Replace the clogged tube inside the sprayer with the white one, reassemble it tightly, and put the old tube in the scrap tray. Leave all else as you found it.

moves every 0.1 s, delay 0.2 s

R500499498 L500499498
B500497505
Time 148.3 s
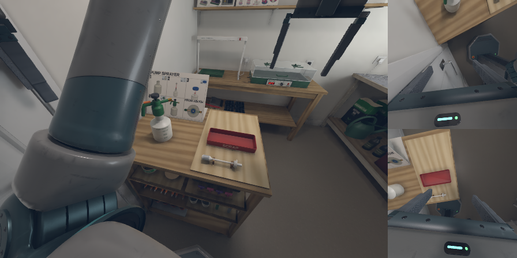C540 R582532358500600500584500446128e584487275 L402537328500600500584500446128e486477329

B500490516
B500480532
R502499496 B500470546
B500463558
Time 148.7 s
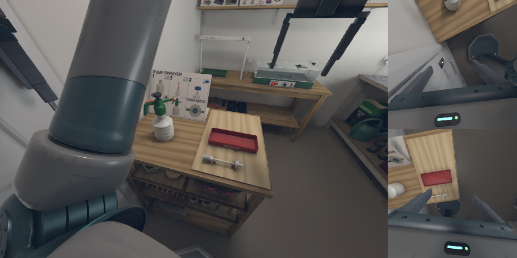C540 R582532358500600500584500446128e584487274 L402538328500600499584499446128e487477329

B500458567
B501455571
B501455571
B501459567
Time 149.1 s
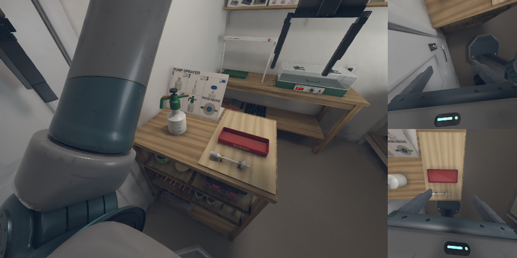C540 R582532358500600500584500446128e584487274 L402537328500600500584500446128e487477331

B501464558
B500471547
B500480533
B500490517
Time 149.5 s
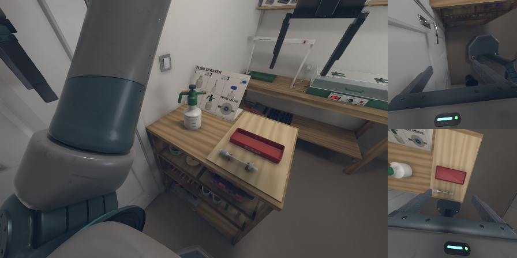C540 R582532358500600500584500446128e583487276 L402537328500600500584500446128e486477331

hold
hold
hold
hold
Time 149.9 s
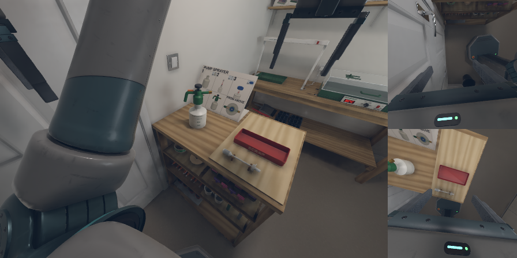C540 R582532358500600500584500446128e583487276 L402537328500600500584500446128e485477329

hold
hold
hold
hold
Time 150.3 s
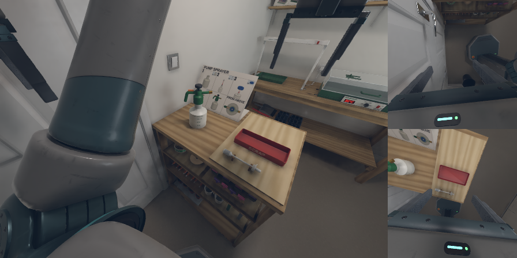C540 R582532358500600500584500446128e584487275 L402537328500600500584500446128e485477329

hold
hold
hold
R495506501502505502500 L507500503500508500460
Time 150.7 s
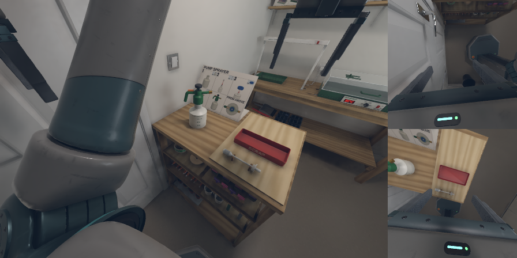C540 R582532358500600500584500446128e584487275 L402537328500600500584500446128e485477329

R489515505505510505500 L514502510500517500460
R480528512508519509500 L525505519500530500467
R474538517510526513500e529503489 L534507527500542500500e531498478
R466548523512533518500 L544510535501554500500e535496471
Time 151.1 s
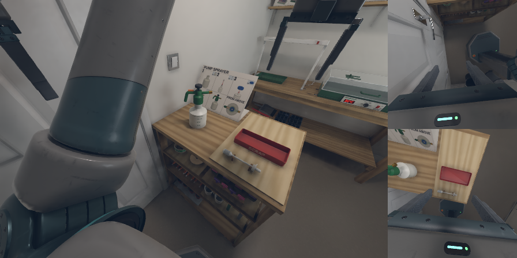C540 R579535360497600503580504440128e585486274 L405538330500600499577499436087e488477328

R460555526513536522500 L550511541501561500500e534495468
R457557528512538526500 L553512543501565500500e531496469
R456558528510538529500 L553512544501567500500e524496471
R456557529507537532500 L554513545501568499500e518496475
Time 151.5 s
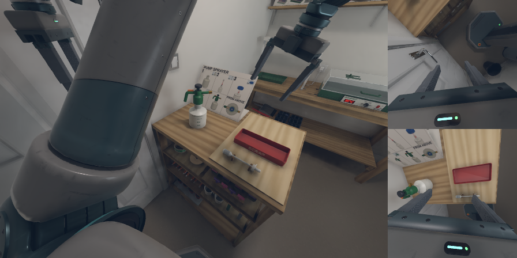C540 R567553369481596521547528416128e595487270 L419542344500600499521499402078e498476319

R456557529506536534500 L554512545501568499500e512496479
R457557529504534535500 L554512545501567499500e508496484
R457556528502532537500 L554512545501567499500e503496489
R458556528500530539500 L554513545501567499500e499496495
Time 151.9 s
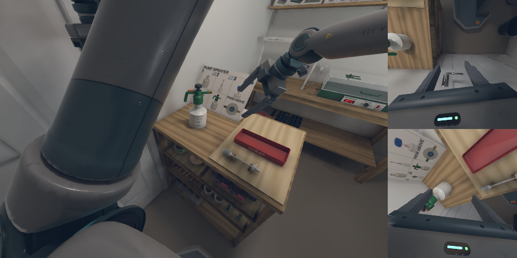C540 R551574379461582542492543410128e602493272 L438547360499600499441499419078e506474310

R459556527499528540500 L554512545501567499500e495496500
R460555527498524539500 L553512545501567498500e491497505
R462554526498520537500 L553512544501566498500e489499511
R467550524498515529500 L552512544501566498500e487501516
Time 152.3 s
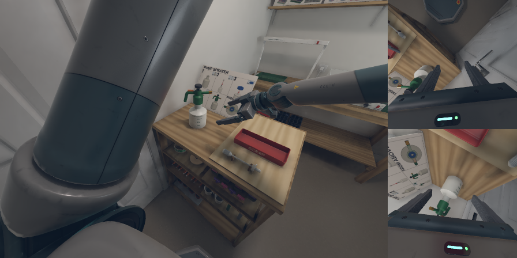C540 R538591388447563557448530420128e607511280 L455551374499600499402498479078e506473307

R473546522499510521500 L553512544501566499500e486504521
R480535517500505512500 L553512545501567499500e486508527
R486526511 L553512545501567498500e500522533
R493513506501501502500 L553512545501567498500e511533537
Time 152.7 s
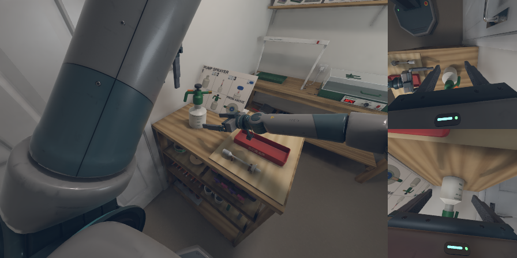C540 R525611398440543567426501433128e610543288 L476556392499600499424500565078e502473311

L553513544500566499500e520544540
L548511541501560499500e518546538
L542510535501553499500e511541535
L531508526501540499500e505532528
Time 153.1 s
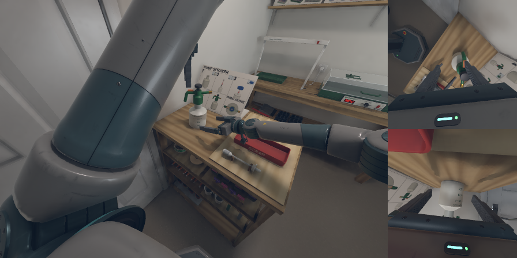C540 R522617401439541568425500434128e608555290 L495561408499600499497501600078e505482322

L521505517500528499500e503525521
L511502509500515499500e502518514
hold
hold
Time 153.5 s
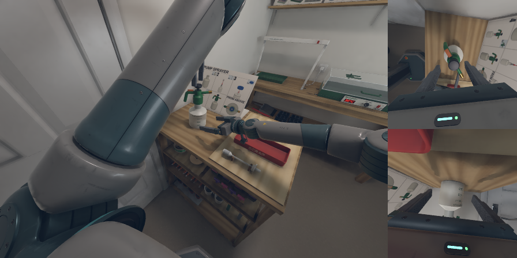C540 R522616400439541568425500434128e608555290 L506564418500600499543501590078e508494331

L500499498501500500500
hold
hold
L500498499
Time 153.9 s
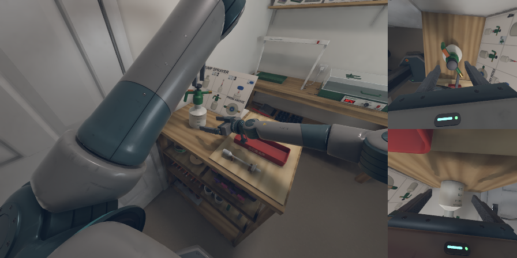C540 R522616400439541568425500434128e608555290 L506564418500600500546500589078e509495332

hold
R500498498
hold
L500499498
R500498498
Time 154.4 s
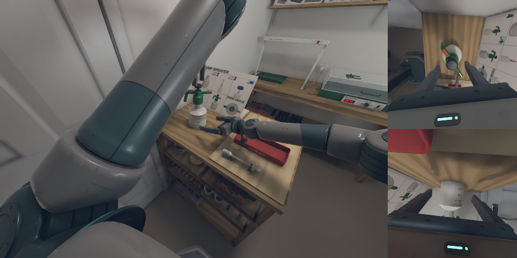C540 R522617400439541568425500434128e608555290 L506564419500600500546500589078e509495332

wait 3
R494501506 L500507498
R486503515 L500518498
R473507529 L500535498
R464509540 L499546498
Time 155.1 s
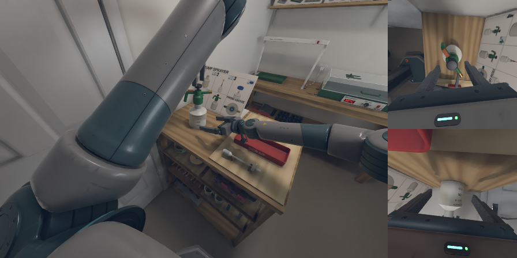C540 R522616401439541568425500434128e608555291 L506565419500600500546500589078e509495332

R460509543 L499549498
R463507539 L499544498
R473504529 L500533497
R482502519 L501522497
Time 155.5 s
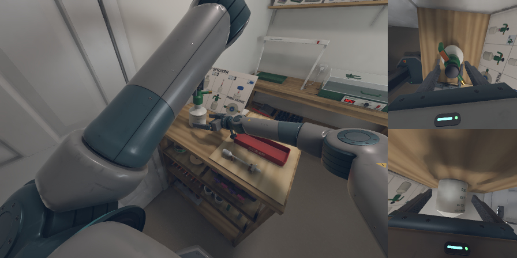C540 R511620413439541568426499433128e592562298 L506579418500600500546500589078e512500333

R492500509 L501511497
hold
hold
hold
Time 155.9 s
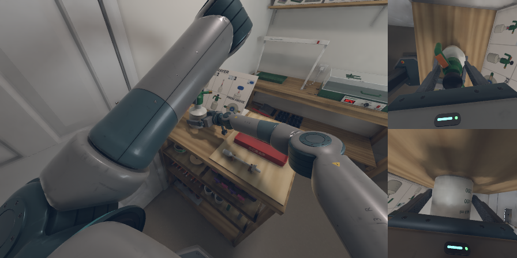C540 R503621422439541568426499433128e577567302 L506589418500600500546500589078e515504334

hold
R499498499500500500460 L500499499500500500460
R500498499500500500460 L500499499500500500460
R500498498500500500460 L500499498500500500460
R500499498500500500490 L500499498500500500490
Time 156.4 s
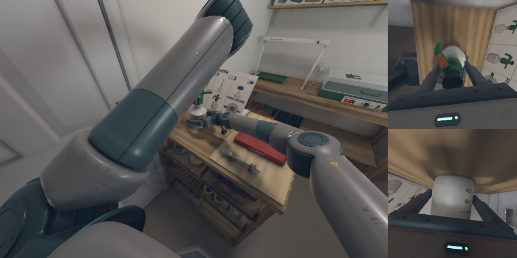C540 R503621422439541568425500433127e577567302 L506590418500600500546500589076e515504334

R500499498500500500490 L500499498500500500490
R500499498500500500490 L500499498500500500490
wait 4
L500499498500489500500
L500499498500476500500
L500498499500457500500
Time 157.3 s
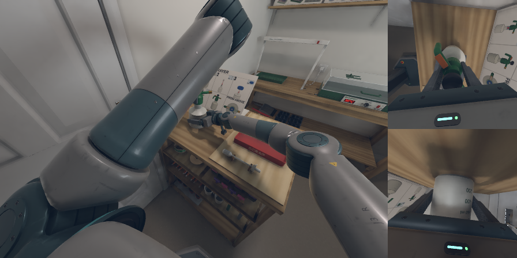C540 R502621422439541568425500433110e577567302 L506590418500600500546500589055e515504334

L500498499500444500500
L500498498500435500500
L500498498500432500500
L500498498500431500500
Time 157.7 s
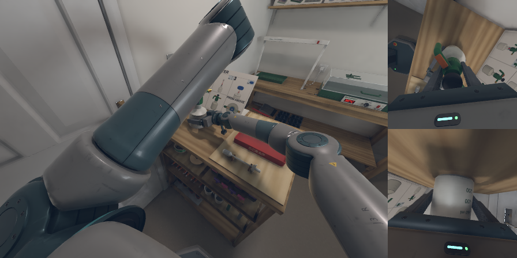C540 R502621422439541568426500433110e577567302 L506590418500600500504500600055e517507334

L501498498500430500500e506516504
L500498498500430500500
L500498498500430500500
L500498498500430500500
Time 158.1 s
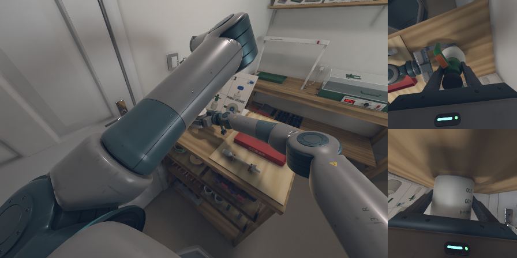C540 R502621422439541568425500433110e577567302 L506589418500600500427500569055e521512334

L501498498500430500500
L501498498500431500500e504514504
L500498498500431500500
L500498498500430500500
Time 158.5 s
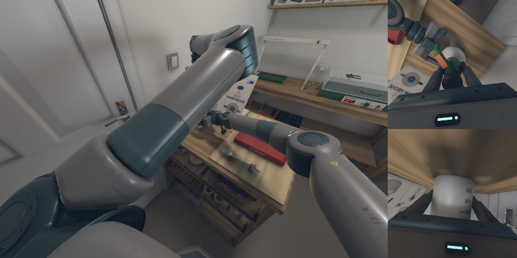C540 R502621422439541568425500434110e577567302 L506589418500600500401500489055e524517334

L500498498500430500500
L501498498500430500500
L501498498500430500500e501511504
L501498498500430500500
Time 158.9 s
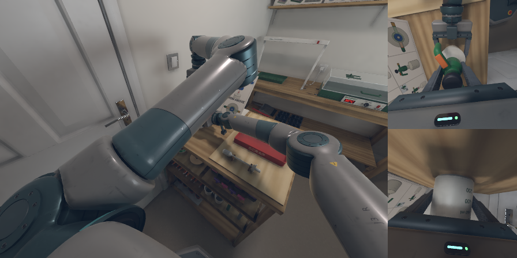C540 R502621422439541568425500434110e577567302 L506589418500600500444500417055e525521334

L500498498500431500500
L500499498500431500500
L500498498500431500500
L500498499500431500500e498508506
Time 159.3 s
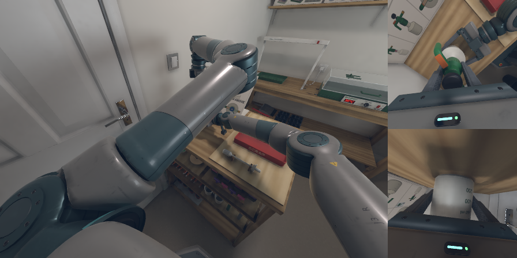C540 R503621422439541568425500434110e577567302 L506589418500600500527500404055e527525335

L500498499500435500500
L500498499500445500500
L500499498500458500500
L500499498500475500500
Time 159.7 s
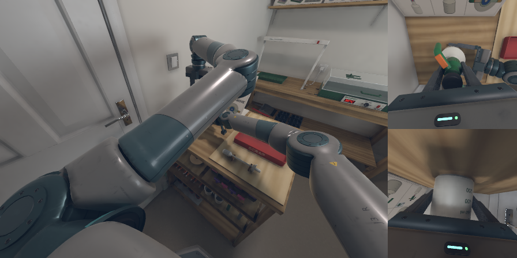C540 R502621422439541568425499434110e577567302 L506589418500600500585500447055e527527335

L500499498500489500522
hold
hold
L500499499
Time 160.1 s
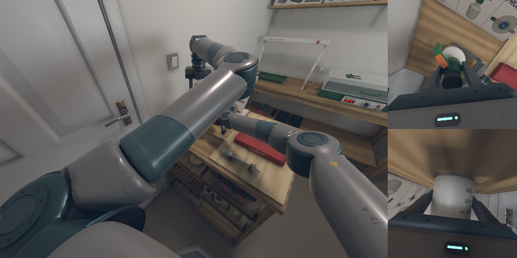C540 R502621422439541568425500433110e577567302 L506589418500600500600500493076e528529335

hold
hold
hold
L500498498
L500497497
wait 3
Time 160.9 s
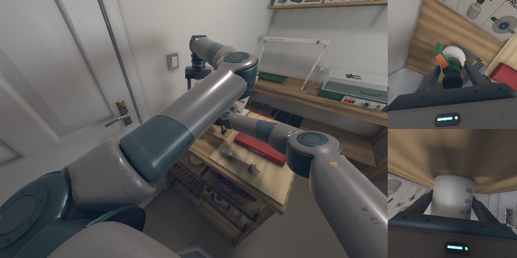C540 R502621422439541568425500433110e577567302 L506589418500600500600500493077e528529335

L501478498500511500500
L501458498500524500500
L500443499500537500500
L500447498500545500500
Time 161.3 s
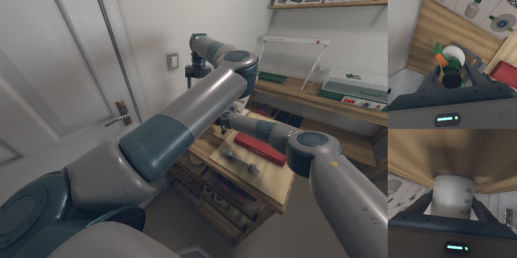C540 R502621422439541568425500433110e577567302 L506585418500600500599500486077e527528335

L500464498500555500500e485476503
L500483498500562500500e490484501
L500495499500567500500e493490501
L501499499500569500500e495494502
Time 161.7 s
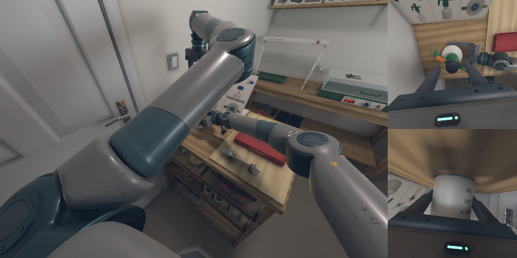C540 R502621422439541568425500433110e577567302 L506570418500600500581500441077e523517335

L501498499500569500500
L500499498500569500500
L500499498500569500500
L500499498500569500500e494491500
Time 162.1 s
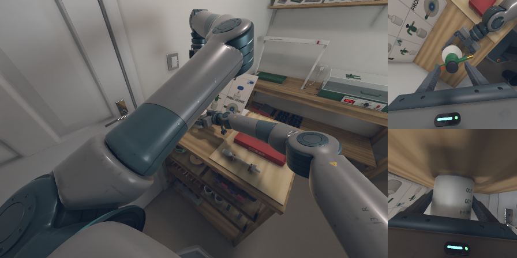C540 R502621422439541568425500433110e577567302 L506569418500600499500499400077e521513335

L500498498501569500500
L500498498500569500500
L500499498500568500500
L500499499500568500500
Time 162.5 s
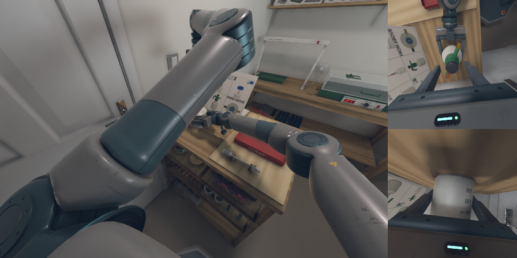C540 R502622422439541568425500433110e577567302 L506569418500600500424500435077e520510334

L500499499500569499500e490490501
L500498498500569499500
L500498498500569500500
L500498498500569500500
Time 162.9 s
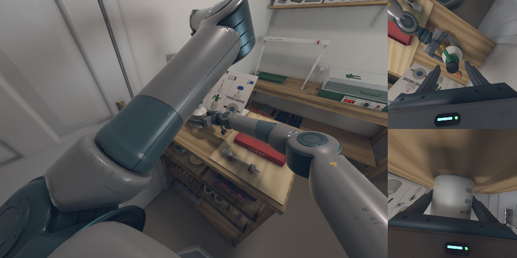C540 R502621422439541568425500433110e576567302 L506569418500600500401500514077e518506333

L501499499501569500500e488489502
L501499499500569500500
L500499498500569500500
L500499498500569500500
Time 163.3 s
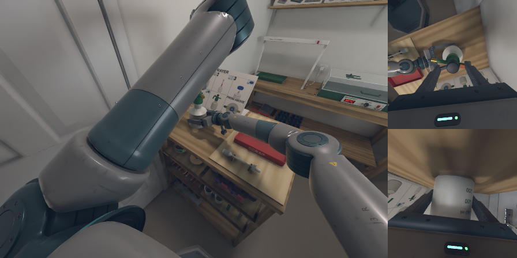C540 R502621422439541568425500433110e576567302 L506569418500600500445500584077e515501332

L500504498500569499500
L500512498500568499500
L500528498500568500500
L501543499500566500500
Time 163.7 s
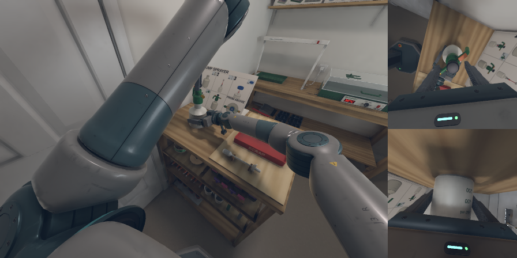C540 R502621422439541568425500433110e577567302 L506569418500600500517500599077e510496332

L501547498500555500500e499512511
L500540498500539500500e503515510
L500524498501522500500
L501510498501509500460
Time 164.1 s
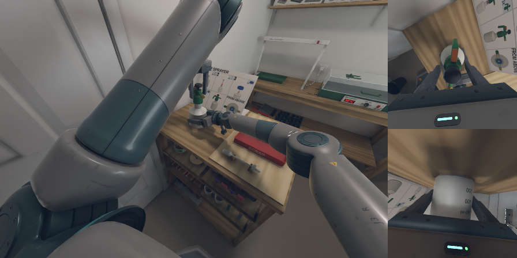C540 R503621422439541568425500433110e577567302 L506584418501600500586500552077e508496334

L501501499501502500460
L500499498500500500460
L500499498500500500490
L500499498500498500490
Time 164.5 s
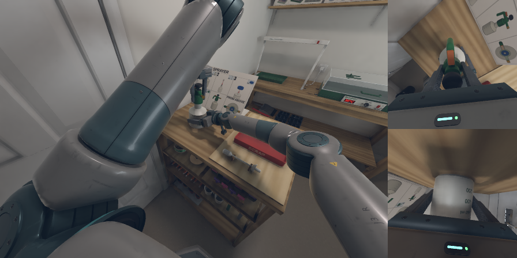C540 R502621422439541568425500433110e577567302 L506589418500600500592500540055e509498335

L500499498500489500490
L500499498500477500500
L500498498500461500500
L500498498500448500500
L500498498500438500500
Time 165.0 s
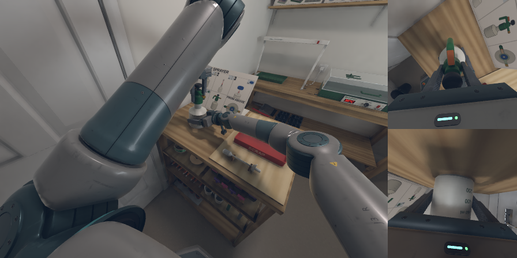C540 R502621422439541568425500433110e577567302 L506589418501600500586499551055e510499334

L500498498500434501500
L500499498499433501500
L500498498499433500500
L500498498500433500500
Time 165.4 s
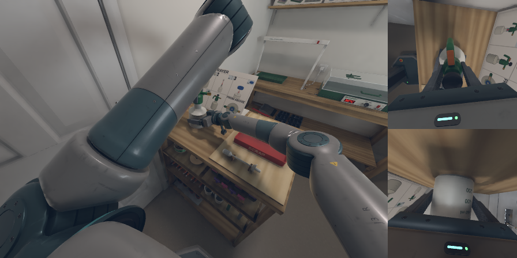C540 R502621422439541568425500433110e577567302 L506589418501600500533499594055e515504334

L500498497500433500500
L500499497499433501500e507516503
R501499499 L500499497499432500500
L500499497499432500500
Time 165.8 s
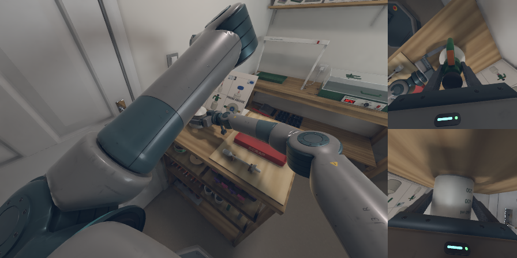C540 R502621422439541568425500433110e577567302 L506588418500600501452499588055e520509333

L500499497499433500500
L501499497499433500500
L501499497499433500500
L501499497499432500500
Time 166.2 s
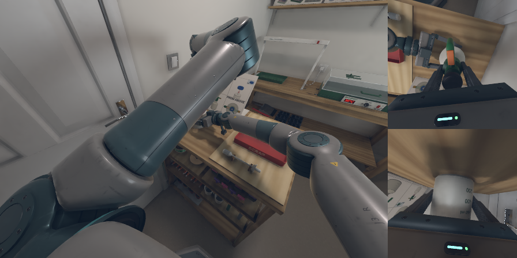C540 R502621422439541568425500433110e577567302 L506588418500600501403500523055e523514333

L501499497499432500500e501513506
L501499497500433500500
L501499497500433500500
L501499497500433500500
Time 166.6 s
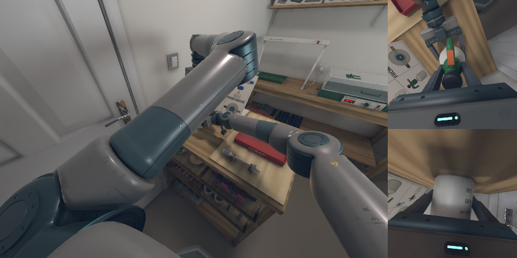C540 R502621422439541568425500433110e577567302 L506588418500600500418500443055e525519334

L501499498500433499500
L501499498500434500500
L501499498500437500500e500509504
L501499498500448500500
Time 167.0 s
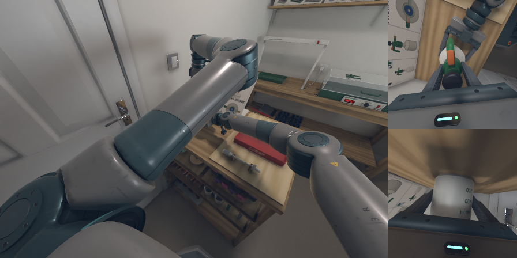C540 R502621422439541568425500434110e577567302 L506588418500600500477500403055e526523334

L501499498500460500500
L501499498500477500500
L501499498500489500522
hold
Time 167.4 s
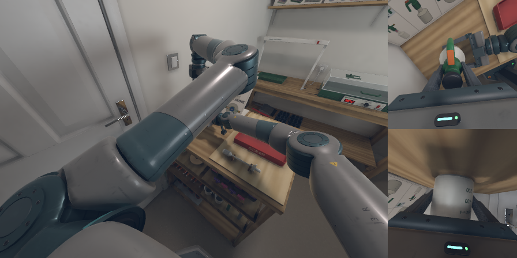C540 R503621422439541568425499434110e577567302 L506588418500600500552500414055e527525335

hold
hold
hold
hold
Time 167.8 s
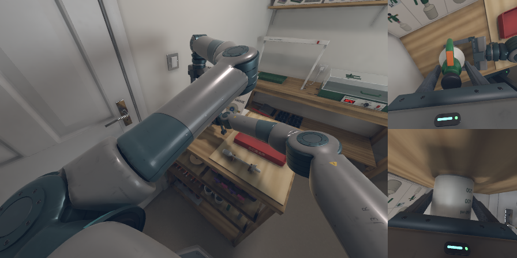C540 R502621422439541568425500433110e576567302 L506588418500600500560500420077e527525335

L500484499500519500500
L500469499500538500500
L500454499500555500500
L500451498500562500500
L500459498500565500500e483473502
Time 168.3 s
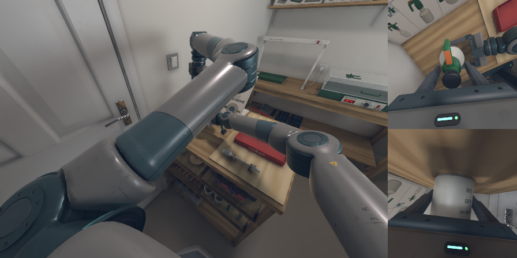C540 R502621422439541568425500433110e576567302 L506584418500600500543500410077e526522335

L500472498500567500500e485477502
L500485499500567500500
L501493499500567500500
L500498499500567500500
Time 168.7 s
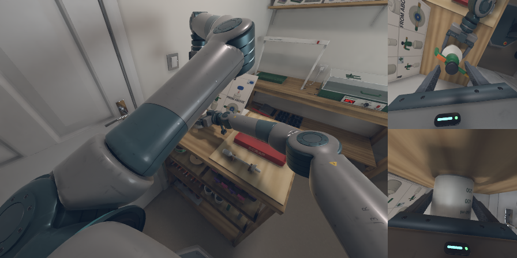C540 R502621422439541568425500433110e576567302 L506569418500600500467500406077e521512334

L500499498500567500500
L500499498500567500500
L500502498500567499500
L500512499500567499500e493494502
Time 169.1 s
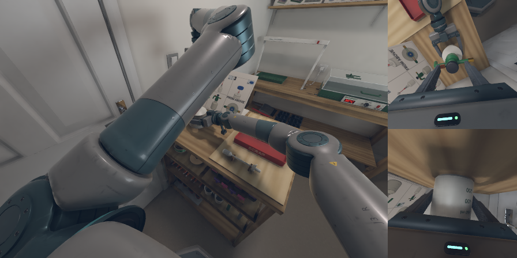C540 R502621422439541568425500433110e577567302 L506568418499600500408499461077e519508333

L500525499500567500500e496498502
L501536498500567500500
L501539498500565500500
L501536498500553500500
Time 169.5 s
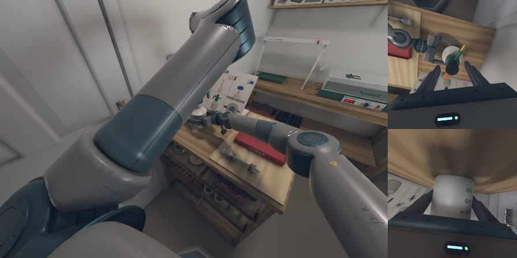C540 R503621422439541568425500433110e577567302 L506572418500600500409500542077e518505333

L500530498501538500500
L500519498501521500500
L500509498501509500460
L500501499500502500460
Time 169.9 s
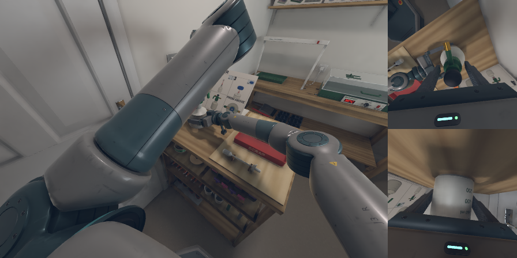C540 R502621422439541568425500433110e577567302 L506586418500600500456500590077e518507333

L500499499500500500460
L501499498500499500490
L501499498500497500490
L501499498500488500490
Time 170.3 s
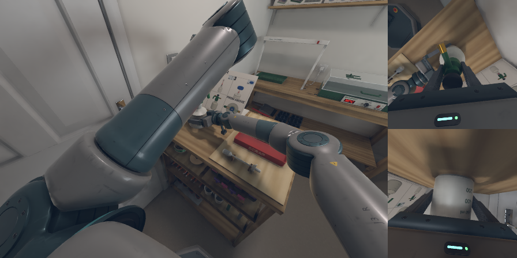C540 R503621422439541568425500433110e577567302 L506588418500600500463500593055e518507334

L500499498500476500500
L500499498500459500500
L500499498500445500500
L501499498500435500500
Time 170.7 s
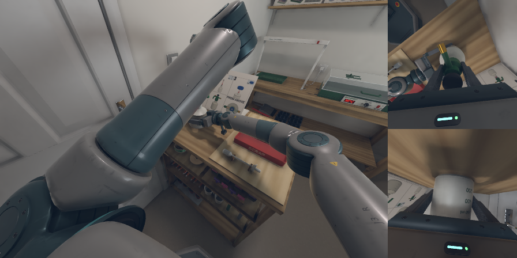C540 R503621422439541568425500433110e577567302 L506588418500600500455500590055e519508334

L500499498500431500500e506515504
L500499498500430500500
L500499498500430500500
L500499498500430500500
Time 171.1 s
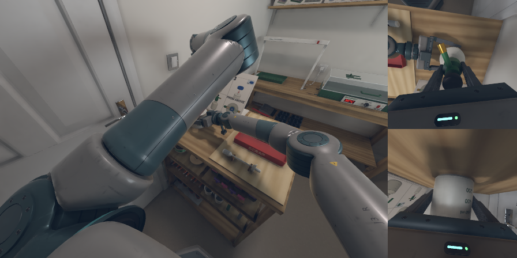C540 R503621422439541568425500433110e577567302 L506588418500600500405500532055e522513334

L500499498500430500500
L500499498500430500500
L500499498500430500500e502513504
L500499498500430500500
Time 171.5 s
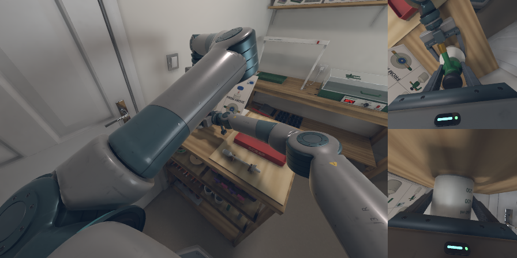C540 R502622422439541568425500433110e577567302 L506588418500600500415500448055e524518334

L500499498500430500500
L500499498500430500500
L500499498499430500500
L500499498499430500500e500511504
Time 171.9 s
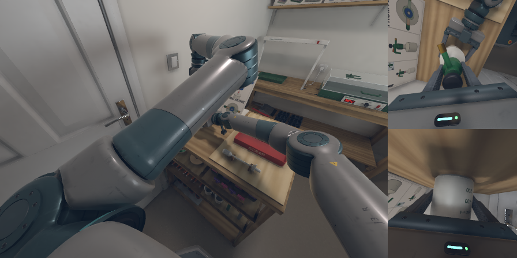C540 R502621422439541568425500433110e577567302 L506588418500600500485500401055e526521334

L500499498499430500500
L500499497499431500500
L500499497499434500500
L500499497499445500500
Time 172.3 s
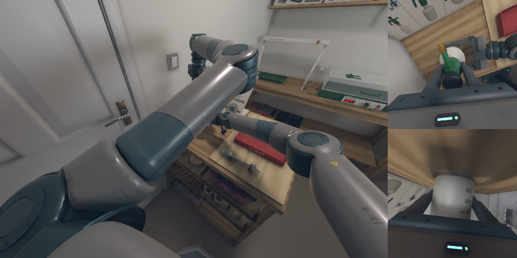C540 R502621422439541568425500433110e577567302 L506588418500600500566500425055e527525335

L500499497499458500500
L500499497499475500500
L500499498499489500523
hold
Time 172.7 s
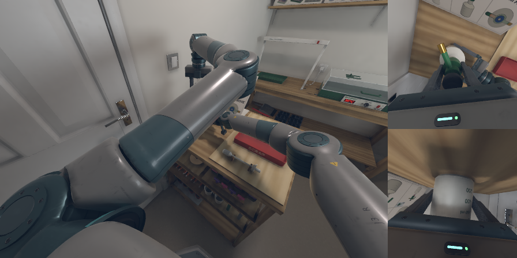C540 R502621422439541568425500433110e577567302 L506588418500600500599500486055e528528335

L500499498500500500500
Le497498503
hold
hold
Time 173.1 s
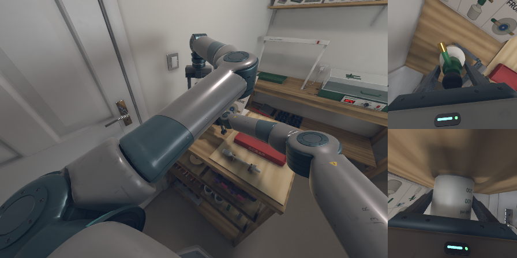C540 R503621422439541568425500434110e577567302 L506588418500600500600500496078e528528335

hold
hold
L500479499500517500500
L500459499500536500500
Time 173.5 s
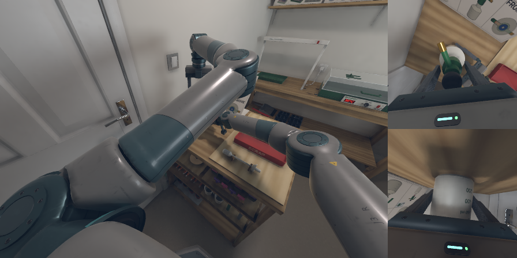C540 R503621422439541568425500434110e576567302 L506588418500600500600500495078e527527335

L500444499500552500500
L500446497500560500500
L500463498500564500500
L500482498500567500500e490484501
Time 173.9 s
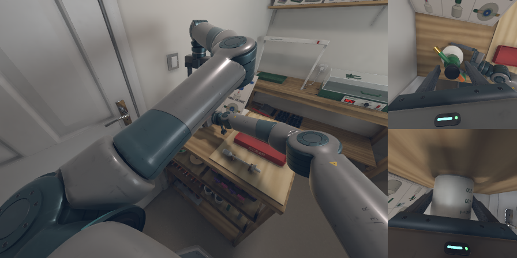C540 R503621422439541568425500433110e577567302 L506574418500600500588500453078e525521335

L500495498500567500500e493489501
L500498498500567500500e494490500
L500499498500567500500
L501499499500567500500
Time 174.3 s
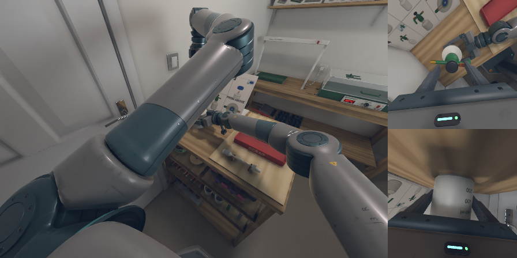C540 R502621422439541568425500433110e576567302 L506568418500600500526500403078e521513335

L500499499500567500500
L500499499500567500500
L500498498500568500500
L500498498501568499500e492489500
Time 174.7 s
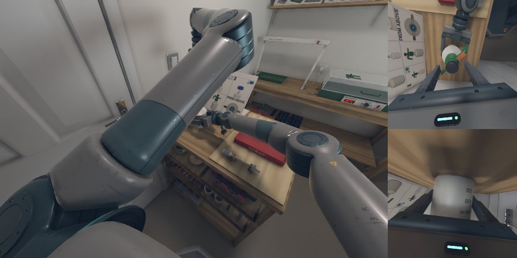C540 R502621422439541568425500433110e576567302 L506568418500600499446499416078e520510334

L500499498501567499500
L500499498500567500500
L500499498500567500500
L501498499500567500500
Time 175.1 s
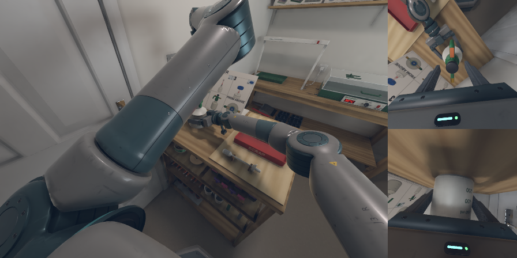C540 R503621422439541568425500433110e576567302 L506567418500600500401500483078e518506333

L500498499500567500500e489489502
L500499498500567500500
L500499498500567500500
L500499498500567500500
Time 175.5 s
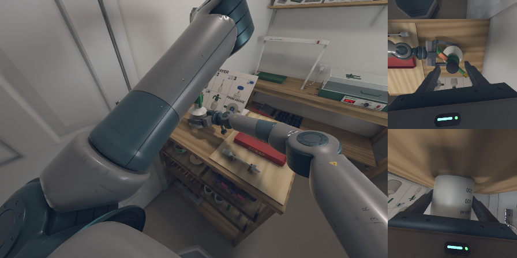C540 R502621422439541568425500433110e576567302 L506568418500600500421500562078e515502332

L501498498500568500500
L501498498500568499500e484489504
L500500498500567499500
L500505499500566499500
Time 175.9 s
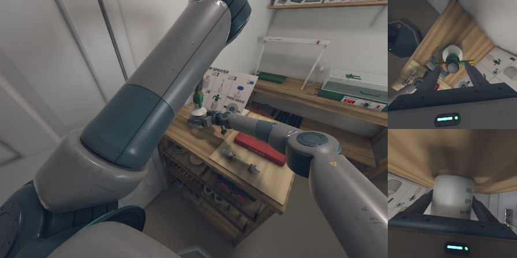C540 R503622422439541568425500433110e576567302 L506568418500600500493500600078e512498332

L500524498500563500500
L501544499500558500500
L501552498500545500500e504517510
L501546498500531500500e507519510
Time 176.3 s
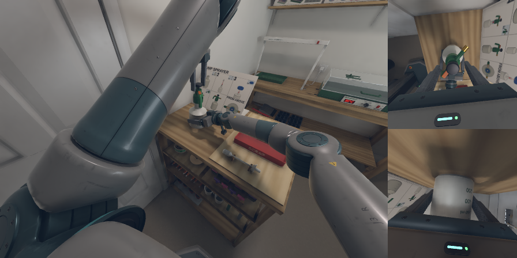C540 R503622422439541568425500433110e577567302 L506571418500600500560500580078e507493332

L500527498501516500500e507514506
L500511498501507500460
L500501498501502500460
L500499498500500500460
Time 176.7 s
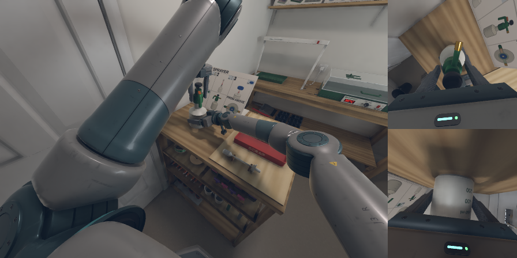C540 R502622422439541568425500433110e577567302 L506587418500600499589500546078e508498335

L500499498500500500490
L500499499500498500490
L500498498500488500490
L500498498500475500500
L500499498500459500500e517520501
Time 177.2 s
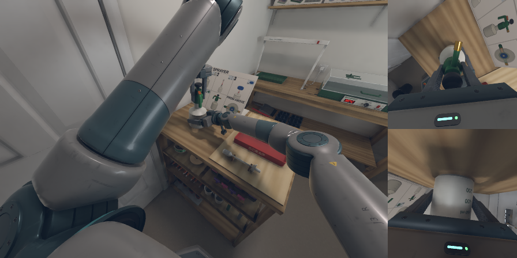C540 R502622422439541568425500433110e577567302 L506588418500600500589500546055e508498335

L500498498500446500500
L500498498500436501500
L500498498500432501500
L499498498500430501500
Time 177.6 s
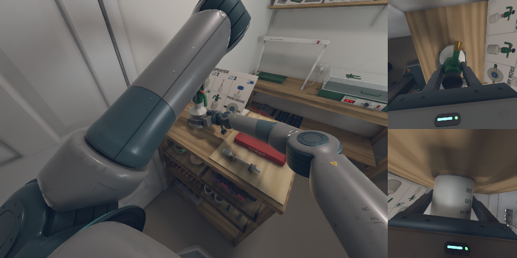C540 R502621422439541568425500433110e577567302 L506587418501600500562499579055e513502334

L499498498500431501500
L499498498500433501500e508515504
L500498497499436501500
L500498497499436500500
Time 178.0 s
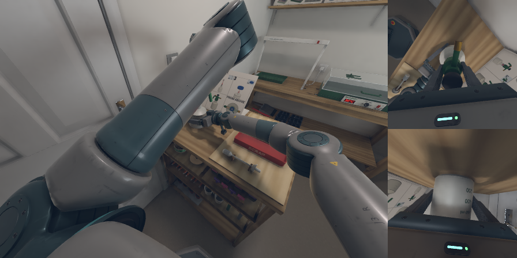C540 R502621422439541568425500433110e577567302 L506587418501600501482500598055e519508333

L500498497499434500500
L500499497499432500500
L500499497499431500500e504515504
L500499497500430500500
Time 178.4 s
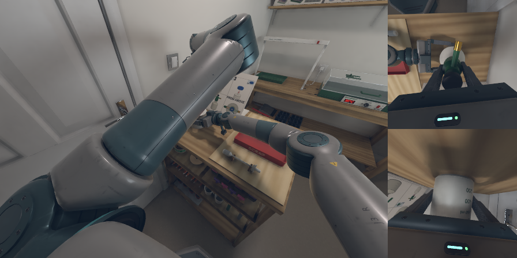C540 R502622422439541568425500433110e577567302 L506588418500600501411500545055e522512333

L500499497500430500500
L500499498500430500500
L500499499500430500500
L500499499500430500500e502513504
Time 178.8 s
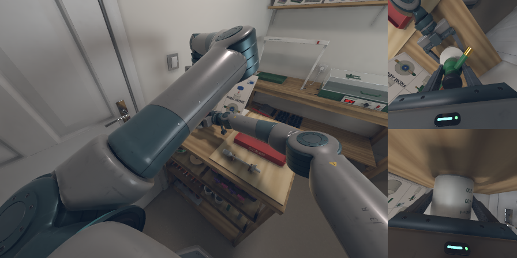C540 R502622422439541568425500433110e577567302 L506587418500600500404500472056e524516334

L500499498499430501490
L500498498499430501490
L499498498499430501490
L499497497499431500500
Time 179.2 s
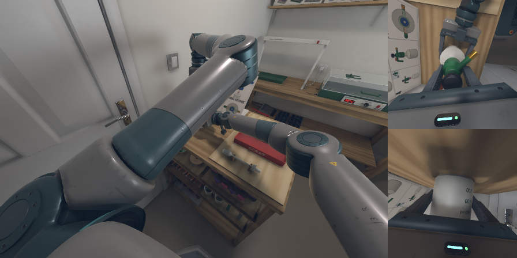C540 R502621422439541568425500433110e576567302 L506587418500600500459500409055e525520334

L499496497499433500500e499508504
L500495497499442500500
L500494497499453500500
L500494497499470500500
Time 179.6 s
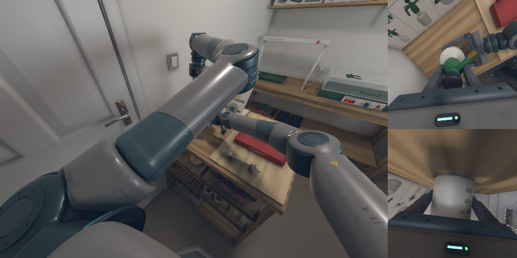C540 R502621422439541568425500433110e577567302 L506587418500600501551500414055e527524334

L500494497499485500500
hold
hold
hold
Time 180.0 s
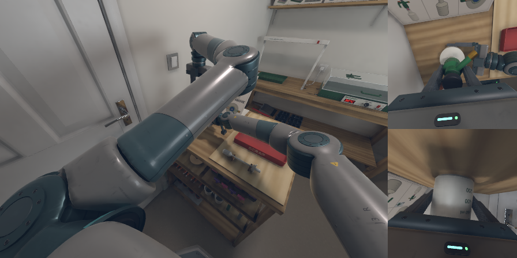C540 R502621422439541568426500433110e577567302 L506586418500600501577500436055e527525334

L500489499
L500479498
L498464499
L494457500500499500500
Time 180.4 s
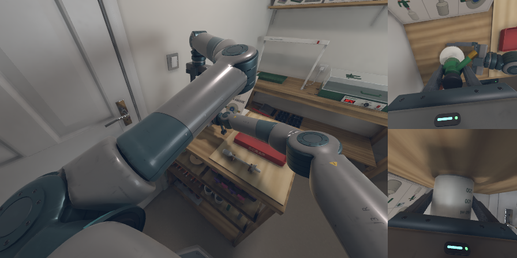C540 R502621422439541568425500433110e577567302 L506584418500600500577500437055e527525335

L483460503500497500500
L469470507500494500500
L452484512500491500500
L440494515500489500500
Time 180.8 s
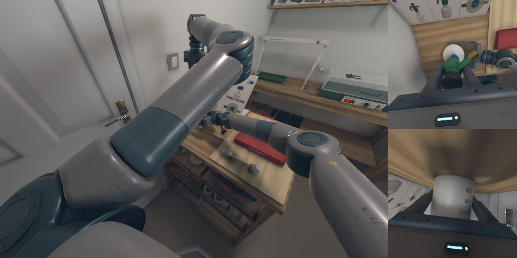C540 R502621422439541568425500433110e576567302 L503571419500600500579500438055e523518336

L438507515500489500500e466502527
L444518513500490500500e471507523
L458533509500493500500
L472547506501495501500
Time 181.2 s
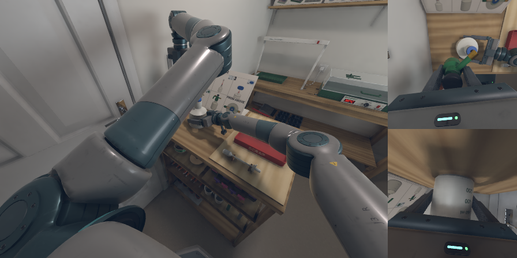C540 R503621422439541568425500433110e577567302 L483570424501600499586499449055e512516344

L485561503
L494570500
L499574499
L500575498
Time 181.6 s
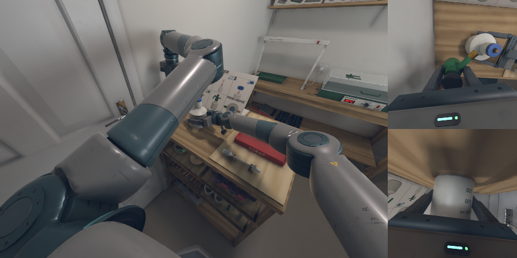C540 R503621422439541568425500433110e577567302 L473588427500600500589499454055e509523349

L500568498
L500559498e501534506
L500544498
L500530498
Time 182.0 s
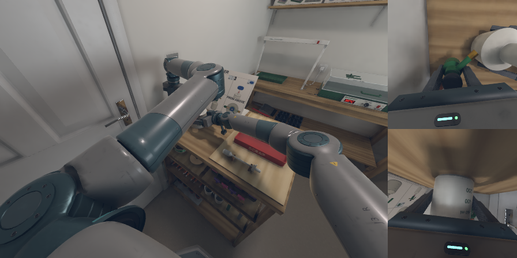C540 R503621422439541568425500434110e577567302 L473615427500600500589500454055e512538351

L500515498
hold
hold
hold
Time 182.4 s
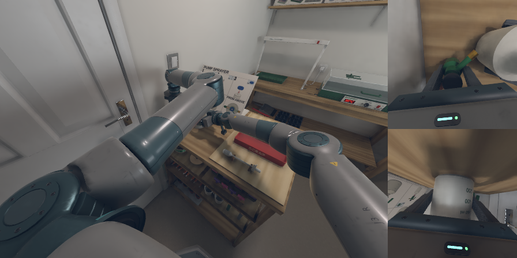C540 R503621422439541568425500433110e577567302 L472626427500600500589500454055e512545352

L500502499
L500505499
L500507498
L500506498
L500504498
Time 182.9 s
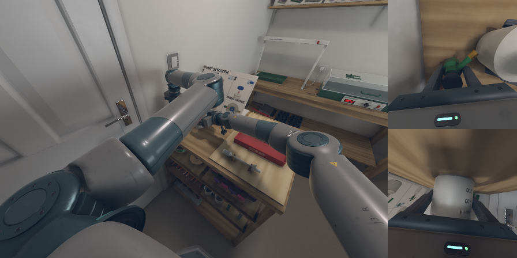C540 R503621422439541568425500433110e577567302 L472626427500600500589500454055e512546352

R500498498500500500518 L500501499500500500525
hold
hold
hold
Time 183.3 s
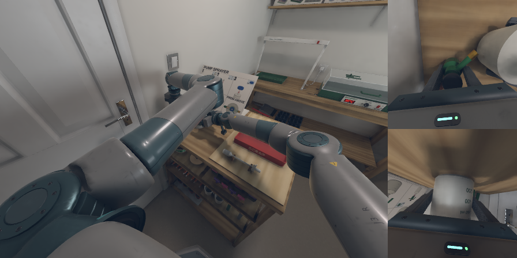C540 R503622422439541568425500433121e577567302 L472629427500600500589500454066e512547352

hold
R501498498
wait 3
R503496495 L501487498
R507493490 L501472498
R514487483 L501453499
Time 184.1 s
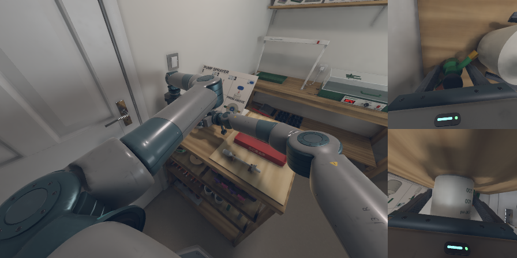C540 R503621422439541568425499433128e577567302 L472629427500600500589500454080e512547352

R519483477 L501441498
R524478472501499501500 L502431498
R526472470502498503500 L505427497
R527464472505496506500 L512426495
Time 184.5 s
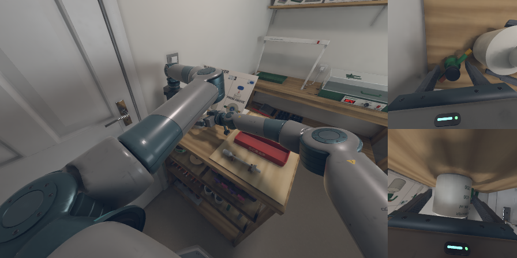C540 R506619419439541568425500434128e585561300 L473619427500600500589500454080e512540351

R524457476508494509500 L520429492500500500482e499464490
R520451483512491513500 L531438489e505469486
R517449489515490516460 L540450487
R514452495515490516460 L551467485
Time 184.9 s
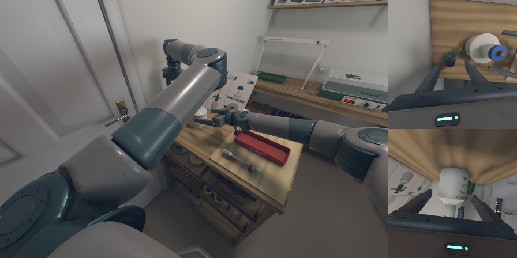C540 R515609409436536568427499432128e603558293 L475593426500600500589500454079e512527348

R513459497514491515460 L558482485
R509469498511493512460 L556493485
R506479498508495509461 L547499487
R503487498 L531505490
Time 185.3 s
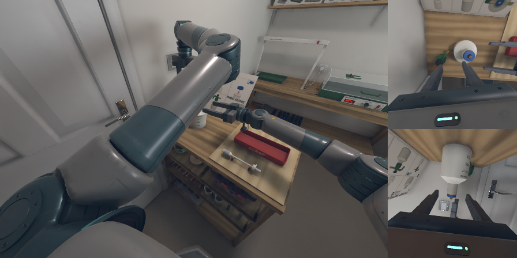C540 R520590406423511563436499423083e610576287 L493576422500600500589500454062e518520341

L517509494
hold
R499499499 L501504498
hold
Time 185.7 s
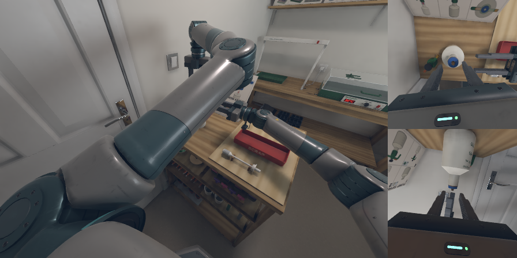C540 R522585406420501560440499420044e608583286 L506578418500600500589500454062e525522336

hold
hold
L500509498
L499519497
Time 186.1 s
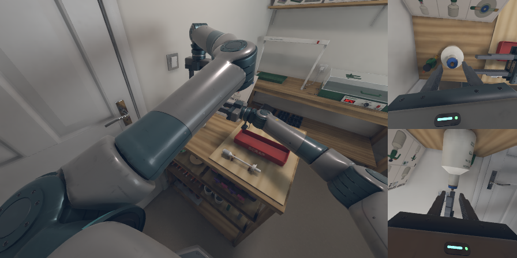C540 R522585406420500560440499420044e608583286 L506579418500600500589500454062e525523335

L499524497
L500520498
L500512499
hold
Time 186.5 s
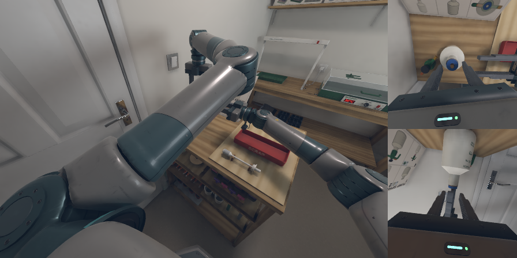C540 R522585406420500560440499420044e608583286 L506585418500600500589500454062e526525335

hold
hold
L500499498500500500460
L500499498500500500460
L500499498500500500460
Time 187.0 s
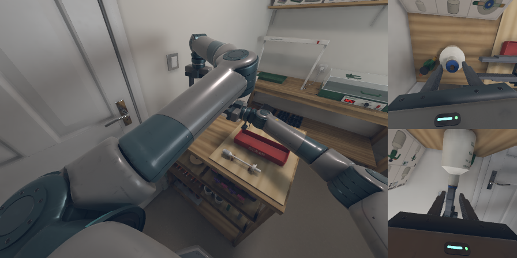C540 R522585406420500560440499420044e608583286 L506588418500600500589500454062e527527335

L500499498500500500490
L499498498500500500490
L499498499500500500490
hold
L500499499
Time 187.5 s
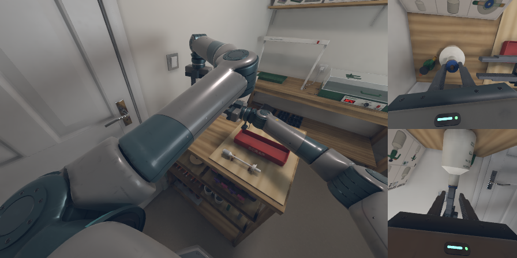C540 R522585406420500560440499420044e608583286 L506588418500600500589500454039e527527335

hold
hold
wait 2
L500489498
L499479498
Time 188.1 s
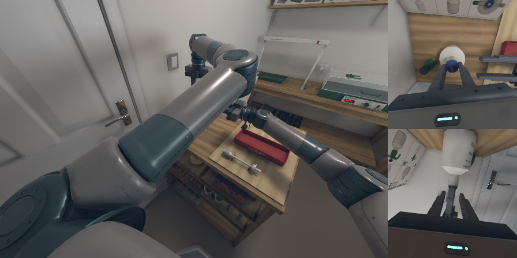C540 R522585406420500560440499420044e608583286 L506588418500600500589500454039e527527335

L497466499e489482503
L492462500
L479467502
R499498499 L463479504
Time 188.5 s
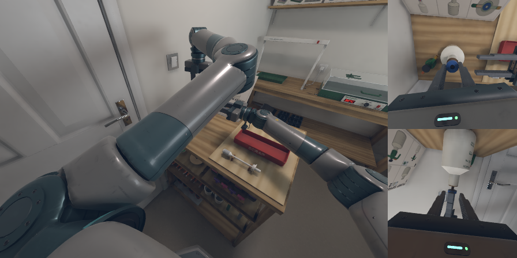C540 R522585406420500560440499420044e608583286 L505580418500600500589500454039e526524335

R495499503 L445490507
R489499507 L434496509
R482499511 L432498509
R478499514 L438499508
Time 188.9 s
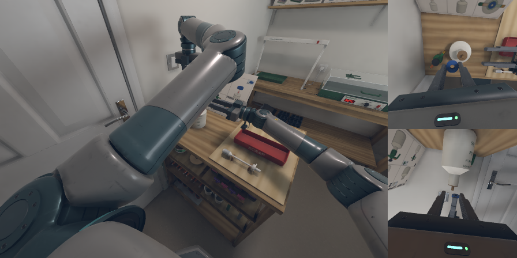C540 R521585407420500560440499420044e607583287 L491573420500600500589500454039e519518339

R479499513 L453499505
R485498510 L468498503
R492498505 L484498500
L494498499
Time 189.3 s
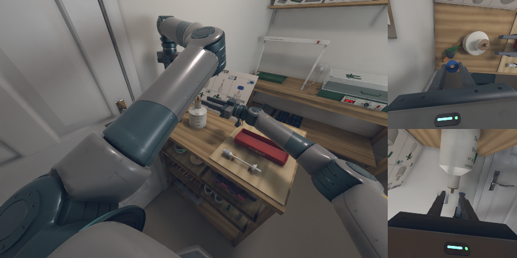C540 R514585412420500560440499420044e600583291 L471573423501600499589499454039e509517346

hold
hold
R494499502e490498505
R487499507e481496509
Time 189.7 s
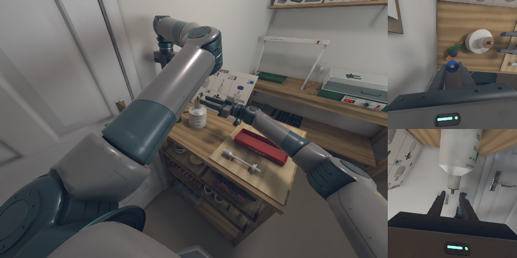C540 R513585413420500560440499420044e597583292 L468573423500600500589500454039e506517348

R480499512
R478498514
R480498513
R485498509
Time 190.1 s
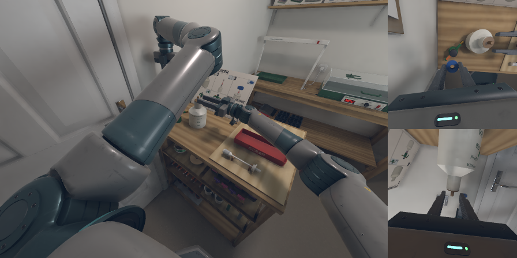C540 R508585416420500560440499420044e592582294 L468573423500600500589500454039e506517348

R492498504
hold
hold
hold
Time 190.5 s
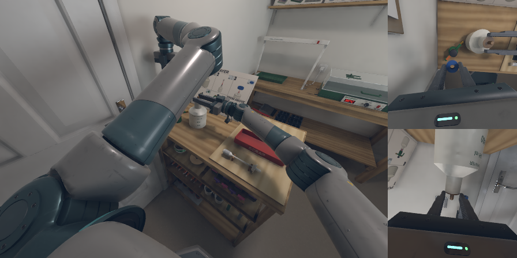C540 R503585420420500560440499420044e584581298 L468573423500600500589500454039e507517348

R501499498500500500460
R500499498500500500460
R500499498500500500460
hold
hold
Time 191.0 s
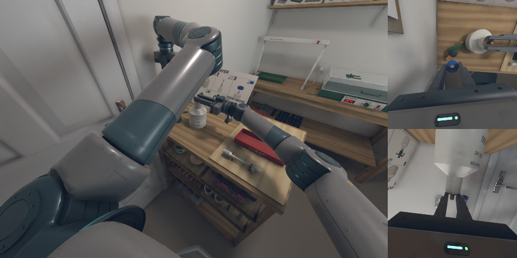C540 R503585420420500560440499420024e583581298 L468573423500600500589500454039e507517348

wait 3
R501489498
R501479498
R501462498
R500450498
R499436498
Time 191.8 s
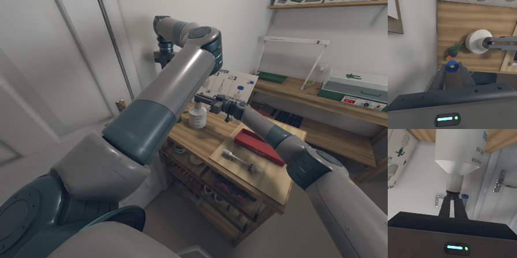C540 R503582420420500560440499420011e584579298 L468573423500600500589500454039e506517348

R499429498
R500425497
R501429497
R504443496499500499500
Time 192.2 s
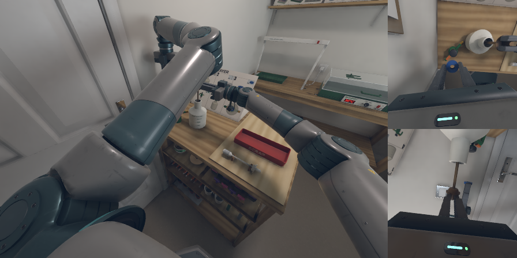C540 R503562420420501560440499420011e587565299 L468573423500600500589500454039e506517348

R507461494497500496500e501457497
R515486489493501491500
R523508483489500486500
R534531476484500479500
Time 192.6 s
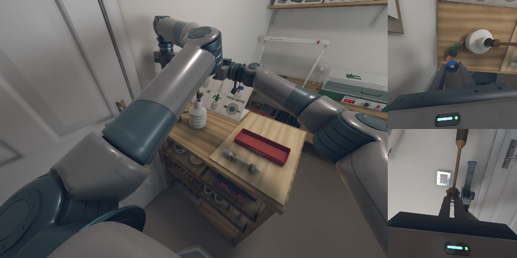C540 R504543420420502560440499420011e588549299 L468573423500600500589500454039e507517348

R543546471479500473500
R550555467475501469500
R554558464474501467500
R556558463473501467500
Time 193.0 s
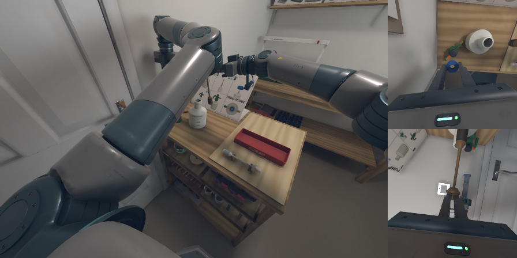C540 R514550413424530558439499421011e595531294 L468573423500600500589500454039e506517348

R558557462473501466500
R558556461473501466500
R558555461474501466500
R556555461475501468500e475516516
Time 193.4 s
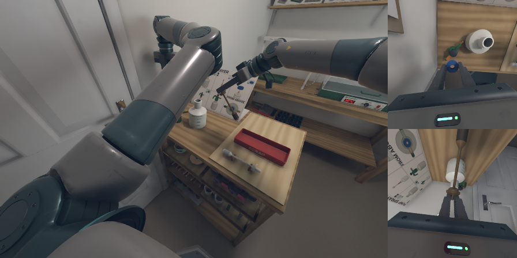C540 R534571401445572542438498422011e592516290 L468573424500600500589500454039e506517348

R554555463478501471500e484527518
R550558466482501477500e498534514
R545558470486501483500e506534510
R536556474491500489500e513531506
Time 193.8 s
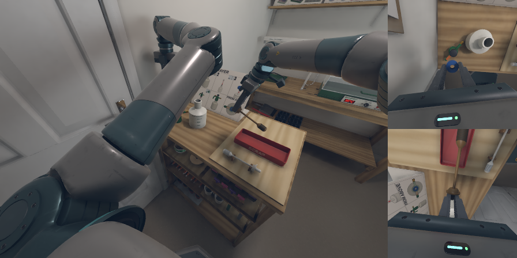C540 R554590388479596517436499423011e586517293 L468573424500600500589500454039e507517348

R527549480495500494500
R518538485
R511525490
R506513494
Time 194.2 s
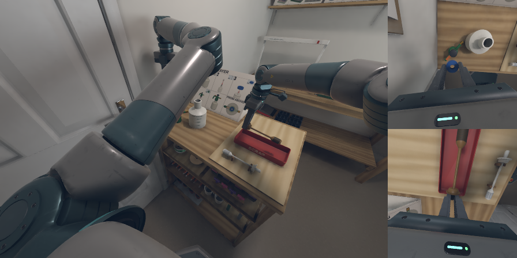C540 R568610379495600504435500424011e590525294 L468573423500600500589500454039e506517348

hold
hold
R500499498
hold
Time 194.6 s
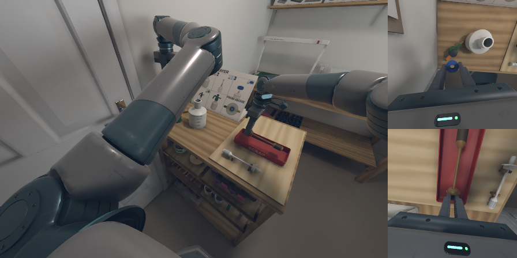C540 R571617377495600503435500424011e593528294 L468573423500600500589500454039e506517348

R500500498
R500509497500499499500
R500518496
R500524496
R500522497
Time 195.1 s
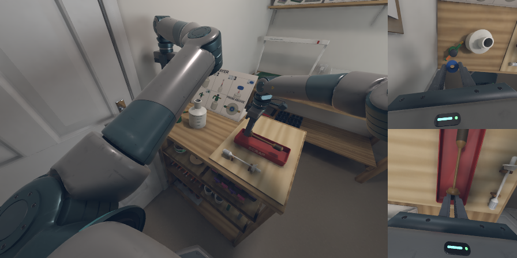C540 R571618377496600503435500424011e593528294 L468573423500600500589500454039e506517348

R500514497
R500505498501500500531
hold
hold
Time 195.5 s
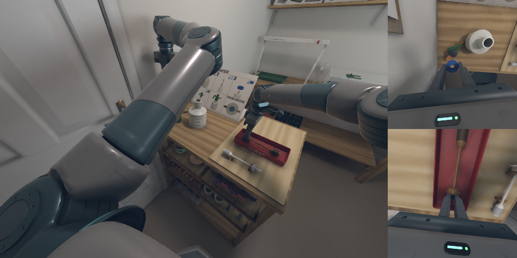C540 R571626376496600503436500423011e594533295 L468573423500600500589500454039e506517348

hold
hold
hold
hold
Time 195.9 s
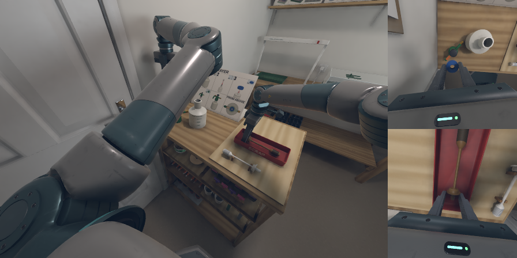C540 R571626377496600504436500423042e594532295 L468573423500600500589500454039e506517348

hold
R500487498
R500475498
R500461497
R500456493
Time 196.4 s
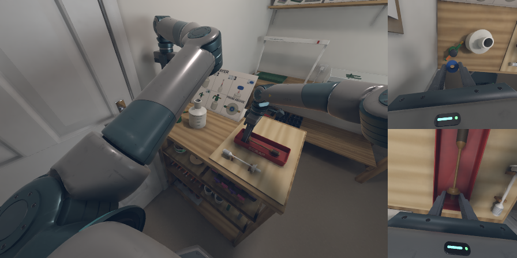C540 R571624376496600504436500423042e594532294 L468573423500600500589500454039e506517348

R500462482499500500500
R500472469e514470483
R499485452498500499500
R499493439
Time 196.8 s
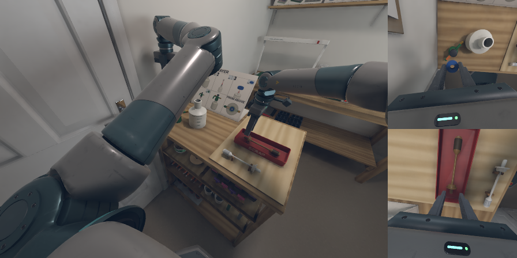C540 R571611373496600504436500423042e596523291 L468573423500600500589500454039e506517348

R498498429498500499500
R499499426498501499500
R498499427498501499500e519468467
R498501432498501499500
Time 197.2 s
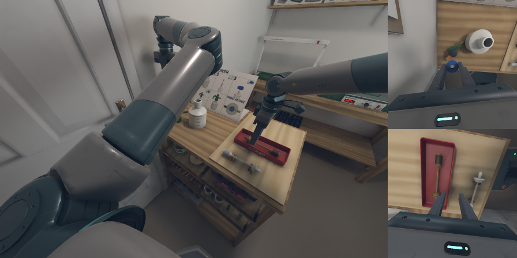C540 R571608352498600503436501423042e604509281 L468573423500600500589500454039e506517348

R498505445498500499500
R499510460498500499500
R500515477
R500516488
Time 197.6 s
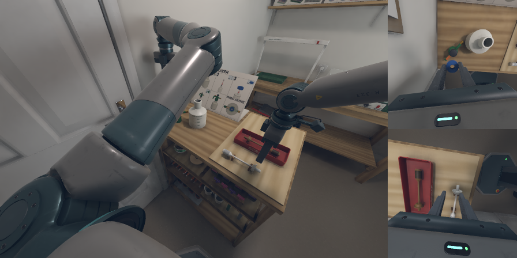C540 R570609331500600501435501424042e610498269 L468573424500600500589500454039e506517348

R500512495
hold
hold
hold
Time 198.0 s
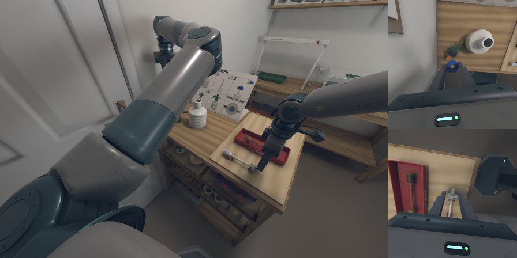C540 R570615326500600500435500424042e611498269 L468574424500600500589500454039e506517348

hold
R500507499e505511505
R499515498e509520508
R499524498e509525511
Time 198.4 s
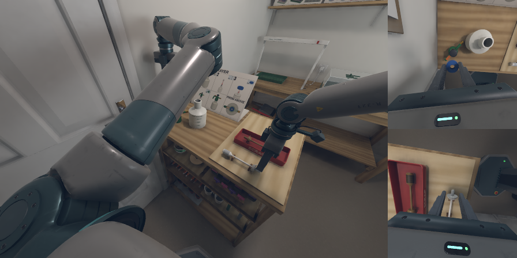C540 R570615326500600500435500424042e611499269 L468573424500600500589500454039e506517348

R499527498e510528511
R499525498e509527510
R499519498e509524507
R500510498500501500500e506515504
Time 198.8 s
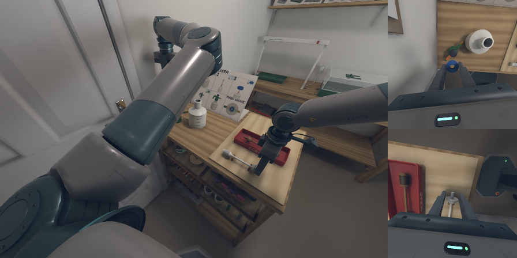C540 R570623326500600500435500424042e614505272 L468574424500600500589500454039e506517348

Re503509503
hold
hold
hold
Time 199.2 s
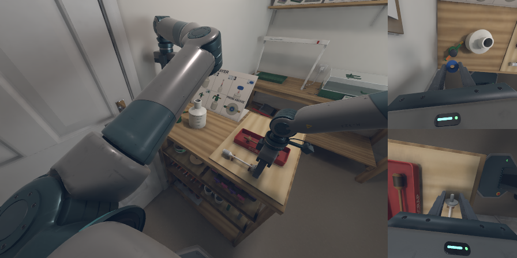C540 R569627326500600500435500424042e616511273 L468573424500600500589500454039e506517348

R500499499500500500460
R500499499500500500460
R500499499500500500469
hold
hold
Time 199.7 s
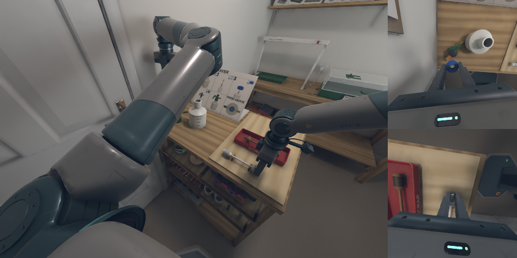C540 R570627326500600499435500424011e616511274 L468573424500600500589500454039e506517348

hold
R500491499
R500480499501500500500
R499465501502502501500
R496454504502506503500
R491450513504515506500
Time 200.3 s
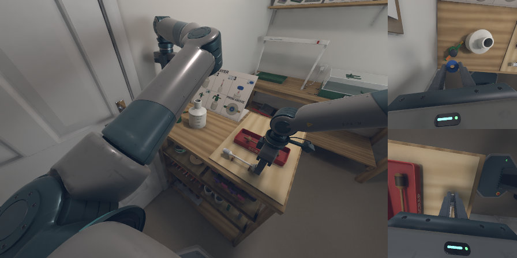C540 R570625326500600500435500424011e616510272 L468574424500600500589500454039e506517348

R484452522506523510500e500483487
R479459530508532514500
R475463536508537518500
R473466539507540521500
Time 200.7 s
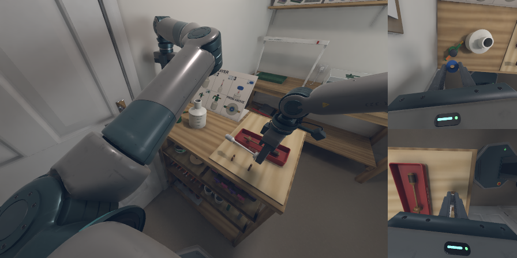C540 R567609330494600504424499435011e617502267 L468573424500600500589500454039e506517348

R473466541506541524500
R473466541504540526500
R473466540502539527500
R473466540500538529500e499503503
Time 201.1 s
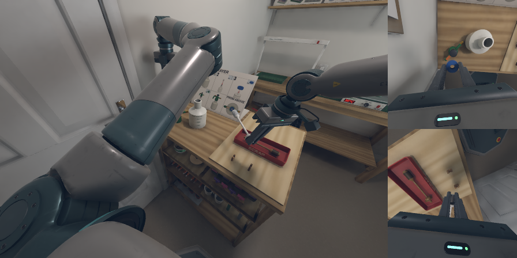C540 R557596344477595519405481477011e617499265 L468573424500600500589500454039e506517348

R472465540498537530500
R473464540497535532500
R473464539495533533500
R474464539493531535500
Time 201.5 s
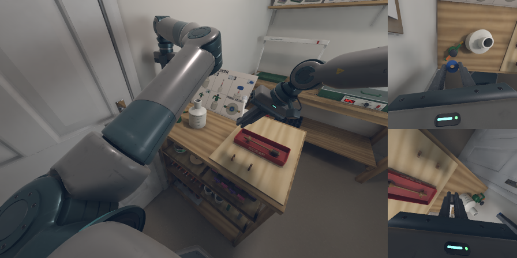C540 R548584359459584535416450522011e616499265 L468573424500600500589500454039e506517348

R474464539492530536500
R475464539491528538500
R474463538489526539500
R475463538488523540500
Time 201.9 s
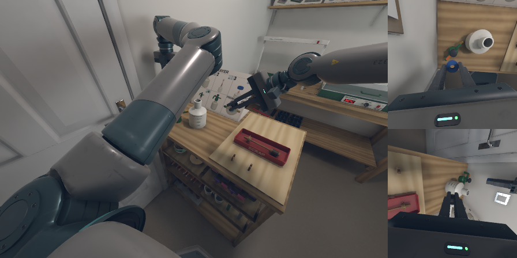C540 R538572373443567548458426554011e615503268 L468573424500600500589500454039e506517348

R475462538487521540500
R476462538486518541500
R475462537485515542500
R475463537484513543500
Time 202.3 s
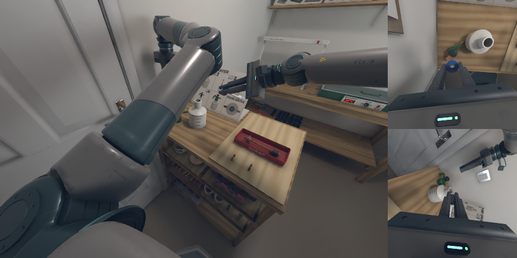C540 R529559388432545558513430570011e615511275 L468573424500600500589500454039e506517348

R476463537484511543500
R474467537486508540500
R471473537488505535500
R468483537491503527500
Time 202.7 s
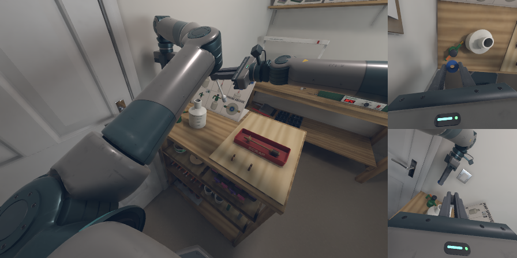C540 R521547400426524563551458575011e611525284 L468573424500600500589500454039e506517348

R467491534493501519500
R472497526496501511500
R479500517
R489501507
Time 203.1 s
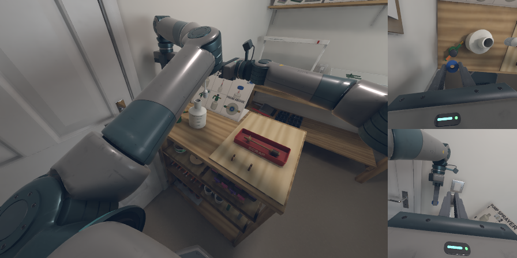C540 R509539415424503565565497576011e598538294 L468573423500600500589500454039e506517348

hold
R500498499501500500500
hold
R499499498
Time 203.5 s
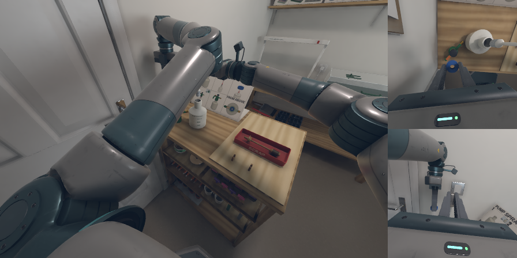C540 R504539420425500566566501575011e590541298 L468573423500600500589500454039e507517348

R499501498
R499507497
R500515497
R500525497
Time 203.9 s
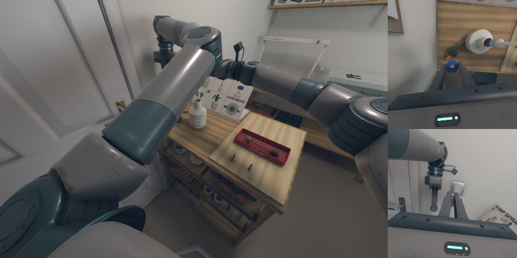C540 R503540420425500566566501575011e590542298 L468573423500600500589500454039e506517348

R500533498
R500540498
R500546498
R500551497
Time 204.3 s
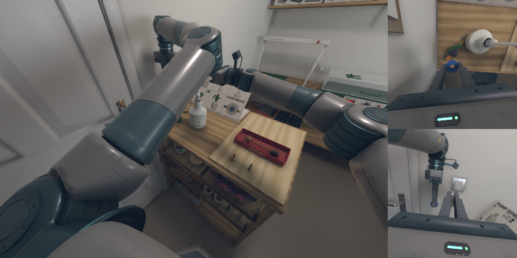C540 R503548420425500566566500575011e590548298 L468573423500600500589500454039e506517348

R500554497
R500553498
R500549498
R500539498
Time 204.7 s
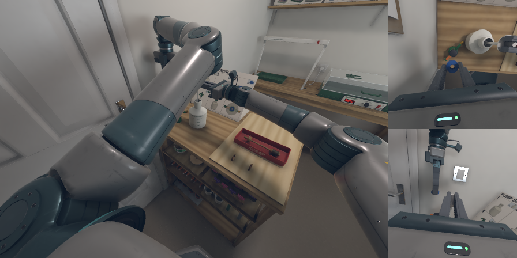C540 R503565420425500566566500575011e591562298 L468573423500600500589500454039e506517348

R500528498
R500519498
R501513498
R500508498
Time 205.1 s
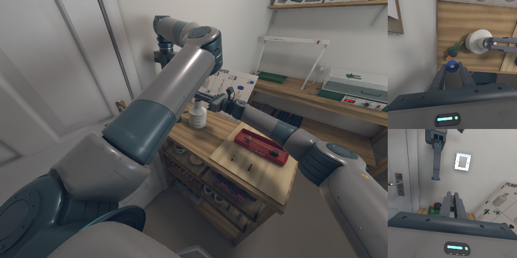C540 R503581420425500566566501575011e588574298 L468573423500600500589500454039e506517348

R500503498500500500540
R500499498500500500540
R501499498500500500540
R501498498500500500540
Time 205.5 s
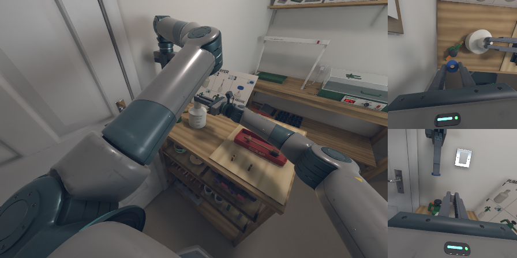C540 R503585420425500566566501575028e587576297 L468573423500600500589500454039e506517348

R501498498500500500540
R500498498500500500537
hold
hold
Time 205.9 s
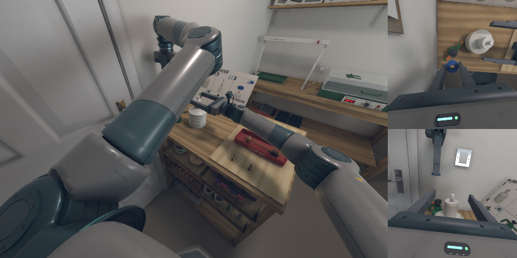C540 R503585420425500566566501575107e588576297 L468573423500600500589500454039e506517348

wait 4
R501498497
hold
hold
hold
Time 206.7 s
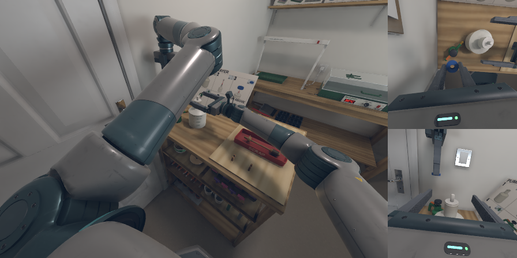C540 R503585420425500566566501575128e588576297 L468573423500600500589500454039e506517348

hold
R500508499498502498500 L507499497
R499519500495503495500 L515499496
R498534501491506491500 L527500494e513502492
R499546502488508488500 L537501492e518502489
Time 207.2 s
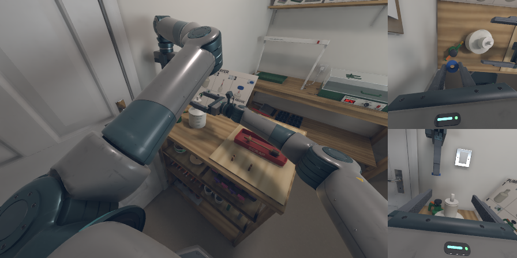C540 R503585420425501566566501575128e588576297 L469573423500600500589500454039e507517347

R499556502485510486500 L549501491
R500559502484510485500 L556501490
R501553502486509487500 L559502489
R502543501489507489500 L556503489
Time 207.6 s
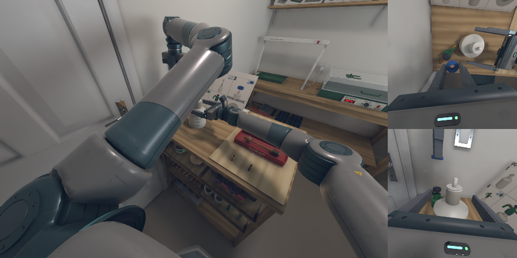C540 R502601421432519571572502569128e587570299 L481574422500600500589500454039e513517343

R502531500493505493500 L546505491
R501521499 L535507493
R501512498 L521510495
R499505498499500499460 L511511497
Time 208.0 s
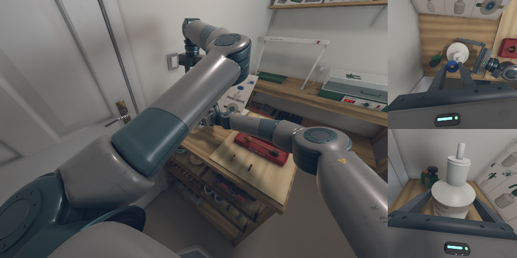C540 R502618422442537573578501562128e578563302 L500576419500600500589500454039e523520337

R499500498500500500460
R499498498500500500460 L501503498
R500498498500500500490
R501498498500500500490
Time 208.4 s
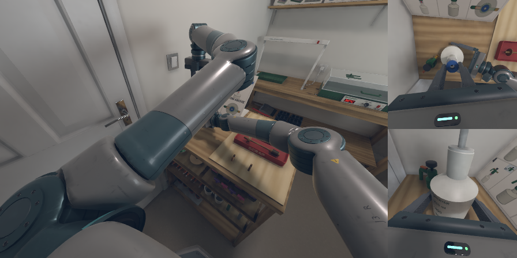C540 R502621422444539573579501561110e577564302 L506579418500600500589500454039e525523335

R501498498500500500490
hold
hold
hold
L500498498
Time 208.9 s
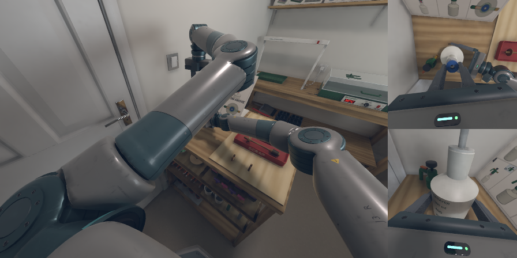C540 R503621422444539573579501561110e577564302 L506580418500600500589500454039e526523335

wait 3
L500504499
L499509499
L499514499
L500514499
L501513498
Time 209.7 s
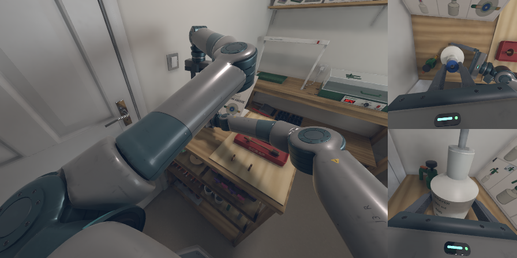C540 R503621422444539573579501561110e577564302 L506582418500600500589500454039e526524335

L500512498
L500508498
L500504498500500500527
hold
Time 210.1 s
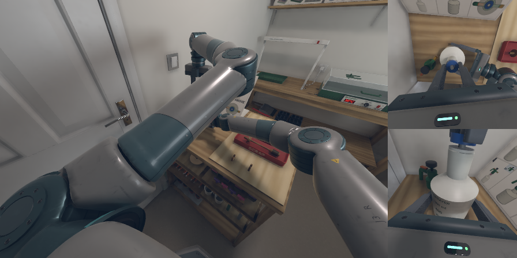C540 R503621422444539573579501561110e577564302 L506587418500600500589500454039e527526335

hold
L500498498
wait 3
L500487498
L500475499500500500516
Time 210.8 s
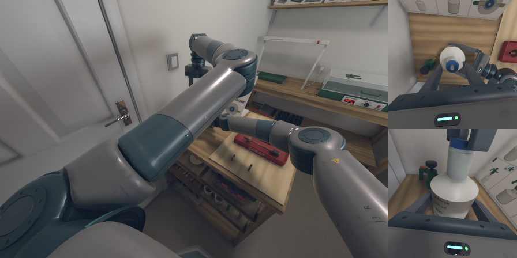C540 R503621422444539573579501561110e577564302 L506588418500600499589500454066e527527335

L496465500501501500500
L490466500500503500500
L477474504500506500500e480485512
L464486507500510500500e476489517
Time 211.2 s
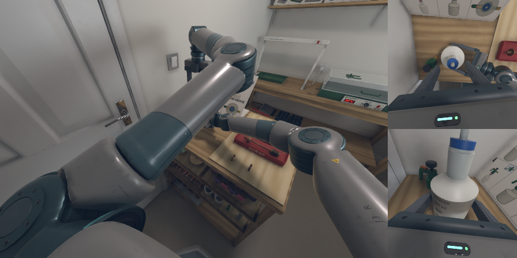C540 R503621422444539573579501561110e577564302 L505580418500600500588500453082e525524336

L449495511500513500500e471493522
L441501513500516500500e468497524
L442510513500516500500
L450520511501514500500
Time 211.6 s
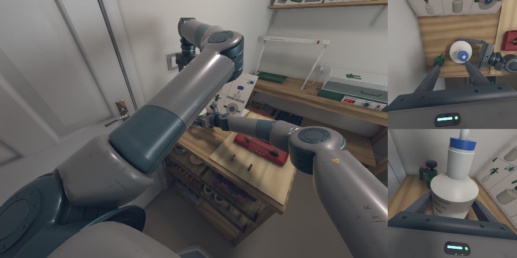C540 R502621422444539573579501561110e577563302 L491575422500600499582500442082e518519340

L463533507501510500500
L475544504501507501500
L487549501500504501500
L494548500
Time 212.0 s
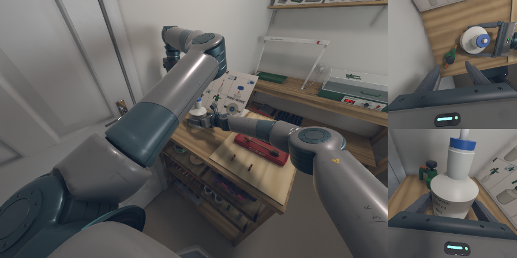C540 R503621422444539573579501561110e577564302 L475584426501600500571499430082e510520347

L498538499
L499527498
L500513498
hold
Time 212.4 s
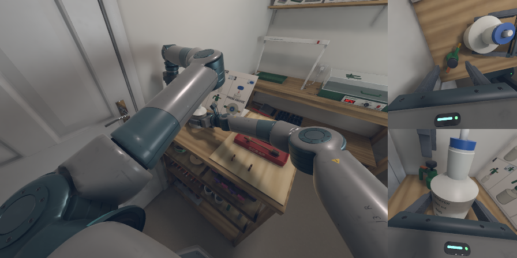C540 R503621422444539573579501561110e577564302 L472600426500600499570499428082e510529350

hold
hold
L500508498
L500519498
L500537497
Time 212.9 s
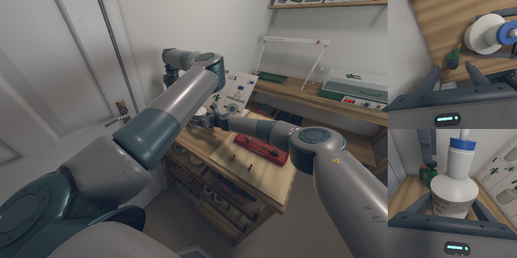C540 R503621422444539573579501561110e577564302 L472602426500600500570500428082e511531350

L501549498
L501552498e500528505
L500545498e499524504
L500533498e498520504
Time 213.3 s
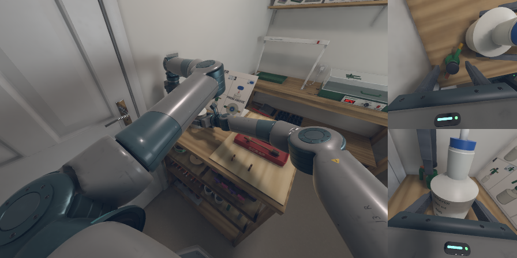C540 R503621422444539573579501561110e577564302 L472614426500600499570500428082e512538351

L500521498
L500511498
hold
hold
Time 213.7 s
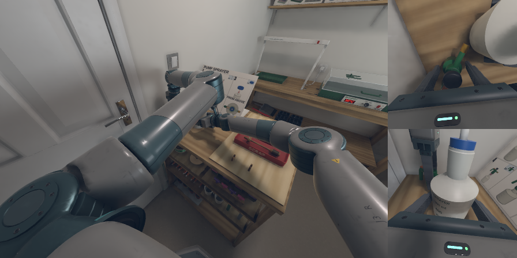C540 R503621422444539573579501561110e577563302 L472628426500600499570500428082e512545352

hold
L500498499500500500460
L500499499500500500460
L500499498500500500460
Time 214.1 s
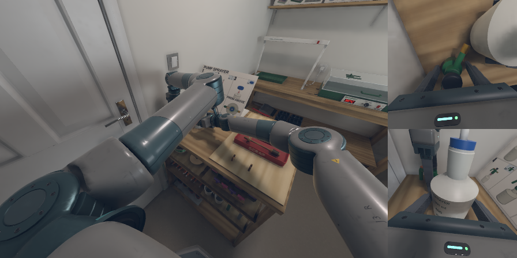C540 R503621422444539573579501561110e577564302 L472629426500600500570500428082e512545352

L501499498500500500490
L501499498500500500490
L500499498501500500490
hold
hold
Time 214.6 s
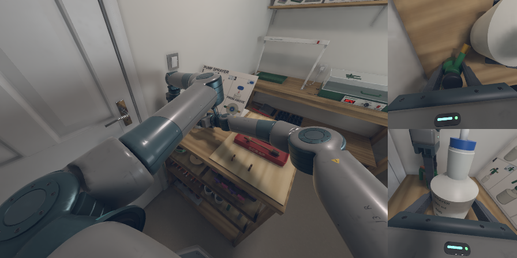C540 R503621422444539573579501561110e577564302 L472629426500600499570500428055e512545352

L500499499500500500500
hold
hold
hold
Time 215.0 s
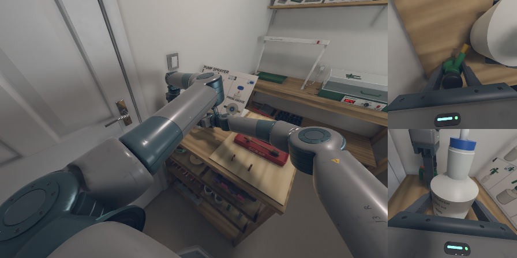C540 R503621422444539573579501561110e577564302 L472629426500600500570500428055e512545352

L500490499
L500480499
L501464498
L501451498
L501438498
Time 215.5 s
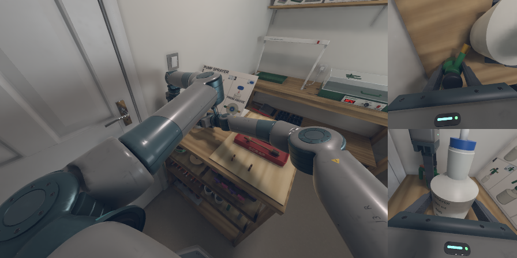C540 R503621422444539573579501561110e577563302 L472627426500600500570500428055e512544352

L500430498
L500426498
L501425498
L503427497
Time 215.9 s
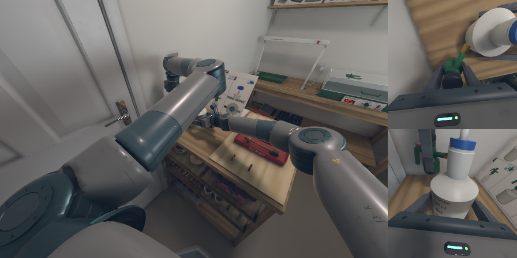C540 R503621422444539573579501561110e577564302 L472607426500600500570500428055e512534350

L508432496
L517442494e493473493
L528454492e501479490
L543468488
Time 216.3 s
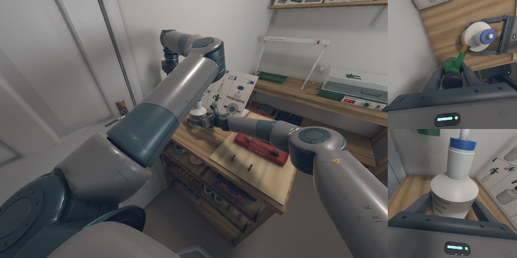C540 R503621422444539573579501561110e577564302 L473582426500600500570500428055e509521348

L554480485
L560492483500501500500
L558499484
L546510487
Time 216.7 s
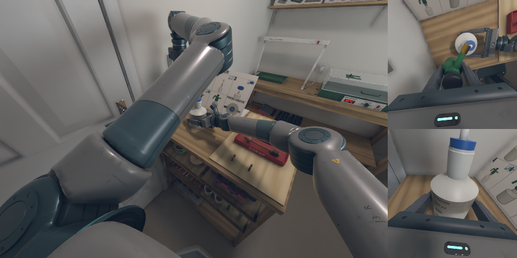C540 R503621422444539573579501561110e577564302 L487569423500600500570500428055e513515342

L532518490
L518521494
L508518496
L503511497
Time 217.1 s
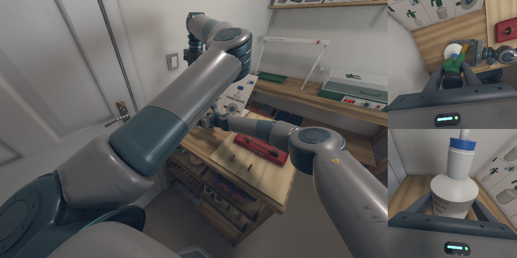C540 R503621422444539573579501561110e577564302 L504572419499600500569500428055e522518336

hold
hold
hold
L499504498
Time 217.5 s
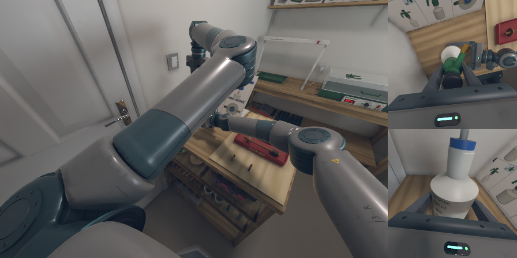C540 R503621422444539573579501561110e577564302 L506577418500600500569500428055e525521335

L499512498
L499519497
R500498498 L500521498
L500518498
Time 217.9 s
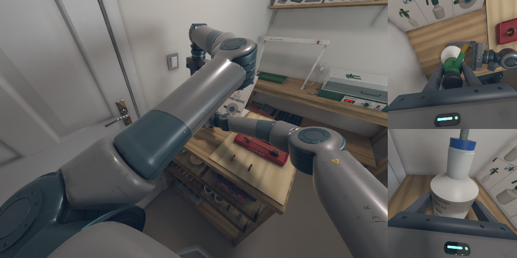C540 R503621422444539573579501561110e577564302 L506580418500600500569500428055e525522335

L500514498500502500500
L500507498500511500500e498502502
L500502498500522500500
L500499498500538500500
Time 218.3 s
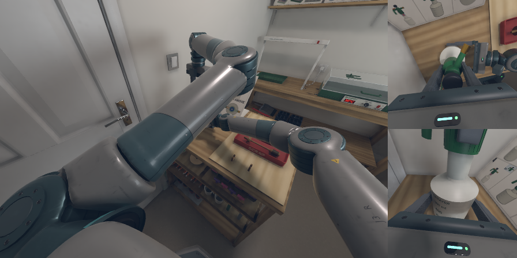C540 R502621422444539573579501561110e577564302 L506587418500600500568500427055e527525335

L500499498500551500500
L500499498500561500500
L500499498500565500500
L500499498500567500500e494491502
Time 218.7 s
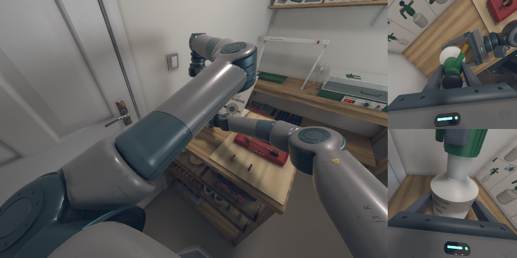C540 R502621422444539573579501561110e577563302 L506587418500600500526500403055e526524335

L500499498500567500500
L500499498500567500500
L500499498500567500500
L500499498500567500500
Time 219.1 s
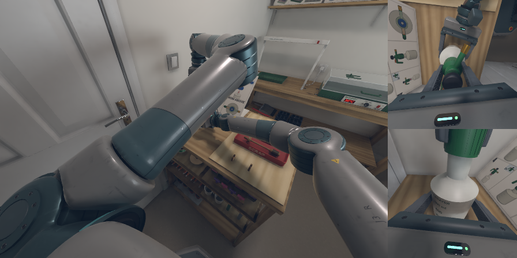C540 R502621422444539573579501561110e577564302 L506587418499600500446500416055e525520334

L500499498500567500500
L500499498499567500500e490490504
L500499498499567500500
L499499498499567500500
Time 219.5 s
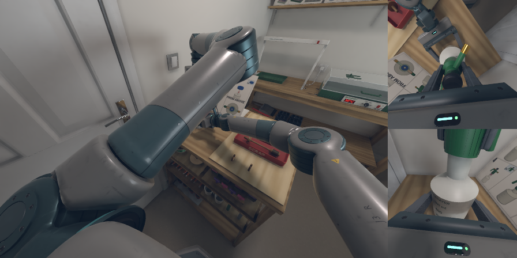C540 R502621422444539573579501561110e577564302 L506587418500600501401500483055e524517334

L499499498500567500500
L500499498500567500500
L500499498500566500500
L500499498500566500500e487488504
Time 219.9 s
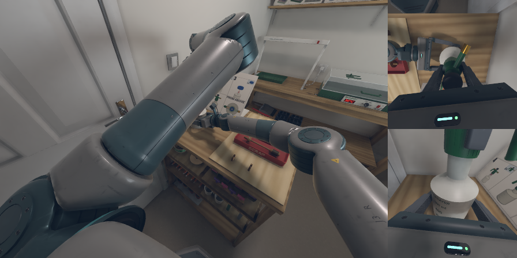C540 R502621422444539573579501561110e577563302 L506587418500600500415500553055e521512334

L500499498500567500500
L500499498500567500500
L500499498500567500500
L500499498500565500500
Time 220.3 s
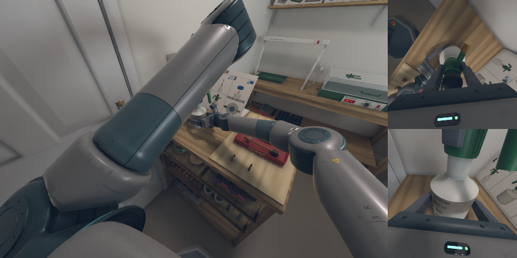C540 R502621422444539573579501561110e577563302 L506588418500600500492500600055e517506333

L500499498500562500500
L500499498500552500500
L500499498500539500500
L500499498500523500500
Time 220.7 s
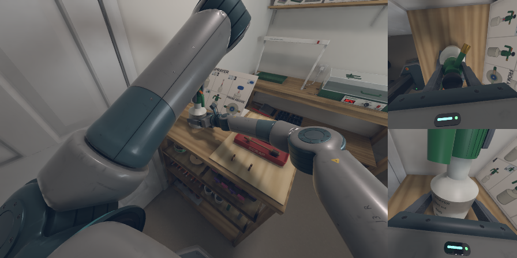C540 R502621422444539573579501561110e577563302 L506588418500600500565500576055e513501334

L500499498500510500523
hold
hold
hold
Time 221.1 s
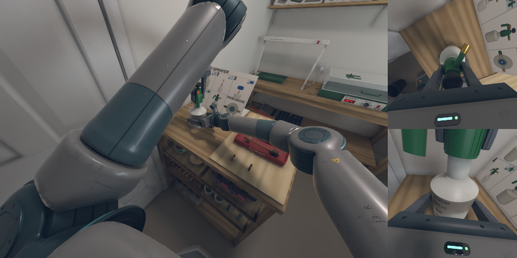C540 R503621422444539573579501561110e577563302 L506588418500600500583499555069e511499334

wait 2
L500477498500494500500
L500457498500487500500
L500443498500477500500
L500447498500468500500
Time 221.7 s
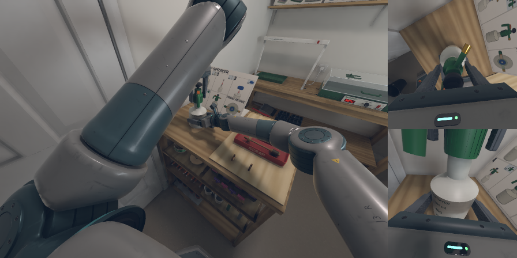C540 R503621422444539573579501561110e577563302 L506586418500600500582500557078e510499334

L501465498500453500500
L501483499500441500500
L501496498500433500500e510515506
L501499498500431500500e509515506
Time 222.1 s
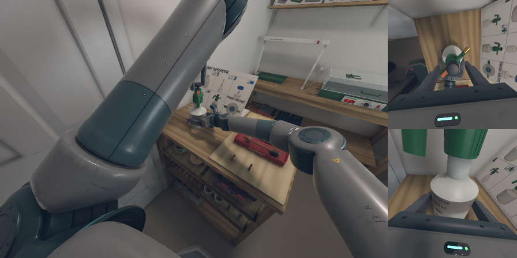C540 R503621422444539573579501561110e577563302 L506568418500600500556499583078e510495332

L500499498500430500500
L500499498500430500500
L500499498500431500500
L500499498500431500500
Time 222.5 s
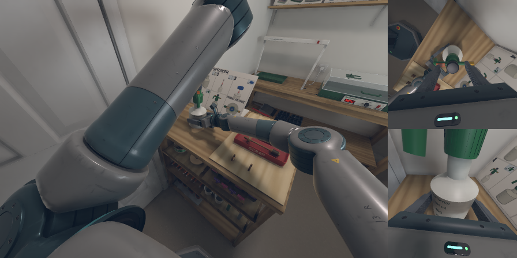C540 R503621422444539573579501561110e577563302 L506568418500600500486500599078e513500332

L500499498500430500500
L500499498500430500500
L500498498500430500500e504513505
L500499498500431501500
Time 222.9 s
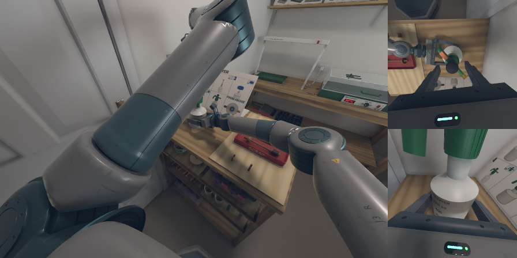C540 R502621422444539573579501561110e577564302 L506568418500600500411500545078e517505333

L500498498500430501500
L500499498500430501500
L500499498501430500500
L500499498501430500500e502511505
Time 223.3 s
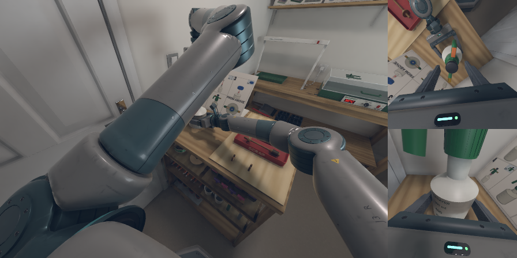C540 R503621422444539573579501561110e577564302 L506568418500600500408500461078e519509334

L500499498500430500500
L501498498500431500500
L500498498500431500500
L501500498500430500500
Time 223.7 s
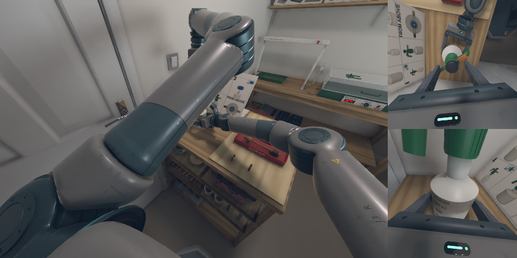C540 R502621422444539573579501561110e577564302 L506568418500600500470500405078e521513334

L500507498500430500500
L500516498500430500500e504517505
L500531498500430500500
L501541498500433500500
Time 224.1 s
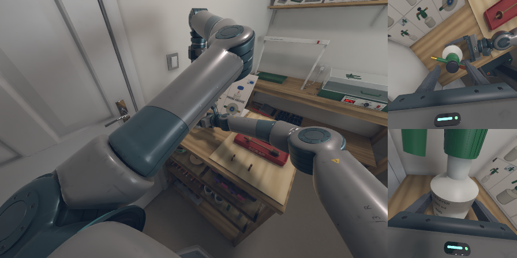C540 R502621422444539573579501561110e577564302 L506569418500600500553500415078e522517335

L500544498500445500500
L500537498500460500500
L500523498500478500500
L500510498500491500460
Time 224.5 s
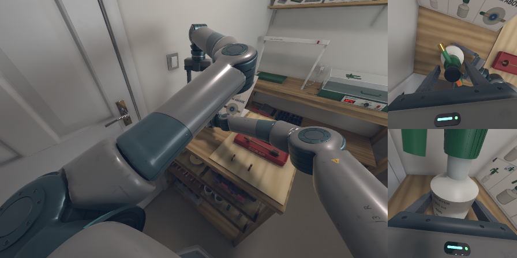C540 R502621422444539573579501561110e577564302 L506582418500600500598500480078e526526335

L500501498500498500460
L500498498500500500460
L500498498500500500490
L500498498500502500490
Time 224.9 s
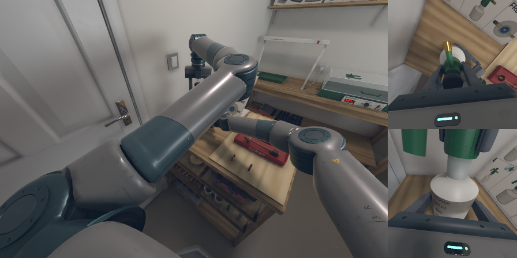C540 R502621422444539573579501561110e577564302 L506588418500600500600500500055e528530336

L500498498500511500490
L500498498501523500500
L500498498500539500500
L500498498500552500500e496495502
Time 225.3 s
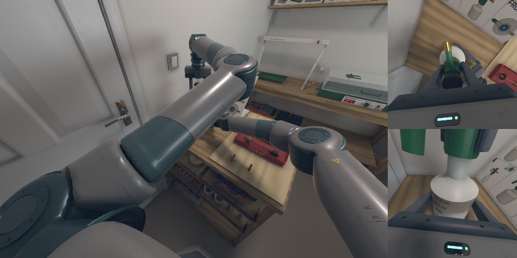C540 R502621422444539573579501561110e577563302 L506588418500600500600500493056e528530336

L500499498500562500500
L500498498500566500500
L500498498500567500500
L500499498500567500500
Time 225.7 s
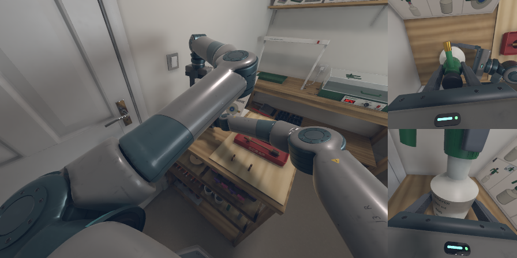C540 R502621422444539573579501561110e577563302 L506588418500600500575500434056e527528335

L500498498500568500500e495492502
L500498498500568500500
L500498498500568500500
L500498498500567500500
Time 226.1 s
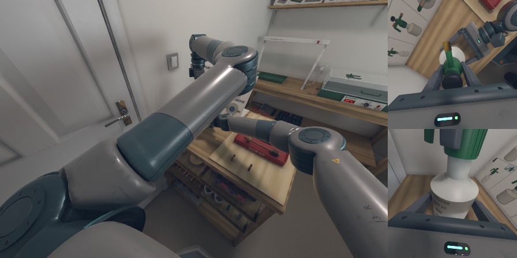C540 R502621422444539573579501561110e577564302 L506588418500600500512500401056e527525335

L500498498500567500500
L500498497500568500500e494491502
L500498497500568500500
L500498497500568500500
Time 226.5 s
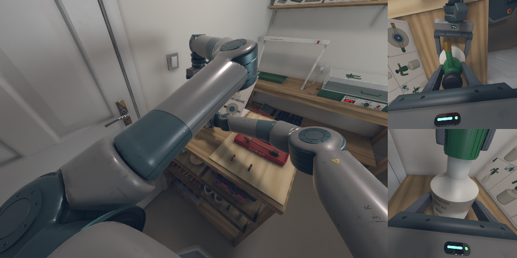C540 R502621422444539573579501561110e577564302 L506588418500600500427500432056e526522334

L500498498499567500500
L500499498499567500500
L500499498499568500500e490490504
L500498497500568500500
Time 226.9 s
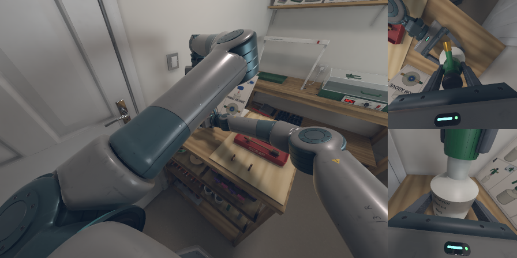C540 R502621422444539573579500561110e577564302 L506588418500600501400500499056e525518334

L499498497500568500500
L499498498500567500500
L500499498500566501500
L500499498500563501500
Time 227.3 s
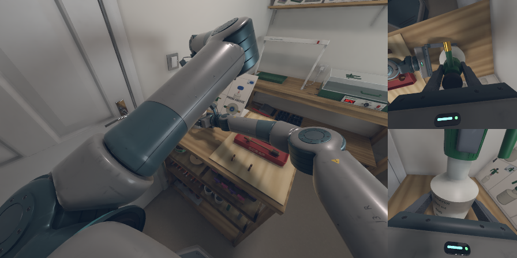C540 R502621422444539573579500561110e577564302 L506589418500600501441500581056e522513333

L500498498500552501500
L499498498500540500500e490493505
L499498498500523500500
L499498498500511500522
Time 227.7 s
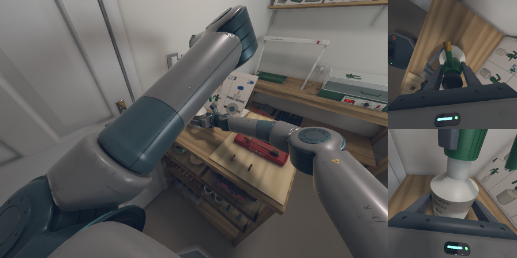C540 R502621422444539573579501561110e577564302 L506589418500600500509500600056e520509333

hold
hold
hold
hold
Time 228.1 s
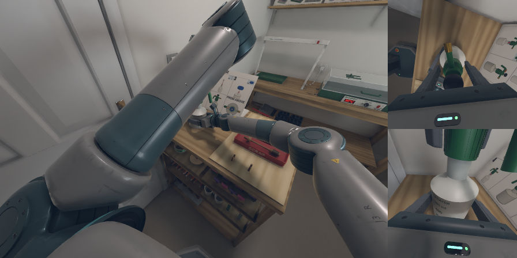C540 R503621422444539573579501561110e577564302 L505589418501600500524500597078e518507334

hold
L501481498500480500500
L501464498500460500500
L500450498500443500500
L500448498500438500500
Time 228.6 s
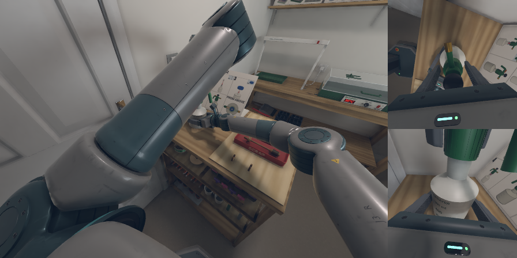C540 R503621422444539573579501561110e577564302 L506587418500600500519500598078e518507333

L500460498500434500500
L500476498500431500500
L500491498500429500500
L501497499500428500500e503513506
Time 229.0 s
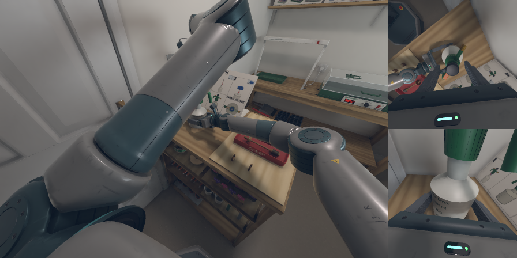C540 R503621422444539573579501561110e577564302 L506570418500600500448500585078e518505333

L500499498500429500500
L500499498500430500500
L500503498500430500500
L501508498500430500500
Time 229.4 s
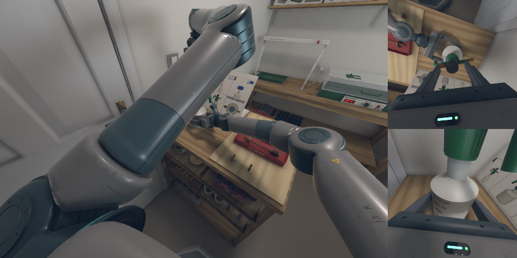C540 R502621422444539573579501561110e577564302 L506568418500600500401500514078e519509333

L500518498500429500500
L500525498500428500500e508524505
L500531498500428500500e508525505
L500532498500429500500
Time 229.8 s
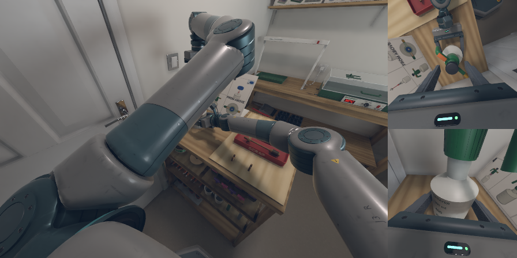C540 R502621422444539573579501561110e577564302 L506572418500600500425500434078e522515334

L500531498500439500500
L500528498500453501500
L500520498500472500500
L500510498500487500460
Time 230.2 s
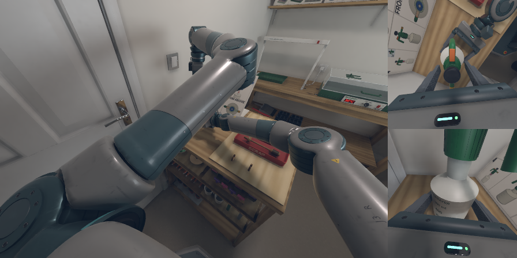C540 R502621422444539573579501561110e577563302 L506583418500600500502500400078e526523335

L500502498500496500460
L500499498500499500460
L500499498500500500490
L500499498500500500490
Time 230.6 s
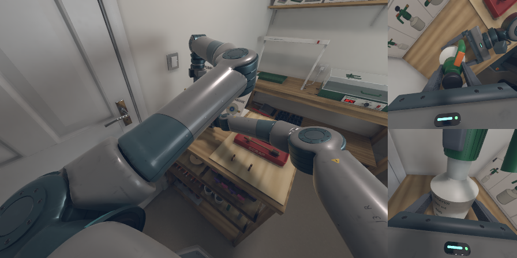C540 R502621422444539573579501561110e577563302 L506588418500600500527500404055e527527335

L500499498500508500490
L500499498500518500500
L500499498500534500500
L500499498500547500500
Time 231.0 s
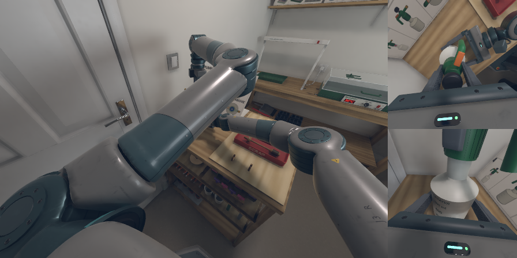C540 R502621422444539573579501561110e577563302 L506588418500600500522500402055e527527335

L500499498500558500500
L500499498500563500500e495492502
L500499498500565500500
L500499498500566500500
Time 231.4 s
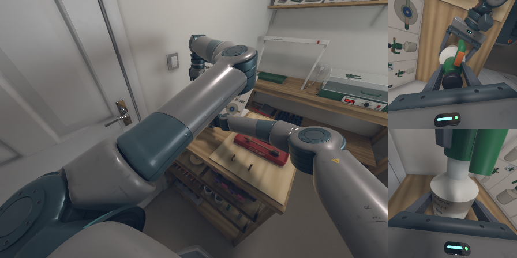C540 R502621422444539573579501561110e577563302 L506589418500600500464500407055e527525335

L500499498500566500500
L500499498500566500500
L500499498500566500500
L500499498500566500500e493491502
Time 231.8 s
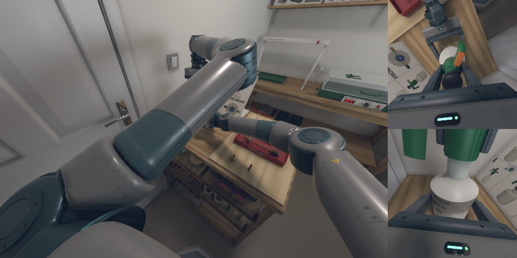C540 R502622422444539573579501561110e577564302 L506589418500600500407500462055e526522334

L500499497500566500500
L500499497500566500500
L500499498500567500500
L500499498500567500500
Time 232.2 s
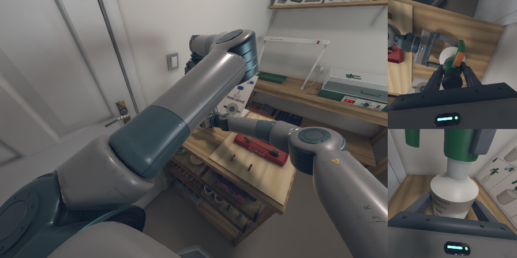C540 R502621422444539573579500561110e577564302 L506589418500600500409500542055e524518334

L499499498500566500500e490489504
L499499498500566500500
L499499498500566500500
L500499498500566500500
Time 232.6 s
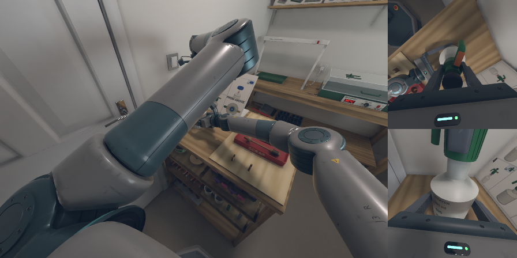C540 R502621422444539573579500561110e577564302 L506589418500600500469500595055e522514334

L500499498500565500500
L500499498500563500500
L499499498500554500500
L499499498500543500500
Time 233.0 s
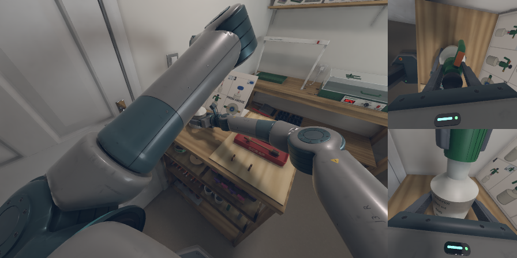C540 R502621422444539573579501561110e577564302 L506589418500600500539500592055e519509334

L500499498500527500500
L500499499500513500522
hold
hold
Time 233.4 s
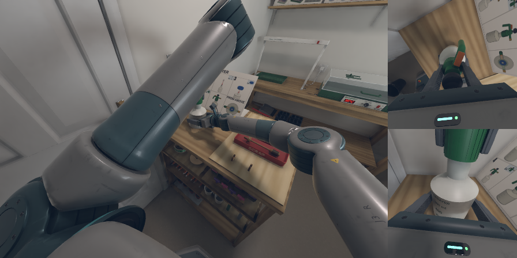C540 R502621422444540573579500561110e577563302 L506589418500600500584499554055e516505334

L500498498500500500500
hold
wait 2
L501478498500491500500
L501459498500481500500
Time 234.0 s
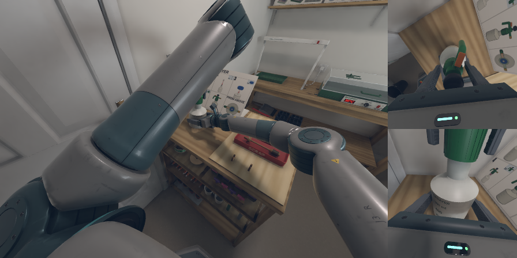C540 R503621422444539573579501561110e577564302 L506589418500600500585500553077e516505334

L500444498500471500500
L500447497500463500500
L500463498500451500500
L501482498500441500500
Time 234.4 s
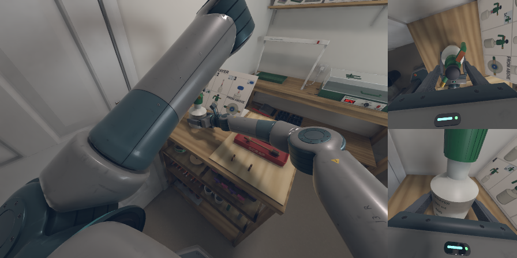C540 R503621422444539573579501561110e577564302 L506576418500600500569500572077e515502333

L501496499500435500500e504513506
L501499499500433500500
L500499498500433500500
L500499498500433500500
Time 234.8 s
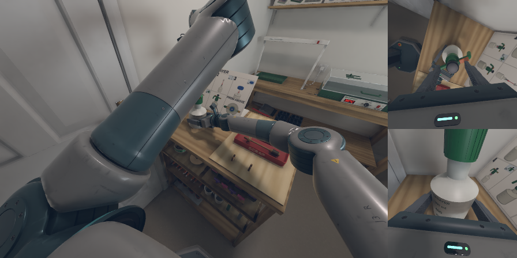C540 R502621422444539573579501561110e577564302 L506569418500600500505500600077e516503332

L500499498500433500500
L500499498500433500500
L500499498500433500500
L500498498500433500500
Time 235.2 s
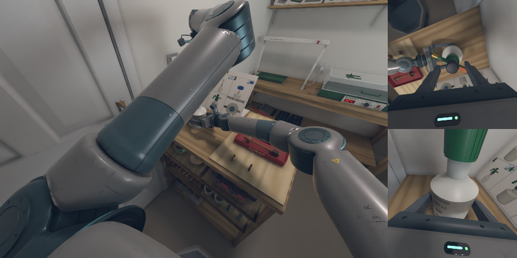C540 R503621422444539573579501561110e577564302 L506569418500600500437500578077e518507333

L500499498500433500500
L500498498500433501500e502512504
L501499498500432501500
L501498498500432500500
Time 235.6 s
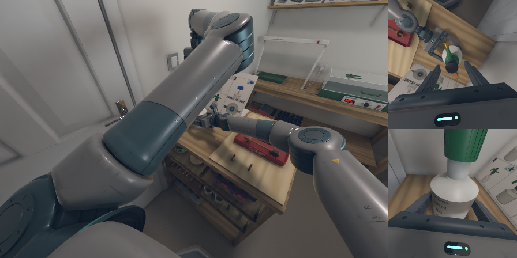C540 R503621422444539573579501561110e577563302 L506569418500600500400500496077e520511334

L500499498501433500500
L500499497500433500500
L500499498500433500500
L500498498500433500500e498507506
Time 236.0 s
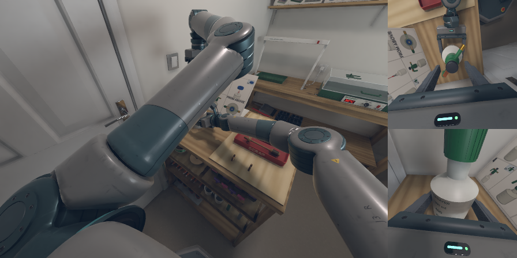C540 R503621422444539573579501561110e577564302 L506569418500600500436500423077e522515335

L500499498500433500500
L500499498500433500500
L500500498500433500500
L500505498500434500500
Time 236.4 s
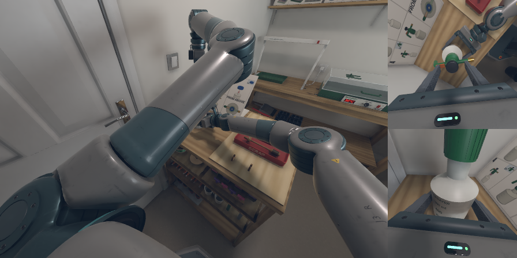C540 R503621422444539573579501561110e577563302 L506569418500600500514500401077e523517335

L501524498500437500500
L501544498500442500500
L500552498500454500500
L500545498500468500500
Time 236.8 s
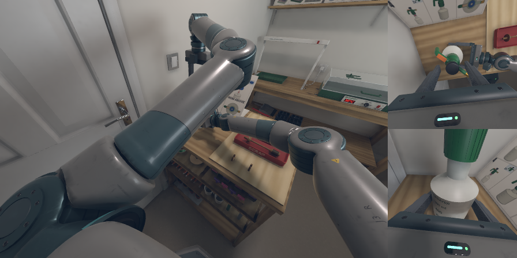C540 R503621422444539573579501561110e577563302 L506574418500600500581500441077e524522336

L500527498500483500500
L500511498500493500460
L499502498500499500460
L500499498500500500460
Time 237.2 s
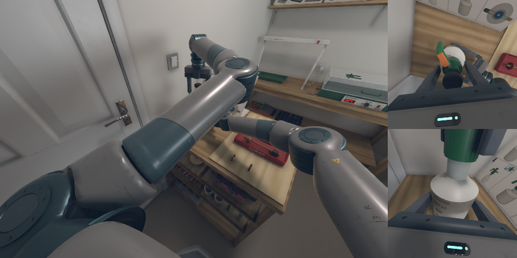C540 R502621422444539573579501561110e577563302 L506589418500600500597500475077e528532336

L500499498500501500490
L500499498500502500490
L500499498500511500490
L500499498500523500500e497497502
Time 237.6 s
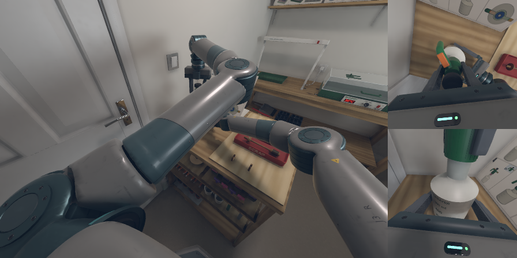C540 R502621422444539573579501561110e577563302 L506589418500600500597500475055e528532336

L500499499500540500500
L500499498500553500500
L500499498500561500500
L500499498500565500500
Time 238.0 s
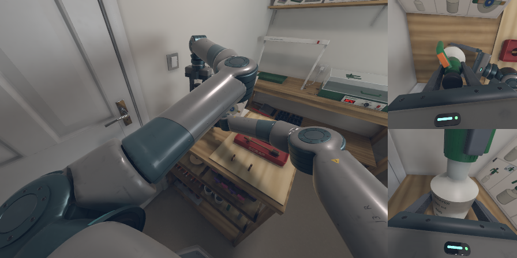C540 R502621422444539573579501561110e577564302 L506589418500600500588500452055e528531336

L500499498500567500500
L500499498500568500500
L500499498500568500500e496493502
L500499498500568500500
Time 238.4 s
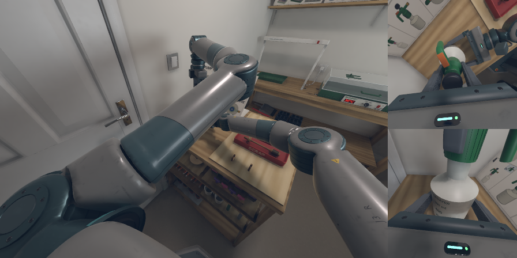C540 R502621422444539573579501561110e577564302 L506589418500600500518500402055e528530335

L500499498500568500500
L500499498500568500500
L500499498500568500500
L500499498500568500500
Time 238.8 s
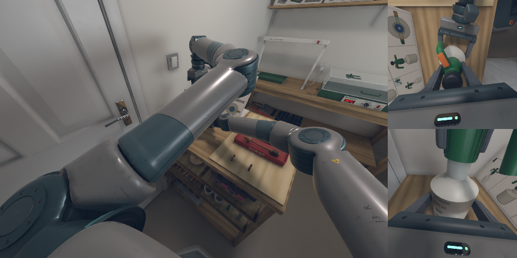C540 R502621422443539573579501561110e577564302 L506589418500600500439500421055e527527335

L500499498500568500500e494491502
L500499498500568500500
L500499498499568500500
L500499498499568500500
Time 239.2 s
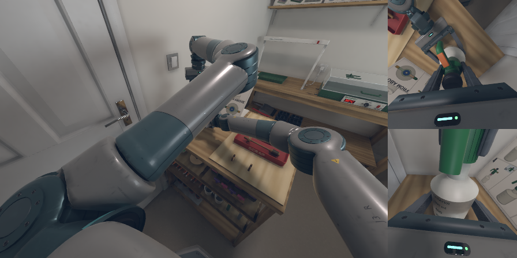C540 R502621422444539573579500561110e577564302 L506589418500600501400500493055e527524334

L500499497500568500500
L500499497500567500500
L500499497500567500500
L499499498500565501500e491489504
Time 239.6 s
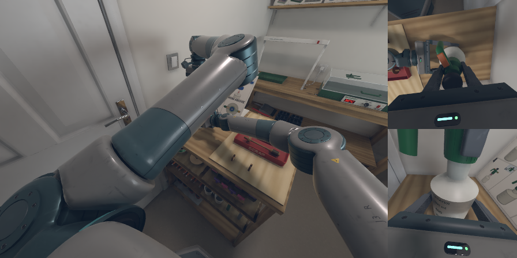C540 R502621422444539573579500561110e577563302 L506589418500600501429500570055e525520334

L499499498500558501500
L499499498500550500500
L499499498500541500500
L500499498500535500500
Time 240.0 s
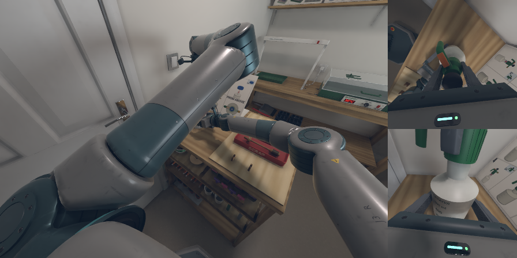C540 R502621422444539573579500561110e577564302 L506590418500600501498499600055e523515334

L500499499500529501500
L500499499500524501500
L499499498500516501500
L499499498
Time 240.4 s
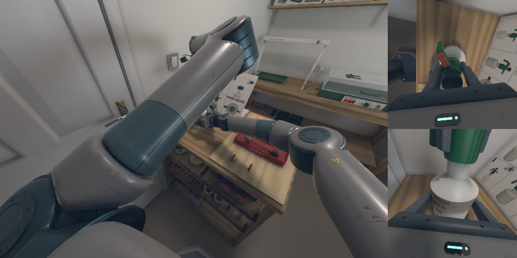C540 R502621422445540573580500560110e577563302 L506590418500600500538500592055e522513334

hold
hold
R500498498500498500519 L501499498500501500528
hold
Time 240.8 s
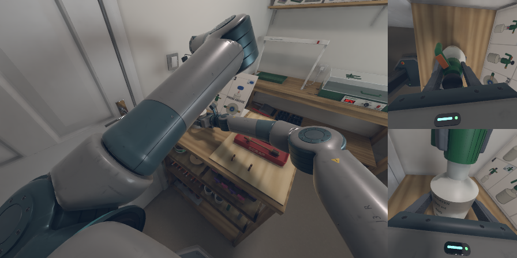C540 R503621422445539574580500560110e577563302 L506590418500600500547500588056e521512334

hold
hold
R500499496 L500496498
R504497492 L500487498
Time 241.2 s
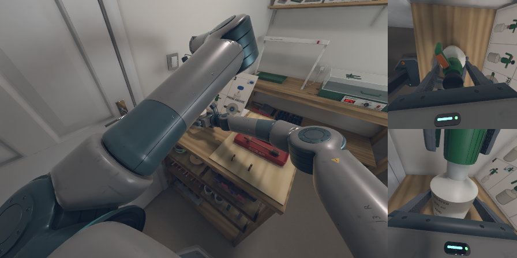C540 R503621422444539573579500561128e577563302 L506590418500600500547500588084e521512334

R510494485 L500475498
R519489476 L500460498
R526485466 L499448498500500500500
R531478458 L495442499
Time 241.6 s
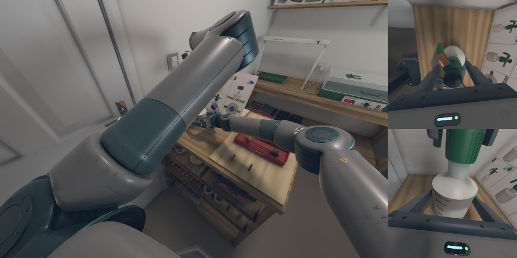C540 R504621420444540573579500561128e580562301 L506586418500600500547500588084e521511333

R533473455 L490443500
R531471458 L480453501
R526472464 L474464502
R519476474 L474476503
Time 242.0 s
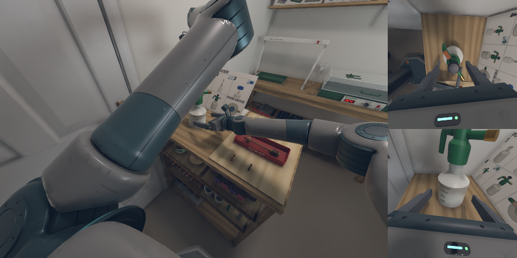C540 R515613406444539573579500561128e599554295 L503565418500600500547500588084e516503333

R512483482 L480484502
R506490490 L489491501
hold
L499498498
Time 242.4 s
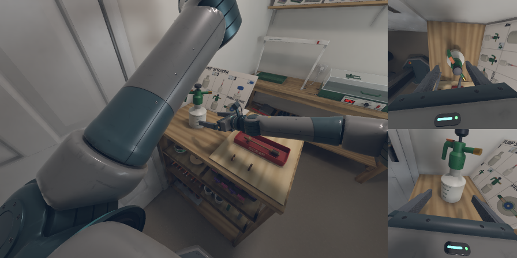C540 R522605397444539573579500561128e611546289 L495557420500600500547500588084e509499335

hold
hold
hold
hold
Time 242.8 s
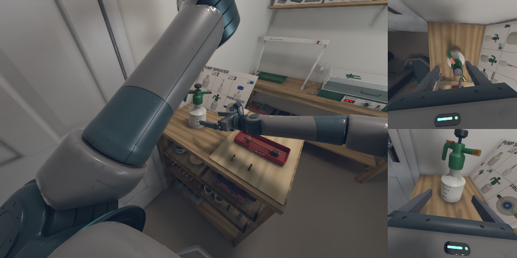C540 R522605397444539573579500561128e611545288 L494557420500600500547500588084e508498335

R500499499
hold
hold
hold
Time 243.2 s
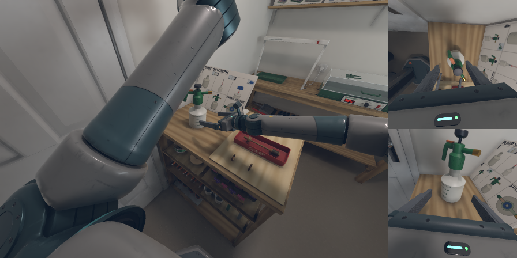C540 R522605397444539573579500561128e611545288 L494557420500600500547500588084e508498335

done
